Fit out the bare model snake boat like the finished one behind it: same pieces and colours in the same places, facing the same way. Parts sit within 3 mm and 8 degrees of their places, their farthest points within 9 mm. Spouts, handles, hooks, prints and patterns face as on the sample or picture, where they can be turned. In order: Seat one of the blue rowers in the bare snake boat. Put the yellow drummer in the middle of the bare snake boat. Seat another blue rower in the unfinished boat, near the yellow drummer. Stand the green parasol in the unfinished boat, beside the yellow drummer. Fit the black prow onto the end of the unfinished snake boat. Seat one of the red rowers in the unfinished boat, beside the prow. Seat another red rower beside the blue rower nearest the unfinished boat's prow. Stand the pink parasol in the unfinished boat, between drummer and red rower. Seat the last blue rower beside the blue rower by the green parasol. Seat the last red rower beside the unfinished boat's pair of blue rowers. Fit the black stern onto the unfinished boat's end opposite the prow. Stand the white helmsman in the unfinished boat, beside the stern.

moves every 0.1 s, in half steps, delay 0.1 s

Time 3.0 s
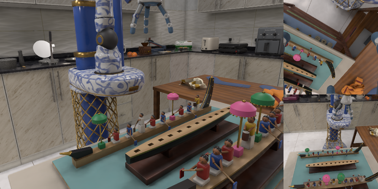C517 R507497458501600500577499564142t500418647i571541647m429541647e456424519

hold
R496506496500510500500t500506500i495497500m505497500
R491514491500524500500t500512500i490494500m510494500
R488520485500534500500t500511500i490494500m510494500
R488522483500538500500t500509499i491495499m509495499
R486522483500538500500t500506500i491495500m509495500
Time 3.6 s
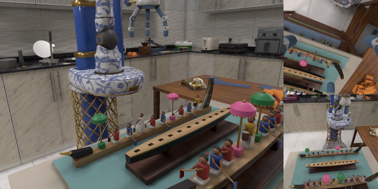C517 R505501455501600500588499548123t500430647i560535647m440535647e456424518

R486522483500538500500t500505500i490495500m510495500
R486522485500538500500t500506500i490494500m510494500
R486522485498538500500t500507500i490494500m510494500
R486520485498538500500t500508500i490494500m510494500
R488520483500538500500t500508500i490494500m510494500
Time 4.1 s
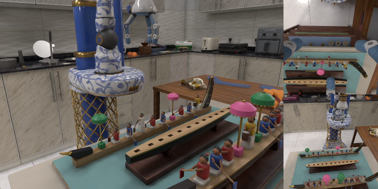C517 R502507451501600500599499514094t500440647i546526647m454526647e458424517

R488522483500538500500t500508500i490494500m510494500
R486524483500540500500t500508500i490494500m510494500
R486522485500538500500t500508500i489494500m511494500
R486522485500538502500t500511500i489494500m511494500
R486522485498538502500t500512500i489494500m511494500
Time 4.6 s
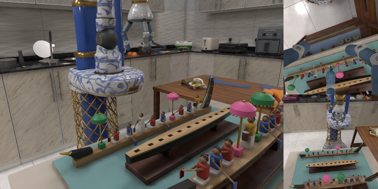C517 R498513447501600500598499478062t500453647i530518647m470518647e460425514

R486520485498538500500t500512500i490494500m510494500
R486520483500538500500t500512500i495497500m505497500
R488522483500538500500t500513500i496498500m504498500
R488522485498536500500t500507500i498499499m502499499
R486522485498538500500t500509497i486492494m514492494
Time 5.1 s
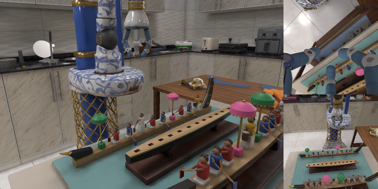C517 R495519443500600500584500445033t500473647i520512647m480512647e463425511

R486522485500538500500t500503500i500499500m501500500
R488522483500538500500t500506498i494496497m506496497
R491514489500526500500t500513495i488493493m512493493
Rt500500501i504503502m495502502
R498500500m491505504
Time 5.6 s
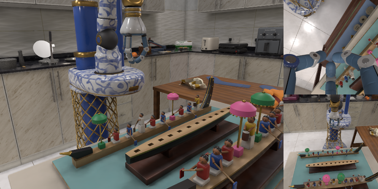C517 R492524439500600500564500423006t500485643i508504641m492504641e466426507

hold
hold
B503497500
B510489500
Ri501500500 B519477499
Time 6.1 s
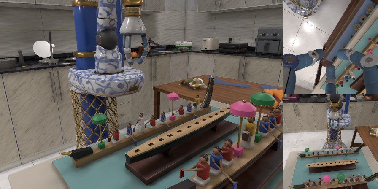C517 R492524438500600500564500423027t500478647i518511647m481511646e466426506

R499502494500502500500 B528467498
B535460498
B538456498
B540454498
B538456498
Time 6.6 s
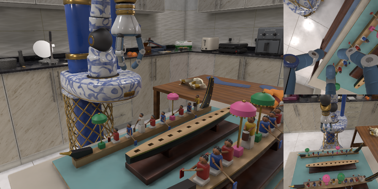C517 R487524412500600500563500422027t500478647i519511647m481511646e462426483

B532462499
B525470499
B517480499
B508491499
hold
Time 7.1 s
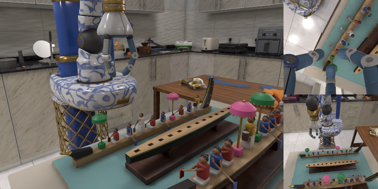C517 R482524390500600500562500422027t500478647i519511647m481511646e457426459

hold
hold
hold
R507520489
R514542478
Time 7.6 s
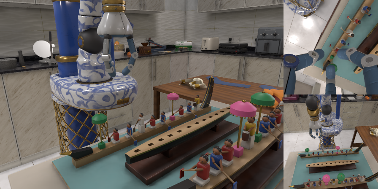C517 R482524390500600500562500422027t500478647i519511647m481511646e457426459

R520568466
R520584464
R522594461
R522592465500498498500
R516574476
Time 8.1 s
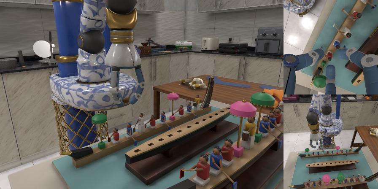C517 R488545381500600501562501422028t500478647i519511647m481511646e469433445

R508552485
R501528494
hold
R500500502498500500500
hold
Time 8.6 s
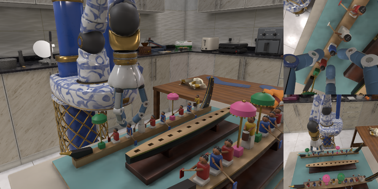C517 R489555378500600501563500422028t500478647i519511647m481511646e474439436

hold
R504510500t500503500i497499500m502499500
R506520501t500505500i495497500m504498500
R506518501t500505500m504498500
R502510500t500505500i495497500m504498500
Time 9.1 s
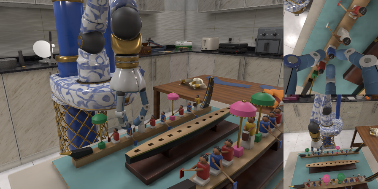C517 R490557378500600500563500422021t500482647i516509647m483510647e475439436

Rt500505500i495497500m504498500
Rt500505500i495497500m504498500
Rt500505500i495497500m504497500
R500496500t500505500i495497500m504497500
R500482500t500501499i498499499m501499499
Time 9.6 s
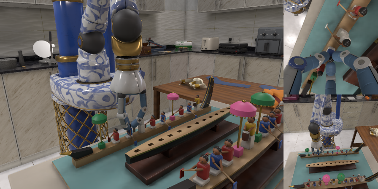C517 R491558378500600500563500422008t500489647i510506648m488507647e476440435

R502466500t500501499i498499498m502499499
R509444491
R520430476
R539438452
R559458431
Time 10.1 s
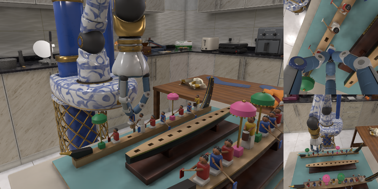C517 R493545375500600500563500422008t500489647i510505647m488506647e474437439

R570476420
R568490422
R552504440
R534514460
R516512480m502499499
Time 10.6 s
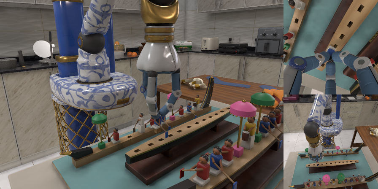C517 R509541357500600501563501422008t500489647i510505647m488507647e482448428

hold
hold
hold
R500504504492502501500
R501508508488506503500
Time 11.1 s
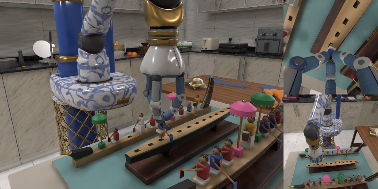C517 R510542355500600500563500422008t500489647i510505647m489506647e483451426

R501508506490504503500
R500510498
hold
hold
R500500500
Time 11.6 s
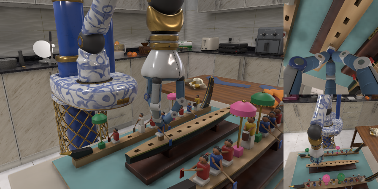C517 R510544356498600494561496421007t500489647i509505647m489506647e485449428

hold
R500502500t500503499i497498499m504498498
R500510502496502502500t500506497i493496497m508496496
R502520502494502505500t500510495i488493493m513493493
R502528502t500511494i486492491m514492491
R498532500t500510495
R498522500
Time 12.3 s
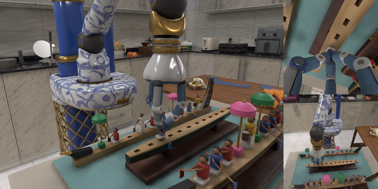C517 R511547356497600491560495420005t500491646i509505647m490506646e486450429

R498514500i487492492
hold
hold
R500506498t500505498i493496497m507497497
R500500498500500500500t500499500i499500500m501500500
R500498498i501500500m499500500
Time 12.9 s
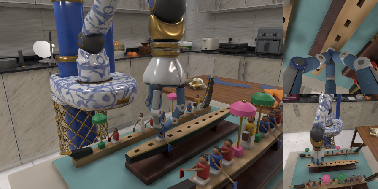C517 R510548356497600492560495420005t500491646i509505646m489506646e486450428

R500496500t500499500i501501500m499500500
R500476502t500498499i502502499m498501499
R505454508t500497499i503502499m498501499
R518444534502492500500t500491500i508505500m493505500e498472536
R533452563502484500500t500491501i508504501m494504501e497466551
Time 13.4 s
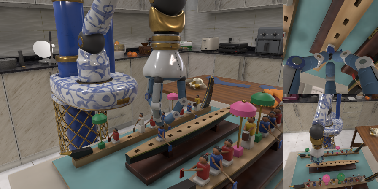C517 R511543356497600491561495421011t500488645i511507646m487507646e485448430

R545472584504480500500m496503501
R550492591504480500500
R552504593504480500500
R550510593504480502500
R550512593506478501500
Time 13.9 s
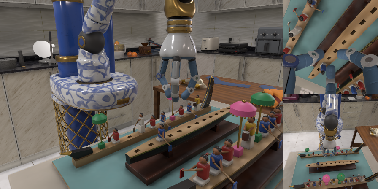C517 R523537378499600493573496432027t500479646i518511647m481511647e484440444

R550512593506478499500
R550512593504478500500
R548512591504480500500
R550512593506480499500
R550514593506478499500
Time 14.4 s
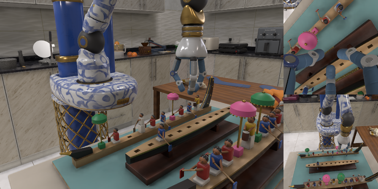C517 R536541403499600496585498448027t500479646i519511647m481511647e486437453

R548520589504478500500
R543526582504482500500
R530532559504488500500
R518534532502494498500
R507522511
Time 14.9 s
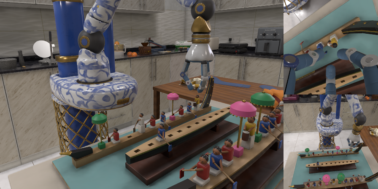C517 R548547425500600500593500463027t500479646i519511647m481511647e491439458

hold
R500500500
hold
R500502500t500502500i497498500m503498500
R498512502t500505500i495497500m505497500
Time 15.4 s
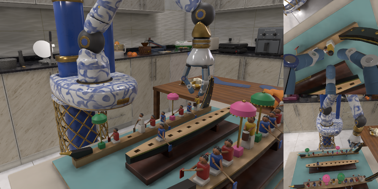C517 R550550426501600500593499464027t500479646i519511647m481511647e492440458

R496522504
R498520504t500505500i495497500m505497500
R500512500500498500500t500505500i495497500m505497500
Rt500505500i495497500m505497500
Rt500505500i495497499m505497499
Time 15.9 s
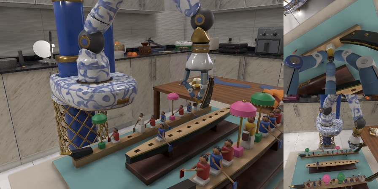C517 R549554427500600500593499464013t500486646i512507647m488507647e494441458

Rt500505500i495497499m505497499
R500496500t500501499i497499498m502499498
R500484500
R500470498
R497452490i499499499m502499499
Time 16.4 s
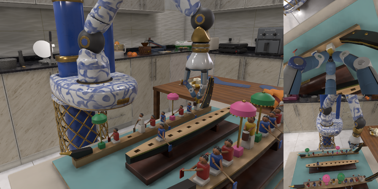C517 R549552427501600500594499465008t500488647i509506647m490506647e493440458

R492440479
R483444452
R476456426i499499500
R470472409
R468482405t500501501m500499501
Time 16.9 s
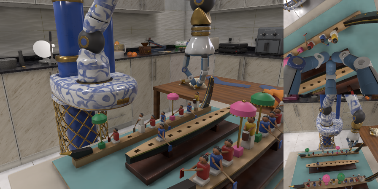C517 R546539417501600500594499465005t500489646i509505646m491505646e487437456

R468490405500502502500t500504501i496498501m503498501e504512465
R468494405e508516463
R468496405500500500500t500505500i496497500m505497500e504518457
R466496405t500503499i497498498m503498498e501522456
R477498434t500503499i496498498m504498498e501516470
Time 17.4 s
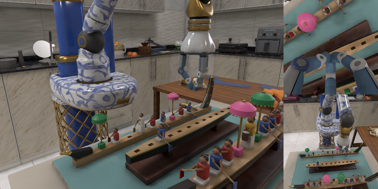C517 R537536391500600500593500464000t500492648i507504648m493504648e487440445

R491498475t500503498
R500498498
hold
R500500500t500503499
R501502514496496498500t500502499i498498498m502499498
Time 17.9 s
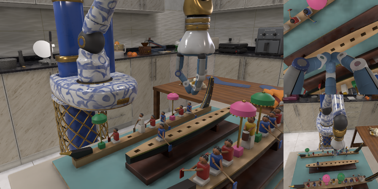C517 R534536383500600500593500464000t500492647i506504648m493504648e487442441

R502504540487490493500t500495500i504502499m496502499
R505506562479486490500t500487499i511506499m489506499
R506508576472482487500t500485500i513508500m487507500
R509510582472480487500t500490500i511506500m490506500
R507510584470480487500
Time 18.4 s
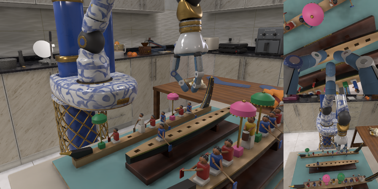C517 R535537394507599486596489474019t500481647i514508647m485508646e481435452

R507510582470480487500
R507512582472480487500
R506514580472480487500
R508516574475482489500
R507520566477482490500e507502564
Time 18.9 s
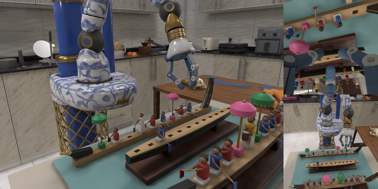C517 R538541415524590463596474497031t500477647i520512647m480512646e473429470

R505522552481486492500e519510568
R504522540485488492500e529518583
R497522532487492495500e526520574
R495526531486492498500e519512526
R499542524481488494500e535512484
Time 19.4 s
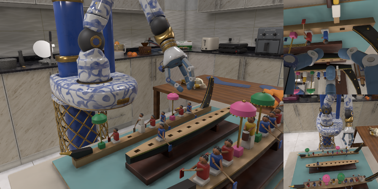C517 R539547428535580452594468514031t500477647i521512647m480512646e478432489

R503560524479484488500e567528485
R506562521487488489500
R503550514
R500528502
R500510498
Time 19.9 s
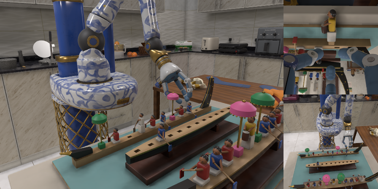C517 R540560433544571445590465527031t500477647i521512647m480512646e493439487

hold
R500498500
hold
R500500500
R502508498
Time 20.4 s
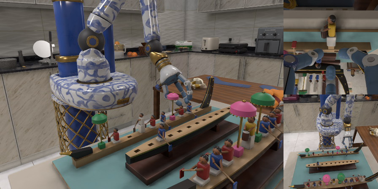C517 R540561433545571445589464527031t500477647i521512647m480512646e494440486

R504518496
R504522498
R502522500
R500516500
R500512500
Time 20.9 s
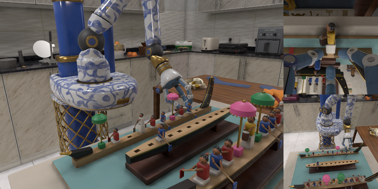C517 R541565432545571445589464527031t500477647i521512647m480512646e499443485

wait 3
Rt500502500i498499500
hold
hold
Rt500502500i498499500
hold
Rt500502500
Rt500502500i498499500
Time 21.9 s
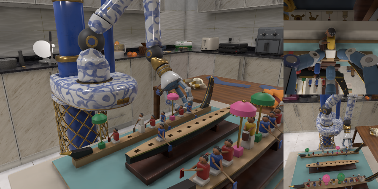C517 R541567432545571445589464527027t500480647i518510647m480512646e500444485

hold
Rt500502500
Rt500502500i498499500
hold
Rt500502500
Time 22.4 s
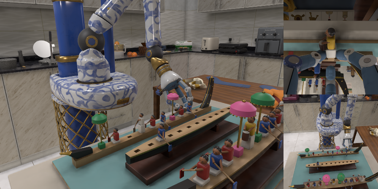C517 R541567432545571445589464527024t500483647i516509647m480512646e500444485

Rt500502500
Rt500503500i499499500
hold
Rt500503499i499498500
Rt500504499i499498500
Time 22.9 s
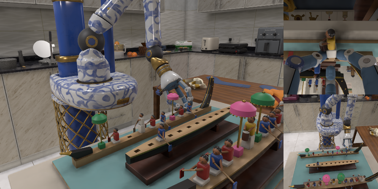C517 R541567432545571445589464527023t500485648i516510648m480512646e500444485

Rt500505498
R500490498502500504500
R500478498509500507500
R504468496518502514500e453466497
R509464489524502520500e452468507
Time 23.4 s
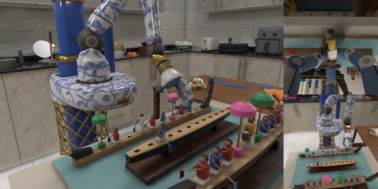C517 R541564432542575448591467525022t500487647i517511648m480512646e497442484

R518468484526502521500e472486517
R524474477526502521500
R530482477528502521500
R531488473529502523500
R531496469529502523500
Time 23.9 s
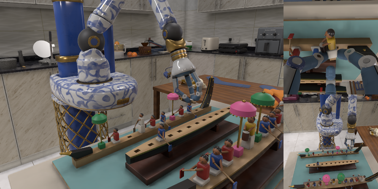C517 R546558427525592469596480517022t500487647i517511648m480512646e493440489

R529500471527502523500
R527504471526502521500
R527508471526502521500
R525516473528502521500
R522524478528502521500
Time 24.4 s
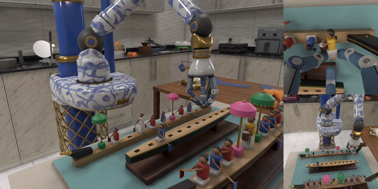C517 R553559420505600493599496513022t500487647i517511648m480512646e508452481

R515528486522502516500
R505528493513500509500
R500518498
R500506500
hold
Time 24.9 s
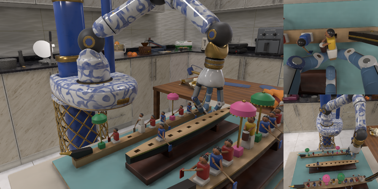C517 R556565417494600507599505512022t500487647i517511648m480512646e517463471

hold
R500504496506508495500
R501508494511514491500
R501510492513516489500
R501510494511514491500
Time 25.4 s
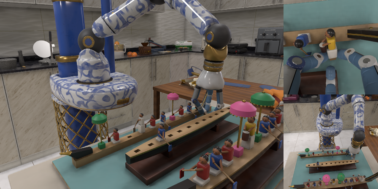C517 R556566417500599512600500506022t500487647i517511648m480512646e517463468

R500510498
R500510498502502498500t500499500
Rt500498500
hold
hold
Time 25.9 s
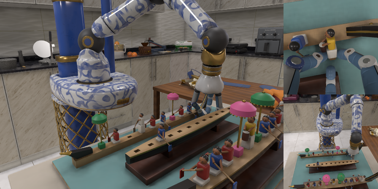C517 R556568416504599515600496501023t500485647i517510648m480512646e517463465

Rt500501500i498498499
hold
Rt500501500i500499500
Rt500499500i501500500
Rt500498500i502501500m499501500
Rt500497500i502501500m498501500
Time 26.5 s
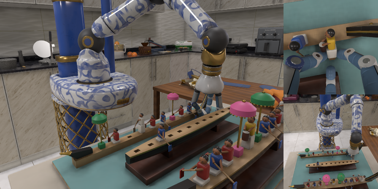C517 R556568416504599516600496501023t500485647i517510648m480512646e517463465

Rt500497500i502501500m497502500
R498496498t500494500i505503500m495503500
R498484500t500494500i503502499m494503500
R496472500i501501498m494503500
R496462502494500497500i499499499
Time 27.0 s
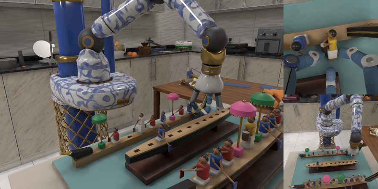C517 R556567416504599516600496501034t500478647i521513648m476514646e516462465

R497458506487498493500m501500500
R495462511479498488500m503498501
R493470511472498483500m505497500
R491474511470498481500m505497500
R490476515468498483500m505497500
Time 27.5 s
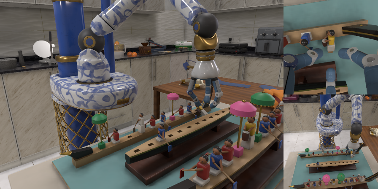C517 R555557418512599501599488504035t500476647i521512647m475514647e509452474

R488480517468498483500m503498500
R488482521470498483500
R486486522470496483500e447464530
R484490524468496481500e448466522
R482494524468498481500e455470513
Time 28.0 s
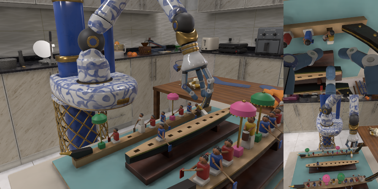C517 R552552422528592474596474511032t500476647i521512647m480512647e495441486

R481498526468498483500e462474498
R480504524470498483500e472482485
R480506520470498483500e489494487
R486510520468498481500e514508501
R490518517468498481500e538524518
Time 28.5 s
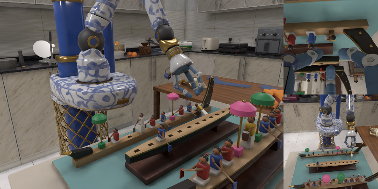C517 R547551428543575450590463522031t500476647i521512647m480512647e486435485

R493524513470498481500e558544532
R495528509472496483500e567556541
R498530502483498490500
R500528500
R500516498498500498500
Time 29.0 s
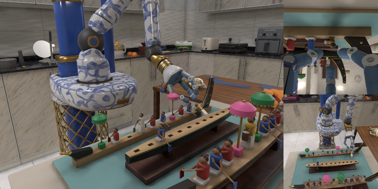C517 R546557431553554435584458533031t500476647i521512647m480512647e500446492

hold
hold
R500500498
R502502498t500504500i497498500m503499500
R510510495498504500500t500506500i495497500m505498500
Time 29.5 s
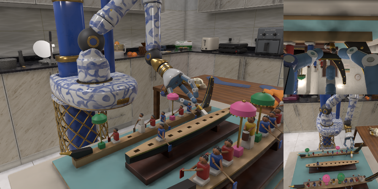C517 R546559431553553434584457534031t500476647i521512647m480512647e503448492

R517518490494508501500t500506500i495497500m505497500
R517518490t500506500i495497500m505497500
R511514493t500506500i494497500m505497500
R504508496t500506500i494497500m505497500
R502502498t500506499i494497499m505497499
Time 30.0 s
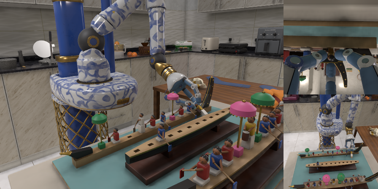C517 R549563428551552431585459532016t500485647i514508647m486508647e507453494

Rt500506499i494497499m505497499
Rt500501499i499499499m502498500
Rt500503498i496497497m503498498
hold
hold
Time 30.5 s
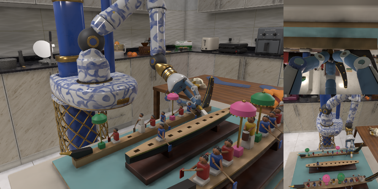C517 R549563428551552431585459532008t500489647i510506647m490506647e508454494

Rt500503499
R500498500
R500490496502502504500
R501480494507504509500
R503474492507506511500
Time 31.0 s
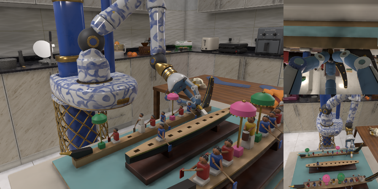C517 R549563428550553431586459531007t500489647i510506647m490506646e507452493

R503472492507506513500
R503470490508508515500
R503468488506510515500e470478517
R503466488504512518500
R505464487504514518500
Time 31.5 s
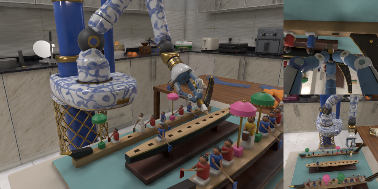C517 R549556425538563432592469523007t500489647i510506647m490506646e498444493

R508464485504514518500
R506466481506512519500
R502468480508510521500
R499468476510508521500
R499468474514504521500i497498499m503499499
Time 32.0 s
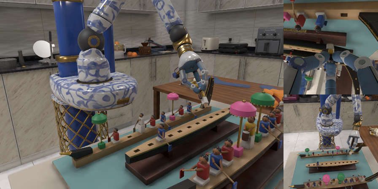C517 R550547421518572433598485510007t500489647i510506647m490506646e493439488

R499468472520502522500
R501468468525502524500
R500470464527500523500
R498474460526498521500
R495480456526498517500
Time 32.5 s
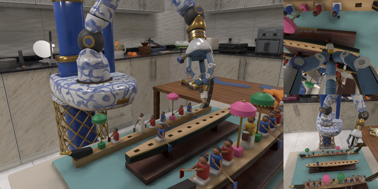C517 R549538413500586448600504507007t500489647i510506647m490506647e489436471

R491486451527498511500
R484488443529496505500
R480492446526496499500
R481494452522496496500
R483496456520496496500
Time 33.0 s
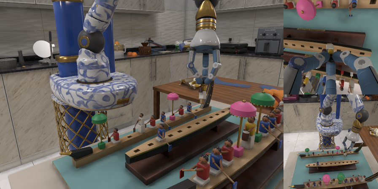C517 R545534401494596471599509512007t500489647i510506647m490506647e488437457

R481496456521496494500
R472496441527496491500
R464496425531496489500
R462498426527498489500
R465500435519498492500
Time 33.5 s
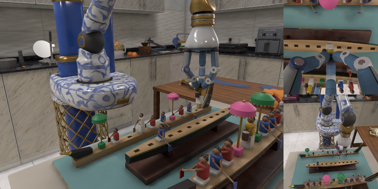C517 R539533387502600494599499516007t500489647i510506647m490506647e484440442

R468504449
R473512459e500514478
R477520468500500500500e502512484
R479524472e500512484
R484518484
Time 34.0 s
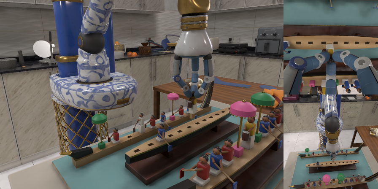C517 R531536374506600503598493517007t500489647i510506647m490506647e482445432

hold
hold
R500498500
R500500498
R502502496502504502500
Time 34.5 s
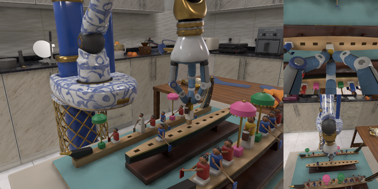C517 R529538372506600503598493517007t500489647i510506647m490506647e482445431

R503508494502506504500
R504510496502504502500
R502510498
R500506498
hold
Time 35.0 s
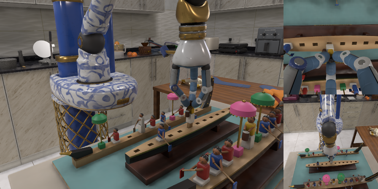C517 R530540371505600504599494514007t500489647i510506647m490506647e483448429

hold
R498512502498500498500t500504498i495496497m504497498
R498522502496500498500t500507496i491494494m508494495
R498528502496500498500t500511494i486491491m513492492
R498528502m513492492
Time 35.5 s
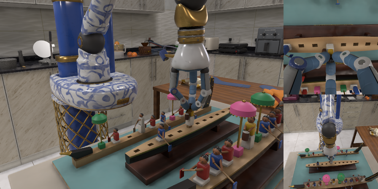C517 R530543371506600502599494514006t500490646i509506646m490506646e483447429

R498518500
R500516500m511493494
Rm511493493
hold
R500514500t500508496i489494494m509495495
R500508500t500503499i496498499m503498499
R500500500500500500500t500499500i501500500m499500500
R500498500t500499500i501500500m499501500
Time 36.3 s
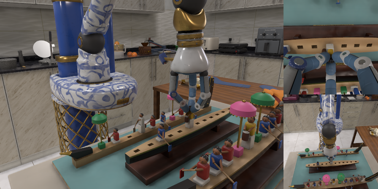C517 R529544371507600502599493514005t500490646i509506646m492505645e483447429

R500496500t500498500i502501500m499501500
R500478500t500498499m499501499
R503460508500502500500t500494500i505503500m495503500
R508458539500510502500t500491500i507504500m492504501
R518466571500518502500
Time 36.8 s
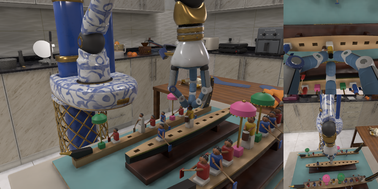C517 R530539371507600501599493514012t500486646i512507647m488507645e482446431

R522484590500524504500
R520500594500528504500
R522516596500528504500m499501500
R520528592500528504500
R519540586500528504500
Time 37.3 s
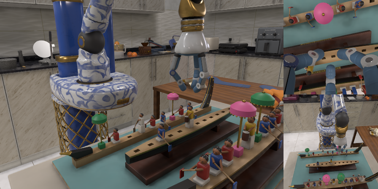C517 R535537394504600500600496492027t500478646i518511647m481510647e482438445

R517548587500528504500
R517550581502528504500
R516552573502526502500
R511546551500516502500
R505536530500506500500
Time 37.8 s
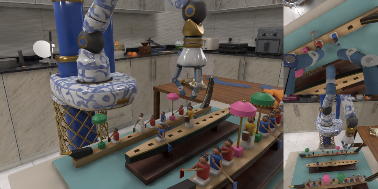C517 R540550416500600500594500467027t500478646i518511647m481511646e487438453

R501520512
hold
R500500500500500500500
hold
hold
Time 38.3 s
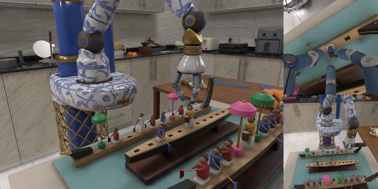C517 R541555420500600500593500464027t500478646i518511647m481511646e490439454

R500510498t500502500i498498500m502499500
R500522498t500504500i496497500m504498500
R500520498t500504500i496497500
R498510500t500504500i495498500m504497500
Rt500504500i495498500m504497500
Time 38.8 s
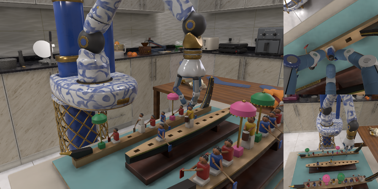C517 R541558420500600500593500464021t500482646i516509647m484510647e491441453

R500500500t500504500i495498500m504497500
Rt500504500i495497500m505498500
R500498500t500504500i495497500m505498500
R500484500t500504500i495497500m505498500
R500468498t500501499i497498498m502499498
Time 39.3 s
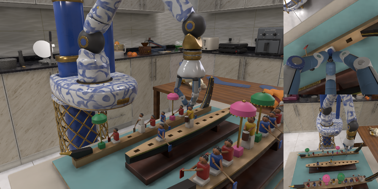C517 R541558420500600500593500464008t500487647i509506647m489506647e492441453

R501448490t500502499i496498497m503498498
R503438474
R504442445t500502499i497498498
R505454417
R506470401
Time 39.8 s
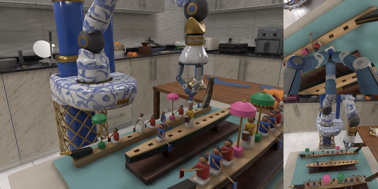C517 R541545414500600500593500464007t500488647i509505647m490506647e487438453

R505482397500502500500
R505492399
R506498403
R504506427
R501514454
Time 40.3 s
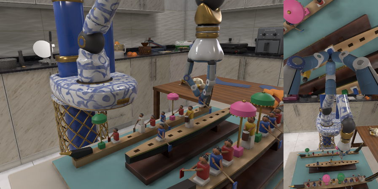C517 R542540387500600501593500463007t500488647i509505647m490506647e491446440

R500510480e511512493
hold
R500500502
hold
hold
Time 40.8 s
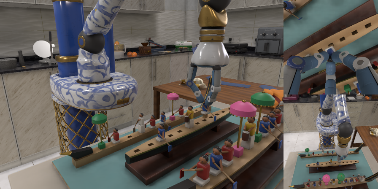C517 R543542381500600500593500463007t500488647i509505647m490506647e493449437

R502504504496502504500
R505508506493504509500
R504510504
R502510500
hold
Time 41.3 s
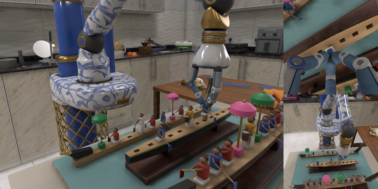C517 R543544382496600497592502462007t500488647i509505647m490506647e495450438

R500502498
hold
hold
R498512502498500500500t500503498i496498497m504497497
R498522502496502500500t500507497i491495495m509495495
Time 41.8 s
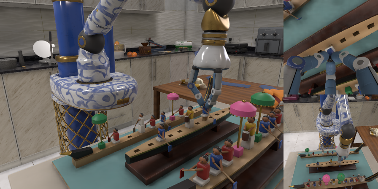C517 R543544381497600497592502462007t500488646i509505647m490506647e495450438

R498530504t500511495i487493493m513493493
R500532502500500500500m514492492
R500524502t500510495i488493493
R498514502500500500500i487492491
hold
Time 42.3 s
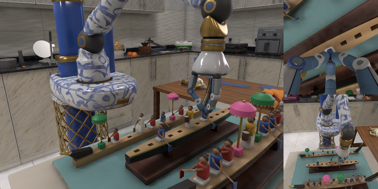C517 R543548381497600495592501461005t500489646i507505646m490505646e496451438

hold
R500506500t500507496i490494494m510494494
R500500500500500500500t500502499i497498498m504498498
R500498500t500499500i501500500m499500500
R500494500t500499500i501501500m499501500
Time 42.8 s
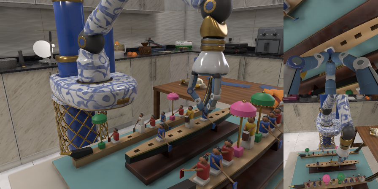C517 R543548382497600494592501461006t500488646i508505646m490505646e496450439

R498474498t500498500i501501500m498501500
R492452497t500498500i502501500m498501500
R463444490502500500500t500495500i506503500m495503500
R430450481t500489500i512506500m490506500
R407468476504498500500t500485500i515509500m486508500
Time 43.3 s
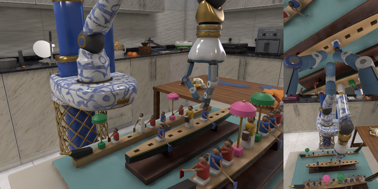C517 R538539380497600495592501461016t500483646i512507646m486508646e492447440

R399486475504498498500t500487500i514508500m488507500
R395500473
R393506473504498500500
R395508475
R397508475504500500500
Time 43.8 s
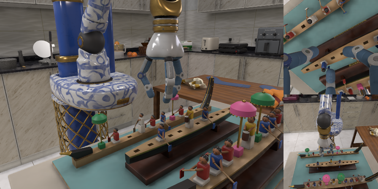C517 R510537373499600497593500463048t500468646i528516646m472516646e478439439

R395508475
R395508473502498500500t500499500
R397510475504498500500
R405512476
R428518482
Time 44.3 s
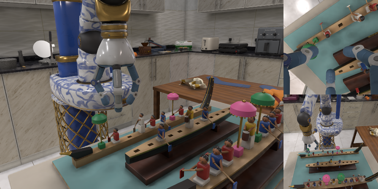C517 R482539367501600500593499463049t500467646i528516646m472516646e467436436

R455520489
R477514496
hold
R500500500
hold
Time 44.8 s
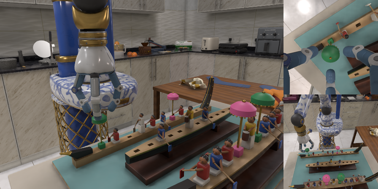C517 R474543365500600500593500463049t500467646i528516646m472516646e463437433

hold
hold
R500514498500498500500t500504500i496498500m503498500
R498526498
R498522498t500504500m503498500
R500512500t500504500i497498500m503499500
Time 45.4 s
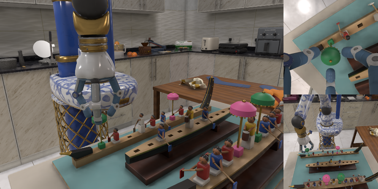C517 R473546364500600500593500464043t500471646i525515646m475514646e464438431

Rt500504500i497498500m503499500
Rt500504500i497498500m503499500
Rt500504500i497498500m503498500
R500496500t500504500i496498500m503498500
R500484500t500501500i499499500m501500500
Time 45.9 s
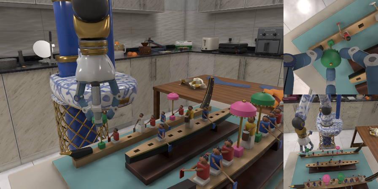C517 R474547364500600500593500464034t500476646i522513647m478513646e464439431

R500468500t500502499i496497498m503498499
R504448502
R513432505t500504498i495497498m505497498
R536430514t500504499i496498499
R559434522
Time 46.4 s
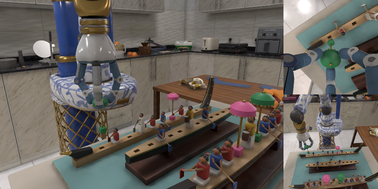C517 R475535365500600500593500464033t500476646i521512646m478512646e463435435

R580454530
R588476535
R595492538502502500500
R597500540e536504512
R597504538e537508510
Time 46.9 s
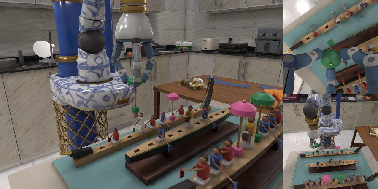C517 R498526374500600500593500463033t500476647i521513647m478513646e467433442

R596504532500500498500
R597504524
R600504514
R596506494
R588508481
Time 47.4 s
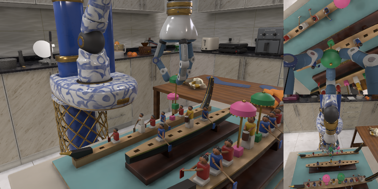C517 R524527380500600501593500463033t500476647i521513647m478513646e478437442

R564516479
R539520486
R515514492
hold
hold
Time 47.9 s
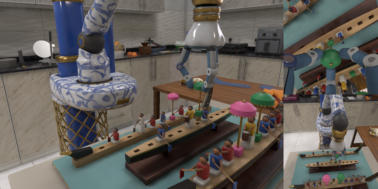C517 R537531376500600501593500463033t500476647i521513647m478513646e487446436

hold
hold
R498504502498502500500
R496508502
R498510500
R500510498
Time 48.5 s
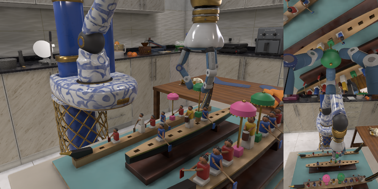C517 R536532377500600500593500463033t500476647i521513647m478513646e487445437

R500506498
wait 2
R500500500
Rt500503499i497498499m503498499
Rt500501500i499499500m501499500
Rt500499500i501500500m499500500
Rt500499500i501501500m499501500
R500498500t500498500i502501500m498501500
R500492500t500498500
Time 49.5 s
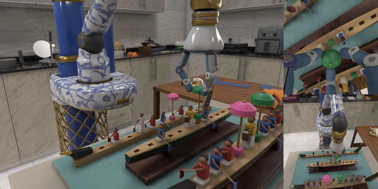C517 R536533376500600500593500463036t500475647i522513647m477513646e488446436

R500486500t500498500
R500488500
hold
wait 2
Rt500506500i495497500m504497500
hold
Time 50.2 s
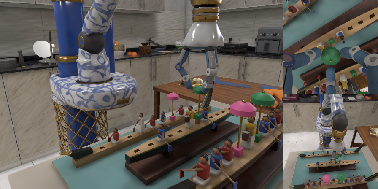C517 R536531376500600500593500463039t500473647i524514647m476514647e487445436

Rt500506500i495497500m504498500
Rt500505500i495497500m505498500
Rt500501500i499499500m505498500
Rt500503499i496497498m503498499
Rt500506497i492495495m506496496
Ri492496496
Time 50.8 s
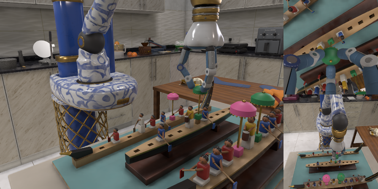C517 R536531376500600500593500463026t500480647i519511647m481511647e487445436

Rt500506498m506496497
Ri493497498
Ri492496497m508496497
Rt500505498i492495497m509496496
Rt500506498i491494496m509495496
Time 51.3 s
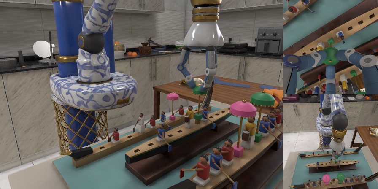C517 R536531376500600500593500463022t500483646i516510646m481510646e487445436

R500506500498498500500t500507497i490494495m510495495
R500516504496494500500t500507497i489493495m512494495
R501524506496494500500t500502499i495497498m505498498
R500526504i500500501m500500501
R500526500t500499501i502501501
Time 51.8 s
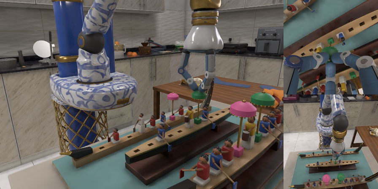C517 R536533377500600498594499465006t500488644i508505643m490506642e487445437

hold
hold
R498488500m498501502
R492456497500502500500t500496501i504502502m495502503
R463450488500508498500t500491502i509505503m491505503
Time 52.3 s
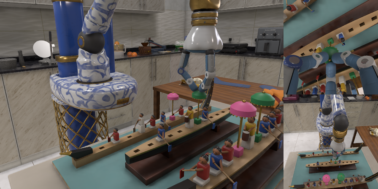C517 R536532377500600498594499466009t500487644i509506643m489506643e487445438

R427470480500514498500t500488502i512507503m489506503
R410504471502518500500t500490501i511506502
R408528470502520502500m495503501
R410542471502520502500t500498500
R411546473500520500500
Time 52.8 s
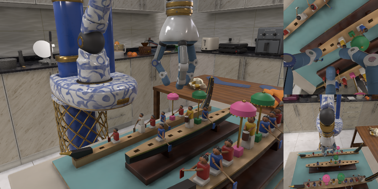C517 R519529371501600498589498454036t500474646i522513646m478513647e478440438

R409546474500520500500
R411546473502520500500
R411548473502522500500
R409548474502522502500e487512473
R409546474500520502500e489514471
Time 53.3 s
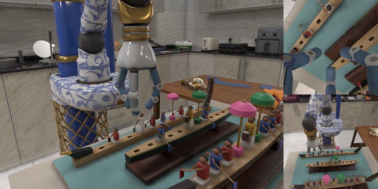C517 R494542364501600499578499437038t500473646i524514646m477513647e472440432

R413548473500520500500
R413548473500520500500
R419548474500518500500
R440544482500512500500
R465534490500506502500
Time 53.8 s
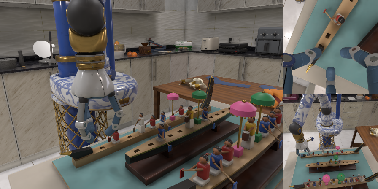C517 R471555357501600500565499424038t500473646i524514646m477513647e467445423

R485518496
R496506498
hold
hold
hold
hold
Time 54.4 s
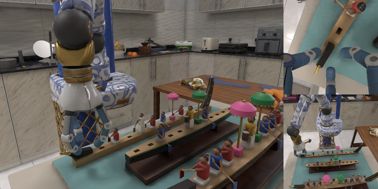C517 R466560356500600500563500422038t500473646i524514646m477513647e466448420

R500516500t500505500i496498500m504497500
R500532500
R500526500t500505500i496498500m505497500
R500510500t500505500i496498500m505498500
R500502500t500502500i496498500m505498500
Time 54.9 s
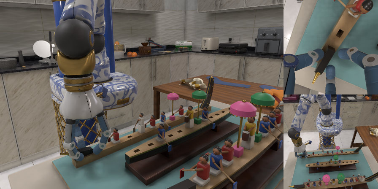C517 R466564356500600500563500422028t500478647i520511646m481510647e467450418

Rt500499500i496498500m505497500
Ri496498500m505497500
Ri496498500m505497500
Ri496497500m505497500
Ri496497500m505497500
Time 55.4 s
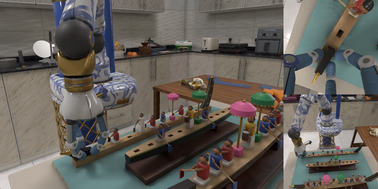C517 R466564356500600500563500422019t500478647i514508647m488507647e467450417

Ri496497500m505497500
Ri496498500m501499499
Ri496498500
Ri495497500
Ri495497500
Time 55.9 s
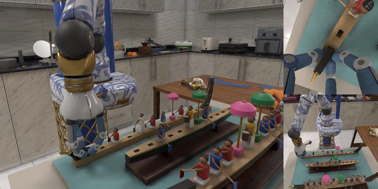C517 R466565356500600500563500422013t500477647i509505647m492505647e467450417

Rt500502500i498499499m501499500
Rt500514494i484490488m516491490
Rt500527485i472483473m529483475
R500498500t500534478i465479461m536479462
R500486500i466479463m534480464
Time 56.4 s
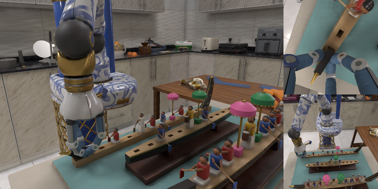C517 R466564356500600500563500422006t500480646i504504645m494504645e467450417

R500472500t500532480
R510458495
R523452490
R548454479500502500500
R567460471
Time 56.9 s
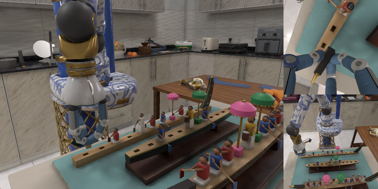C517 R469555354500600500563500422005t500480645i504504645m495504645e467447421

R581468465
R585474465
R583482467
R577486470500502498500
R556498478
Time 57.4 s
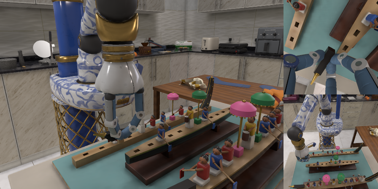C517 R491548345500600501562501422005t500480645i504504645m495504645e475453418

R535508486
R515508492
hold
hold
hold
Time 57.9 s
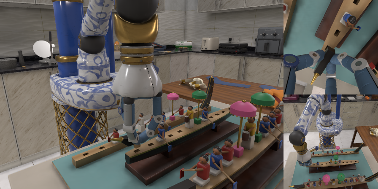C517 R497549342501600501562500421005t500480645i504504645m495504645e479458415

hold
R500504502496498502500
R502510502492496505500
R502512500494496505500
R498512498
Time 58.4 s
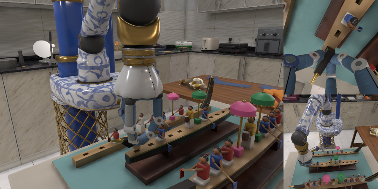C517 R498550343499600497563499422005t500480645i504504645m495504645e479457417

hold
hold
hold
R500510500500500502500
R500516500
R500516500500500502500
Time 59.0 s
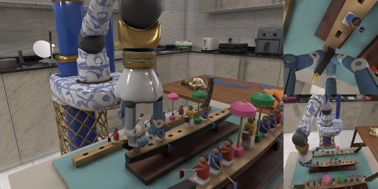C517 R497551342498600497563499423005t500481645i504504645m495504645e480458416

Rt500531481
hold
hold
R500516500500500502500
R500522500498500502500
R500524500
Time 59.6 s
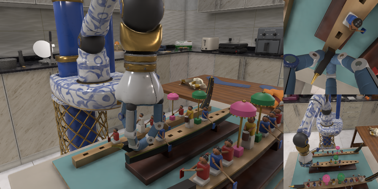C517 R497553342496600497563500423005t500481645i504504645m495504644e481458416

R500522500
R500518500
hold
hold
R500506500t500517492i480488485m520488485
R500500500t500501500i499500500m501500500
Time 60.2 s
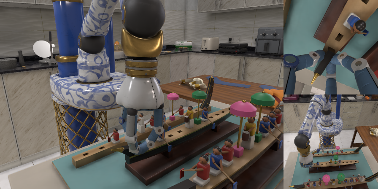C517 R497555342496600496563500423005t500481645i504504645m495504644e481459416

R500498500t500499500i501500500m499500500
R498494500t500499499i501500499m499500499
R496478502t500499499i501500499m499500499
R495458507500498500500t500498499i501500499m499500499
R493456513500488500500t500494500i509504500m491505500
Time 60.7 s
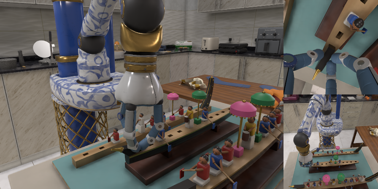C517 R497551343496600496564500423011t500478645i507506645m492506645e481458417

R492464517500478500500t500495501i512506501m489506501
R488476521502470500500t500498501i511505501
R485486528504466500500t500501501i507503501m494503501
R485496528504466500500t500503501m497501501e488478517
R485500530502464500500t500504501
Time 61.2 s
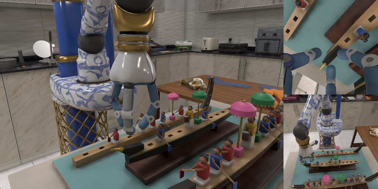C517 R494544348497600496580500440031t500474646i519511646m481511646e477450422

R485504530502464500500
R483506528502464500500t500501500
R483508528504464500500
R485508528504464500500
R485510528502464500500
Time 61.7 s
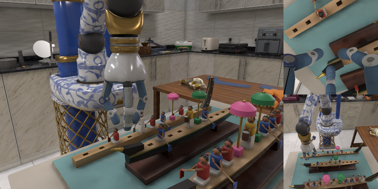C517 R490546356499600497596500470030t500477647i520511646m480512646e472445426

R487510528502464500500
R485510528502464500500
R485510528504464500500
R485510528504464500500
R485512528502464500500
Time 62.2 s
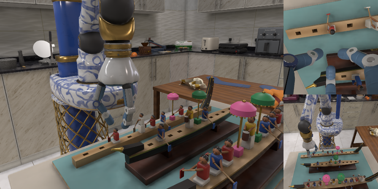C517 R486549364500600499600500504030t500476647i520511646m480512646e467441428

R485512528502464500500
R487514526502466500500
R488520523502476500500
R490522519502488500500
R493514511
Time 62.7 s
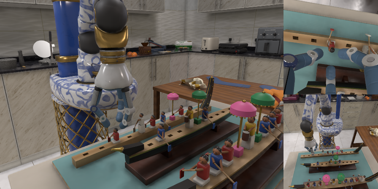C517 R483553371500600500595500532030t500476647i520511646m480512646e463439430

hold
R500500500
hold
R500502500t500503500i498499500m502499500
R498512500t500506500i496498500m504498500
R498522498
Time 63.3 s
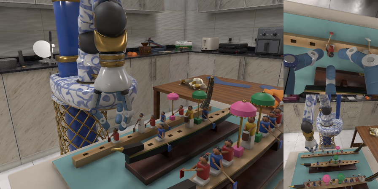C517 R482555371500600500595500532028t500478647i519511646m481511647e463439429

R500520498t500506500i496498500m504498500
R500512500t500506500i496498500m504497500
Rt500506500i496498500m504497500
Rt500506500i496498500m504497500
Rt500506500i496497500m505498500
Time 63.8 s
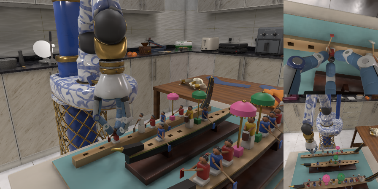C517 R482559371500600500595500532013t500488647i513508646m487507647e464441427

R500496500t500506500i496497500m505498500
R500484500t500500499i495497500m505498500
R504468498t500503498i497498498m503498498
R515452488
R529444473
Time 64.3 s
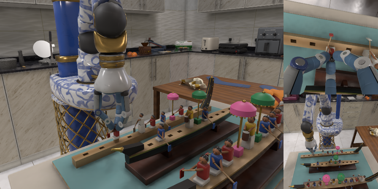C517 R482554371500600500595500532007t500490647i511507647m490506647e463439429

R549450453
R566458437500502500500
R573470432
R571478434
R555494450
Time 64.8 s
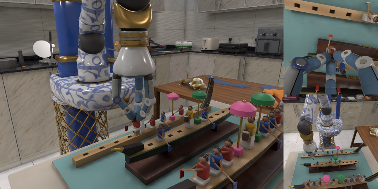C517 R497542356500600500595500531007t500491647i512507647m490506647e468444425

R533506468
R514506484
R506502495
hold
hold
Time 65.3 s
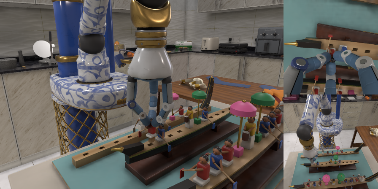C517 R504542350500600500595500531007t500491647i512507647m490506647e473451419

R494502499504516500500
R492504497508528499500
R494504497506522499500
R498504498
R500508500
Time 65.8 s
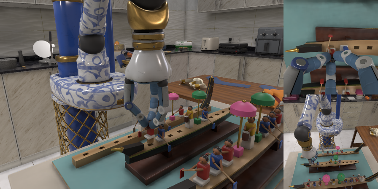C517 R503543350501600504598498518007t500491647i512507647m490506647e473452417

R502510500
hold
hold
hold
R498512500500500498500t500505498i492496496m506497497
R496522502500500496500t500509496i488494493m511494494
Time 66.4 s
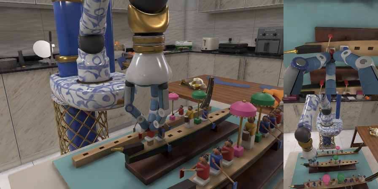C517 R503544350501600504598498518007t500491647i512507647m490506646e473453417

R496530500t500511494i484492491m514492492
R500530500m513493493
R500522502i485492492
Rt500511494i486492492
hold
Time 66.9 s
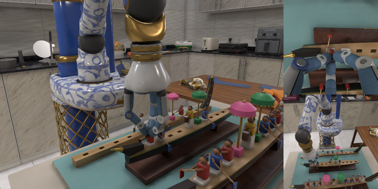C517 R503548350503600503598496518005t500493646i511507646m491505646e473453416

hold
R500508500500500500500t500506498i493496497m507496497e508502503
R498500500t500499500i499500500m501500500
R498498500i501500500m499500500
R500496500t500498500i501501500m499501500
R500476500t500498499i502501499m498501499
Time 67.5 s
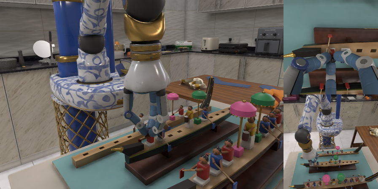C517 R503548350504600503598496518007t500491647i512508647m490506646e473453417

R501456508t500497499i502501499m498501499
R504454538498504500500t500489500i507504500m492505500
R508466572498510502500t500489501
R508488592498512502500i504502501m495503501
R509510600500514502500t500497500m498501501
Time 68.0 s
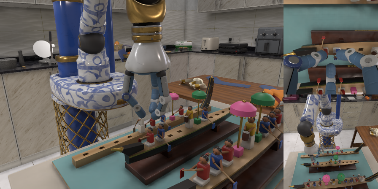C517 R504539358503600502599497514023t500481646i518511646m484510646e472445425

R510526597500514502500
R510534597500512502500
R508540594498512502500
R507542584500512502500
R506542560500508502500
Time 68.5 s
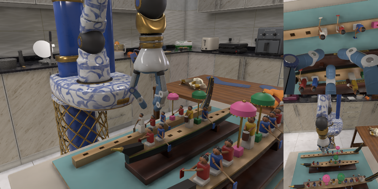C517 R506547384501600500600499502027t500479646i519511647m482511647e472436439

R503538532
R501524512
hold
hold
hold
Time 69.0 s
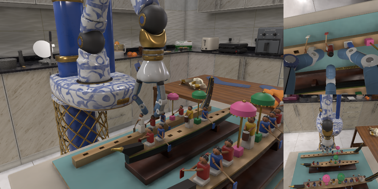C517 R507554392501600500600499498027t500479646i519511647m482511647e474436441

R498512500t500505500i495497500m504497500
R498524500
R498520500500502500500t500505500i495497500m505497500
R500512500t500505500i495497500m505498500
Rt500505500i495497500m505498500
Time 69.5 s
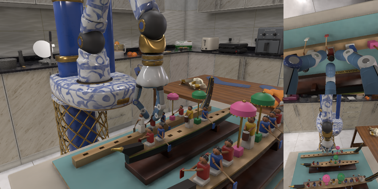C517 R507558392500600500600500498017t500484646i514508647m486508647e475438439

Rt500505500i495497500m505497500
Rt500505500i495497500m505497500
R500496500t500501500i498499499m501499499
R500486500i498498498m502499498
R500470498
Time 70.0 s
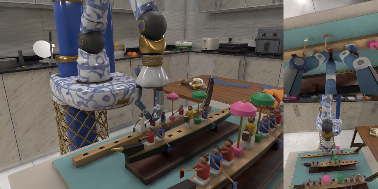C517 R507558392501600500600499498008t500488647i510506648m490506647e475438439

R501452494t500501499i498499499
R504442483
R512444459
R519450434
R523466417
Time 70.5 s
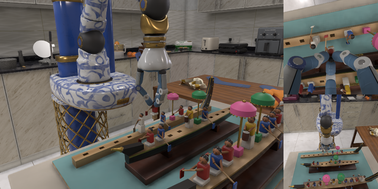C517 R509544386501600500600499498008t500488647i510506647m490506647e472435442

R525482411500502500500m501499500
R527492411
R525496415
R518506440m502499499
R510514463
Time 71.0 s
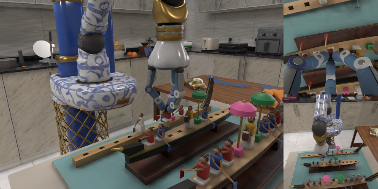C517 R515540363500600501600500497008t500488647i510506647m489506647e478445429

R504510483
hold
R500500500
hold
R500502502
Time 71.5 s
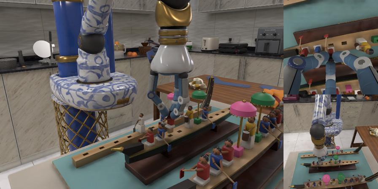C517 R516542360501600500600499497008t500488647i510506647m489506647e479449425

R500506502498502500500
R500508502498504502500
R502510502
R502512500
R500508498
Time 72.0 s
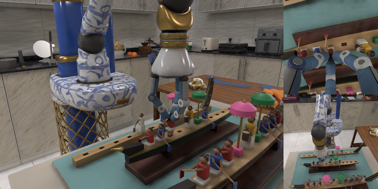C517 R516544360500600499600500495008t500488647i510506647m489506647e480449425

hold
hold
R498512500500498498500t500503499i497498498m503499499
R496522500498498496500t500506497i492495496m507496496
R496528502t500510495i488493493m512494493
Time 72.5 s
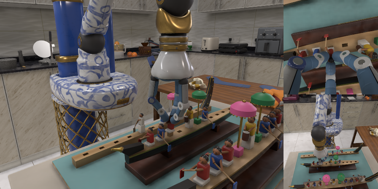C517 R516546360501600499600499496007t500489646i510506647m490506646e480449425

R498528502t500509495m511494494
R500522502t500508496i490493494m509495496
Rt500508496i489493494m509495496
Rt500509496i487492493m511494494
Rt500510495i486492492m513493493
R498514500t500507496i490494494m510495495
R498508500t500503499i496498499m503498499
R500500500500500500500t500499500i501500500m499500500
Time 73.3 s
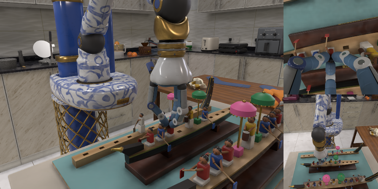C517 R516548360502600497600498496005t500489646i509505646m491505645e480450424

R500498500t500499500i501501500m499501500
R500494500t500498500i502501500m498501500
R500476502t500498500i502501500m498501500
R501456508500502500500t500494500i505503500m495503500
R506448538500504500500t500489500i510506500m490506501
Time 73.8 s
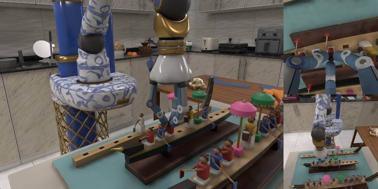C517 R516546360502600497600498496010t500487646i511507647m489506646e479448425

R511450569500508500500t500485500i514508500m486509501
R516468591502510502500t500486500i513507500m487508501
R517490599504510502500
R517504603504510502500
R515510605502510502500
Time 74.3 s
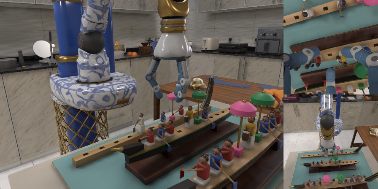C517 R519537378501600498599498489046t500468646i527515647m474515647e477438439

R517514603502510502500
R516516593504508502500
R511520569504506500500
R507522546
R504514520
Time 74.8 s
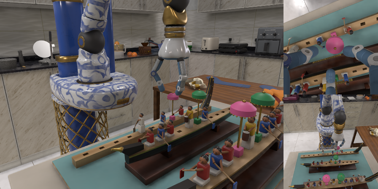C517 R523541403500600499598500481049t500467646i528516647m472516647e475433450

R501504506
hold
hold
R500514498t500502500i497499500m503498500
R500524500t500504500i495497500m505497500
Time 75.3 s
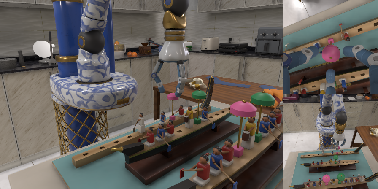C517 R524543406501600500598499481049t500467646i528516647m472516647e475433451

R500520500t500504500
R500510500t500504501i495497500m505497500
Rt500504501i495497500m505497500
Rt500505500i495497500m505497500
R500500500t500506500i495497500m505497500
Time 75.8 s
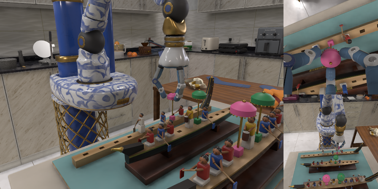C517 R524547406501600500598499481036t500473647i522513647m478512647e477434449

R500498500t500503498i496498498m504498498
R500484500t500504498i495497497m506497497
R500468496
R494450481m505497498
R488442459
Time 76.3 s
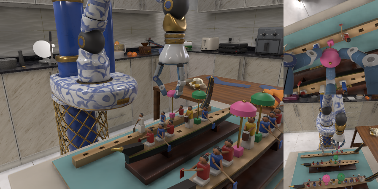C517 R524543406501600500598499481033t500475647i521512647m480512647e476433450

R481450432
R476460410500502502500
R479470400e514518462
R487476395
R505484399
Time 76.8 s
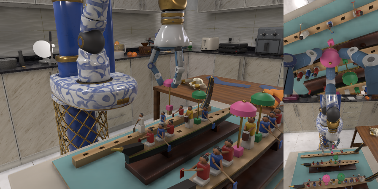C517 R519531387500600501598500480033t500475647i521512647m480511647e474435445

R520490405498502500500
R523504429
R518516458
R508514481
hold
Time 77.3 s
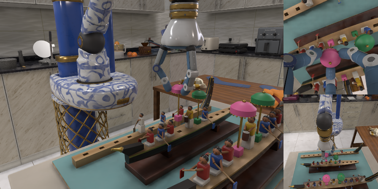C517 R522530366500600501598500479033t500475647i521512647m480511647e481445431

hold
hold
R502504502500502500500
R502508502
R502510500500502500500
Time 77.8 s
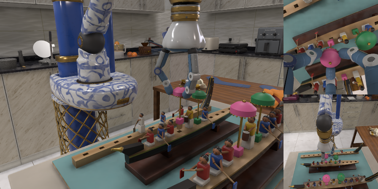C517 R522531365500600500598500479033t500475647i521512647m480511647e482445431

R502510498
hold
R500502500
hold
hold
Rt500503499i496499499m504498498
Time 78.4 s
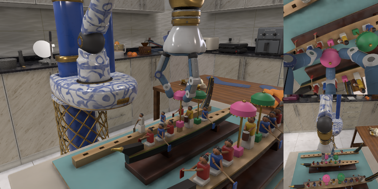C517 R523533365500600500598500478033t500475647i521512647m480511647e482446430

R500500500t500501500i499500500m501499500
Rt500499500i501500500m499500500
R500498500t500498500i501500500m499501500
R500492500t500498500i502501500m499501500
R500488500t500498500m498501500
Rm498501500
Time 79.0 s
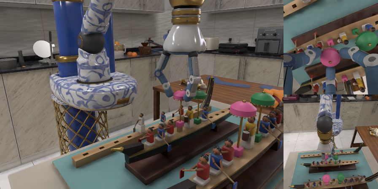C517 R523532365500600500598500478037t500472647i523513647m478512647e482446431

R500496500t500500499
Rt500501500
hold
Rt500502500i497498499m504498499
Rt500505500i495497500m506497500
Rt500505500m505497500
Rt500505500i496498500m505497500
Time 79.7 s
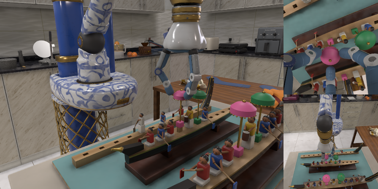C517 R523531365500600500598500478034t500474647i521512646m479512647e482446431

Rt500502499i497498499m503498499
Rt500506497i492496496m508496496
hold
Rt500506498i493496497m507496497
Rt500504499
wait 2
R498512500
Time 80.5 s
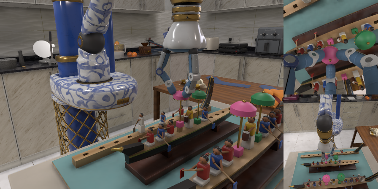C517 R523531365500600500598500478023t500480645i517510646m484509646e482446431

R498524500500500498500
R500528500
R500528500
hold
R500518500
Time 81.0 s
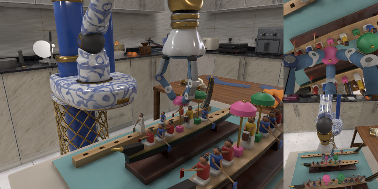C517 R523535365501600500598499478023t500480645i517510646m484509646e482446430

hold
hold
R500486502
R497456510500502500500
R490450541500504498500m504498498
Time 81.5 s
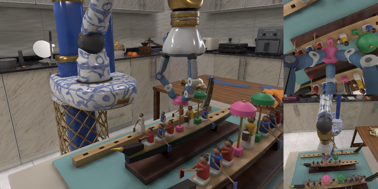C517 R523532365501600500597499478017t500482645i514508644m487508645e482446431

R482468576500506500500t500496502i506503502m493504502
R479504589500508500500i507504503
R481536586500510500500
R484562576502510502500
R485576568502510502500
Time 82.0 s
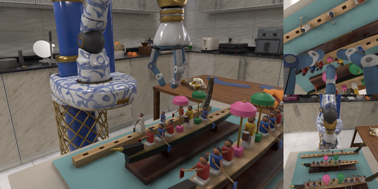C517 R518532385501600499596498471027t500479646i518510646m481511646e475435444

R486582560502508500500
R488580554502508500500
R492564535
R494548521500502500500
R497526508500502500500
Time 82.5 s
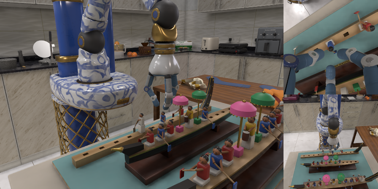C517 R516552398501600500594499465027t500479647i519511646m481511646e477435446

hold
hold
hold
R500512500t500505500i496498500m503498500
R500524500
R500520500t500505500i496498500m504498500
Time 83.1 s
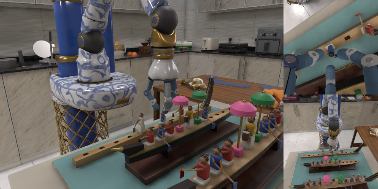C517 R516555399501600500593499464026t500480647i518510647m481511646e479437444

R500510500t500505500i496497500m504498500
Rt500505500i496497500m504498500
Rt500505500i496497500m504498500
R500500500t500505500i495498500m504498500
R500498500t500505500i495498500m504498500
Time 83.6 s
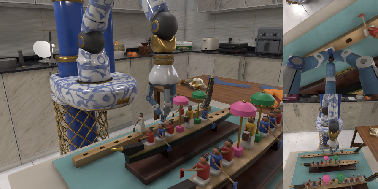C517 R516558399501600500593499464011t500488647i512506647m487507646e480438443

R500486500i499500500m502499500
R502470500t500501499i498499498m501499499
R508452497
R517438492
R535430486
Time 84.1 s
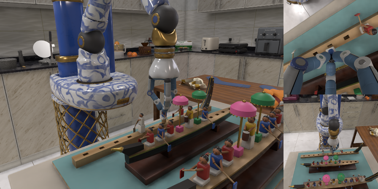C517 R516552399501600500593499464008t500490647i510506647m488507647e478436445

R552430480
R568436475
R575444470500502500500
R583460467
R587482467e556542476
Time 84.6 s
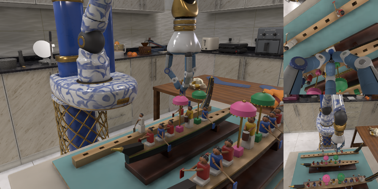C517 R530534393501600500593500464008t500490647i510506646m488507647e480437446

R579516471
R564544477
R535552486i499499500m502500499
R513544495
R502526500
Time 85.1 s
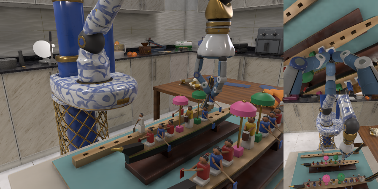C517 R548539386500600500593500463008t500490647i510506646m488507646e493448439

hold
hold
hold
hold
R498504500502496498500
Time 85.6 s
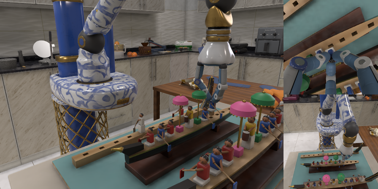C517 R549542386501600500593499463008t500490647i511506647m488507646e494449438

R496508500502492498500
R498510498502494498500
R500510498
R500508500
hold
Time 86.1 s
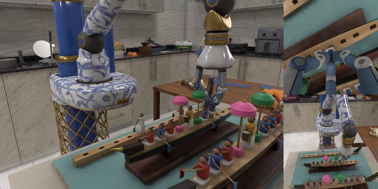C517 R548544386502600501594498467008t500490647i511506647m488507646e494450437

Ri498500499
hold
R500502500t500502499i496499498m503498499
R500512500500502498500t500505497i492496496m507495496
R498524500500502496500t500509495i488494493m512492493
R498530500t500509495i487493492m514492492
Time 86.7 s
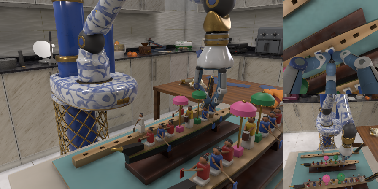C517 R548545386503600501594498466006t500491646i510506646m489507646e494450437

R500530500
R500522502m513492493
Rt500508496i487493492
hold
hold
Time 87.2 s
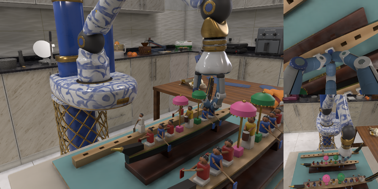C517 R548548386505600500594496466004t500493645i510505646m489507645e494450437

R500524500500500500500
R500528500
hold
hold
R500514500502500500500t500504498i493497496m506496497
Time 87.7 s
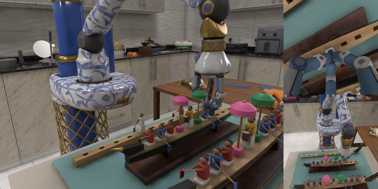C517 R548548386505600499594495466004t500493644i510504646m489507645e494450437

R500502500500500500500t500501500i499500500m501500500
R500498500t500499500i501500500m499500500
R500494500t500498500i501501500m499501500
R500478500t500498500i502501500m498501500
R495458507t500498500i502501500m498501500
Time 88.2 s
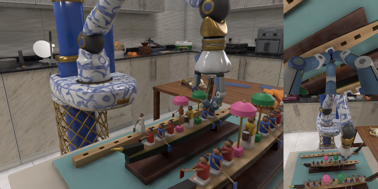C517 R548547386505600499594495466009t500490645i511505646m488508646e493449438

R478458535t500490500i507504500m493504500
R461472565500502502500t500490501i506504500m494503501
R454498579500502504500t500492501i505504500m496502501
R452524581503502506500t500496501
R454546575503502506500
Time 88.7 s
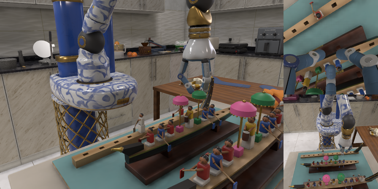C517 R540542400504600499594496465025t500480646i518510646m482511646e486440446

R461554567503502506500
R473550545
R485542526
R493522511
hold
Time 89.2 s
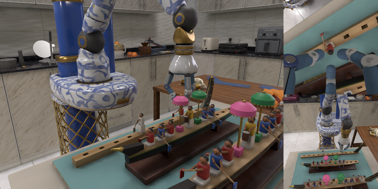C517 R533554413501600500593499464027t500479646i519511646m481511647e485437451

R500500500
R500500498
hold
hold
R500512500t500504500i496498500m504497500
R500524500
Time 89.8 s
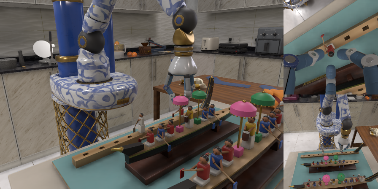C517 R532554413501600500593499464027t500479646i519511646m481511647e485438450

R500520500t500504500i496498500m504497500
R498512500t500504500i496498500m504497500
Rt500504500i496498500m504498500
Rt500504500i496498500m505498500
Rt500504500i496497500m505498500
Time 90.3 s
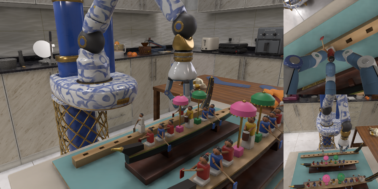C517 R532558413501600500593499464014t500485646i513508647m487507647e487439449

R500496500t500504500i496497500m505497500
R500484500t500504500i500499500m503498500
R502468498t500500499i498499498m502499498
R515452486i498499498
R531442471
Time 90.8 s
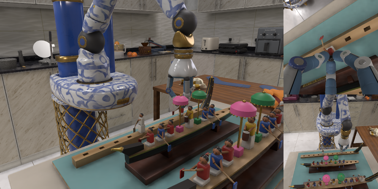C517 R533555413501600500593499464008t500488647i511506647m491506648e485438450

R551450450i499500500
R568460436500502500500t500501500m501499500
R573470430
R571478432
R553494448
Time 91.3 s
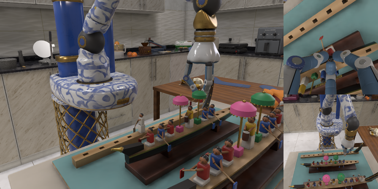C517 R546542399501600500593499463009t500487646i511506647m490506647e491443445

R535506468498502500500
R516506484
Ri499499499
R500500500
hold
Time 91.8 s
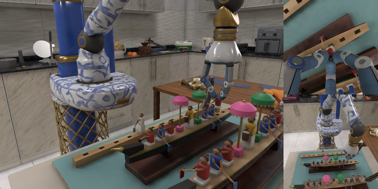C517 R555542391500600500593500462008t500487646i511506647m490506647e497451440

hold
R500504500498498500500
R502508500
R502512498498500502500
R502512496
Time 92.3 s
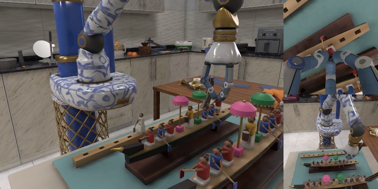C517 R555543391500600499593499463008t500487646i511506646m490506647e497451440

hold
hold
hold
R498512502496500498500t500504498i495497498m505497497e505498512
R498524504494500497500t500507497i491495496m509494495
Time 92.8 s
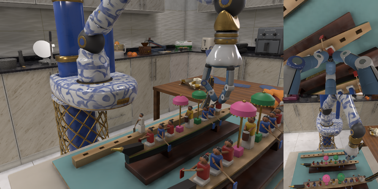C517 R555544390499600498593500463008t500487646i511506646m490506647e498452440

R500530504t500509496i490494495m511493494
R500530502498500498500t500510495i489494493m511493493
R500522502i488493493m512492492
Ri487493492m513493492
hold
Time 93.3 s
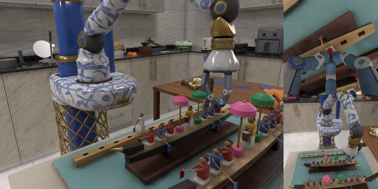C517 R555548391502600494593496463005t500490645i509506646m492505646e499451442

hold
R500508500t500504498i494496496m507496496
R500500500500500500500t500499500i500499500m500499500
R500498500i501500500m499500500
R500494500t500499500i501501500m498501500
R500476504t500499500i502501500
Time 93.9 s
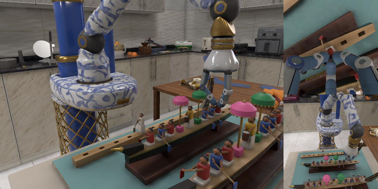C517 R555548391501600494593496463008t500488645i511506646m490506646e498451442

R502458516502502498500t500498500i502501500m498501500
R505462552506512495500t500491500i508504500m492505500
R509476586512524495500t500487501i511506500m488506501
R511492603515530492500
R509504604515532492500
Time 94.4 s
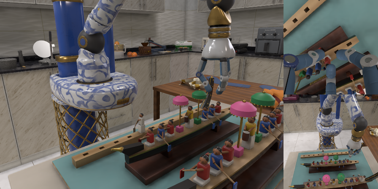C517 R557541404505600499588496452028t500477646i519511646m481511646e495445447

R507516602515532492500m497502500
R509532600517534490500t500499500
R507554582517534490500
R504570560515530492500i501500500
R502570534512520495500
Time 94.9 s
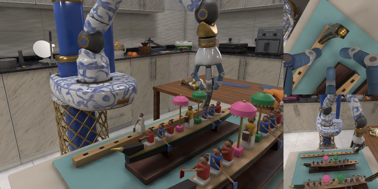C517 R559550429514598510569498427037t500474646i523513646m477514647e493441455

R499554512506510497500
R498530502
hold
hold
hold
hold
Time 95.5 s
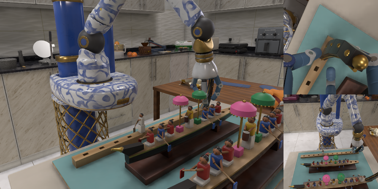C517 R560559432517598513563500422038t500473646i523513646m477514647e496444453

R500516500t500502500i498499500m502498500
R502530500t500504500i496498500m504497500
R502526500t500504500
Rt500504500i496498500m504498500
R498502500t500504500i496498500m504498500
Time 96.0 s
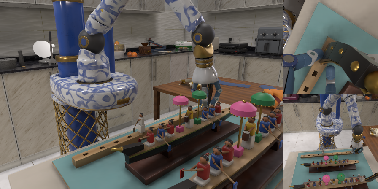C517 R560564432517598513563500423030t500477646i520511646m480511647e498446452

Rt500499500i496498500m504498500
Rt500499500i496498500m505498500
Ri496498500m505498500
Ri496498500m505497500
Ri496498500m504497500
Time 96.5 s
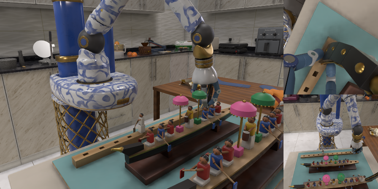C517 R560564432517598513563500423021t500477647i514508647m487508647e498446451

Ri496497500m505497500
Ri496497500m505497500
Ri496497500m505497500
Ri495497500
Ri495497500m500499499
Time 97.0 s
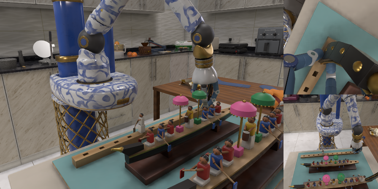C517 R560564432517598513563499423013t500477647i509505647m492505648e498446451

Rt500508497i492495495m509494494
R500496500t500521490i478487482m524485481
R500482500t500532481i467481466m535479465
R502466496t500533479i465480462m536479461
R508450477m536479461
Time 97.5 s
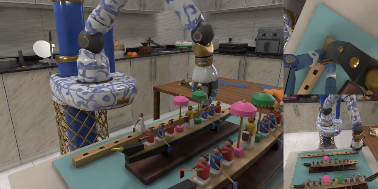C517 R560562432517598513563500423006t500480646i505503645m495503646e498446452

R515442454500502500500i466480463
R524450427t500531481
R532460408500502500500
R536472400
R534478402500502500500
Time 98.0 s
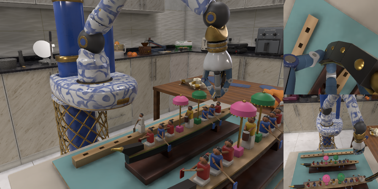C517 R566549415517598513562500422005t500480645i505504645m496504645e497446448

R526494425
R517506452
R508506477
hold
hold
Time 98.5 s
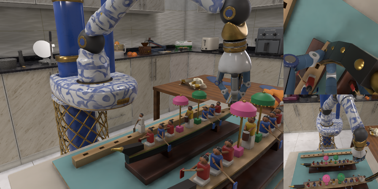C517 R570548400517598513562500421005t500480645i505504645m496504645e502456439

R500500502
hold
hold
R500504502502502498500
R500510502506504495500
R498512498
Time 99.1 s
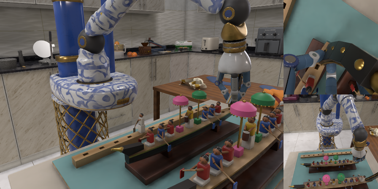C517 R570548401518598513561499421005t500480645i505504645m496504645e501456439

R498510496
R500506500
R500502500
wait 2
R498510500
R498516498
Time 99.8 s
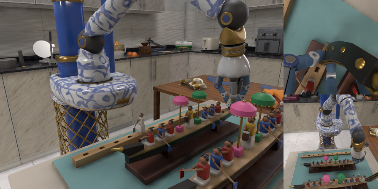C517 R570550400519597515560500420005t500480645i505504645m496504645e501456438

R498514498
hold
hold
R500512500
R500518500500502500500
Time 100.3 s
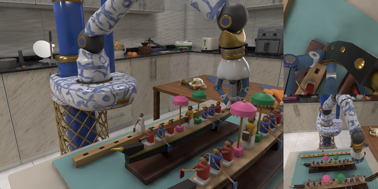C517 R570552400519597515560500420005t500480645i505504645m496504645e501457437

R500520500
R500516500
Rm535478462
hold
hold
R500506500t500517492i480488484m521487484
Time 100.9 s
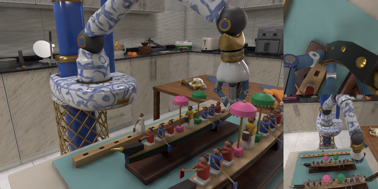C517 R570554400520597515560500420005t500480645i505504645m496504645e502458437

R500500500500500500500t500499500i499500500m501500500
R500498500i501500500m499500500
R500494500t500499500i501500500m499500500
R498476502t500499499i501500499m499500499
R498452504t500498499i501500499m499500499
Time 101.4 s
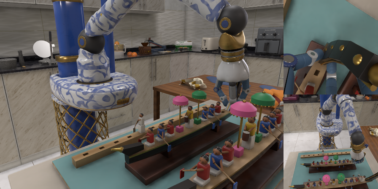C517 R570553400520597515560500420011t500477646i508505646m493506647e502457437

R499426506498494500500t500493500i509505499m490505499e488472523
R500406504496488502500i514507500m487506500
R500398500494486505500t500497501
R492400497494484505500t500501501i506503501m494503501
R467420491494482505500t500503501m497501501
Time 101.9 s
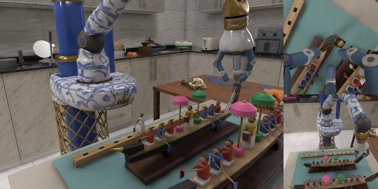C517 R570531401517598513566498425033t500471646i520512646m482511646e498451442

R438450486495482507500t500504501
R418490483495484507500t500504500
R409522479494484505500i499500500
R407536478494482505500
R407538478495482507500
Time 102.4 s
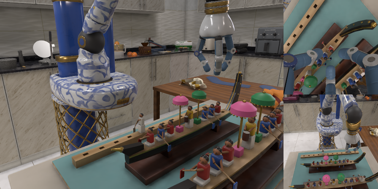C517 R550525397511599510577497437031t500476647i520512646m480511646e488442444

R407538478495484507500
R407538478494484505500
R407536480494484505500
R407536480495482507500
R405538480495482507500
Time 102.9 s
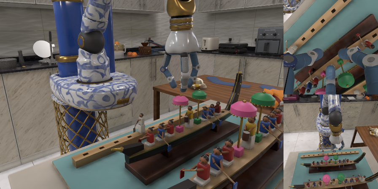C517 R525536391506600506586498450031t500476646i520512646m480511646e478436444

R407538480494484505500
R409536479494484505500
R415536481494484505500
R442534488494490505500
R467532493
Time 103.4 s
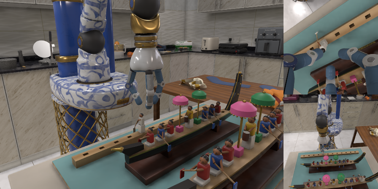C517 R502546386502600501593499463031t500476646i520512646m480511646e471434442

R486520498
hold
hold
hold
R502512498500498500500t500503500i498499500m502499500
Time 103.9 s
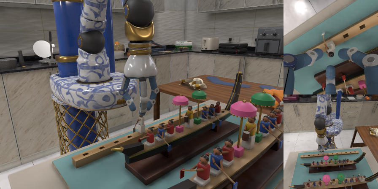C517 R499550385501600500593499464031t500476646i520512646m480511646e471435441

R502524498t500505500i496498500m504498500
R500522500i496498500m504498500
R500510500t500505500i496497500m504498500
R500502500t500505500i496497500m504498500
Rt500505500i496497500m504498500
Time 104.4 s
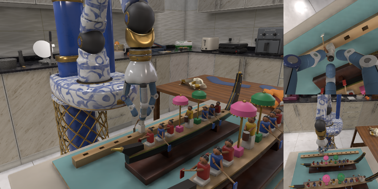C517 R499554385501600500594499465020t500483647i516509646m484509647e472437439

Rt500505500i496498500m504498500
R500496500t500505500i496498500m505497500
R500484500t500505500i496498500
R502466502t500505500i496497500m505497500
R513446507t500501499i498499499m502499499
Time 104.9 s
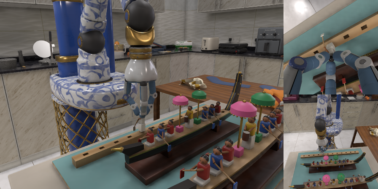C517 R499551385501600500594499465008t500489647i511507647m489506647e472436439

R532434513
R561442522
R584460531i499499499
R599476538500502500500
R603486539
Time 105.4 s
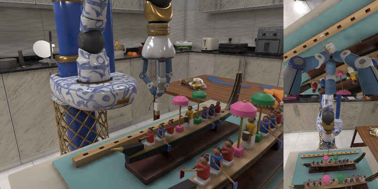C517 R514538391501600500594499465008t500489646i511506647m489506647e472433446

R603492539
R600494536
R606494531e557528504
R607494519
R606496499500502498500
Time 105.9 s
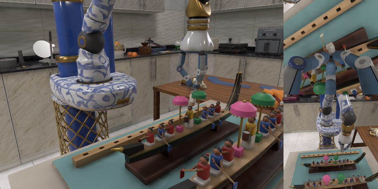C517 R541535400500600500593500464008t500489646i511506647m490506647e484438448

R597500482
R570510478
R542518483i498500499
R519514490
hold
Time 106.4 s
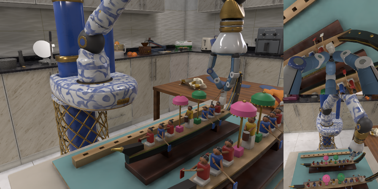C517 R561537396500600500593500463008t500489646i511506647m489506647e498450443

hold
hold
hold
R496502502496498496500m502498499
R494506503493496495500
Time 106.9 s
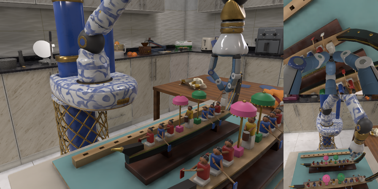C517 R561538396501600500593499463008t500489646i511507647m489506647e499451442

R496508500496496496500i499499500
R500508498m502499499
R502506498
Ri499499499
R500502500
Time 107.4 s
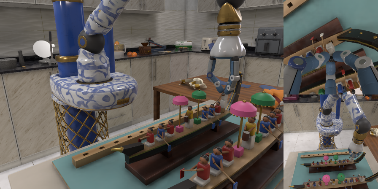C517 R561539396503600497594496465008t500489646i511506647m490506647e498449443

hold
hold
R498498502500500496500
R498494504499500492500
R498500502
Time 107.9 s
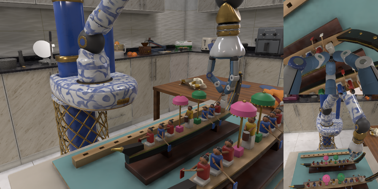C517 R561539396505600497594494465008t500489646i511506647m490506647e497449444

R500506498
R500506496
hold
hold
hold
R500498502496502504500
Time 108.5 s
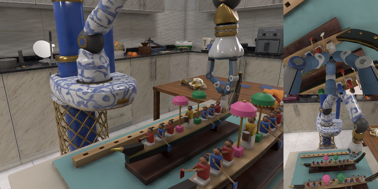C517 R560540396507600497593492465008t500489646i511506646m490506647e496448444

R502494502495504509500
R502500502
R502506498
R500506496
hold
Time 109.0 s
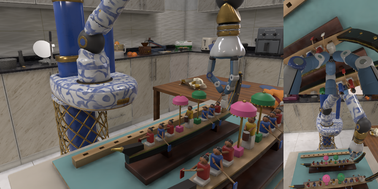C517 R561540396503600494593495464008t500489646i511506646m490506647e498449445

hold
R498498502500500502500
R498496502500500504500
R500500500
R502506498
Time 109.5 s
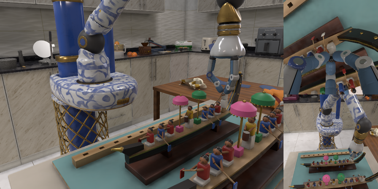C517 R560539396502600494593496464008t500489646i511506646m490506647e498449445

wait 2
R500502500
hold
R500504500t500502499i496498498m504498498
R500512502498500500500t500505498i492496496m508496496
R498524502498498498500t500509496i488493493m512493493
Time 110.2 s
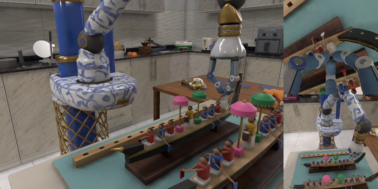C517 R561540396501600494593497464008t500489646i511506646m490506647e499450445

R498530502498498498500t500510495i486493492m514492491
R500530502
R502522502t500508496
R500518500t500508496m513492492
hold
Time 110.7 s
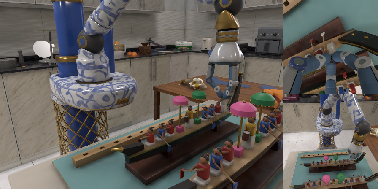C517 R560544396503600492593495464005t500492645i510506646m490506646e499450445

hold
R500508500t500504499i493496497m507496497
R500500500500500500500t500499500i499500500m501500500
R500498500i501500500m499500500
R500494500t500499499i501501499m499501499
R498476502t500499499i502501499m498501499
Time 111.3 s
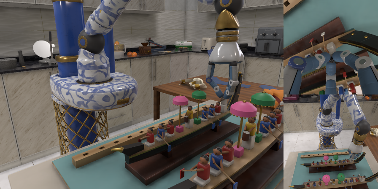C517 R560543396502600492593495465008t500490645i511506646m489507646e499450445

R493456509t500498500i502501500
R471450533t500491501i507504500m493504500
R450454560t500490502i506503501m494503501
R438460575i505503501
R438468575t500496501m497501501
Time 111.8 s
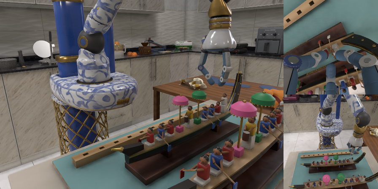C517 R555534403503600492593494465021t500482646i516509646m484510646e491441451

R448476562
R461482546
R480490524
hold
R500500502
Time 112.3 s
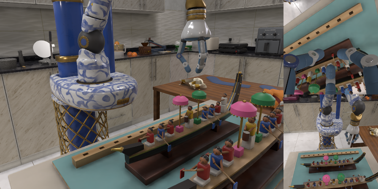C517 R543528417503600492593494465027t500478647i519511647m481511647e478432460

hold
hold
hold
hold
hold
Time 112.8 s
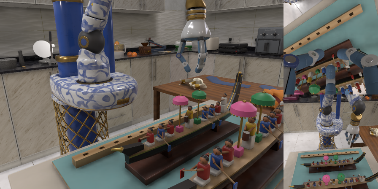C517 R543528418502600492593495465027t500478647i519511647m481511647e478432460

hold
hold
hold
hold
hold
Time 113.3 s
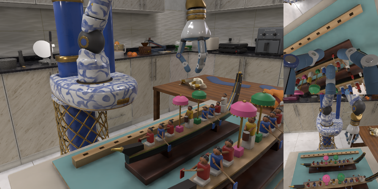C517 R543528418502600492593495465027t500478647i519511647m481511647e478432460

done
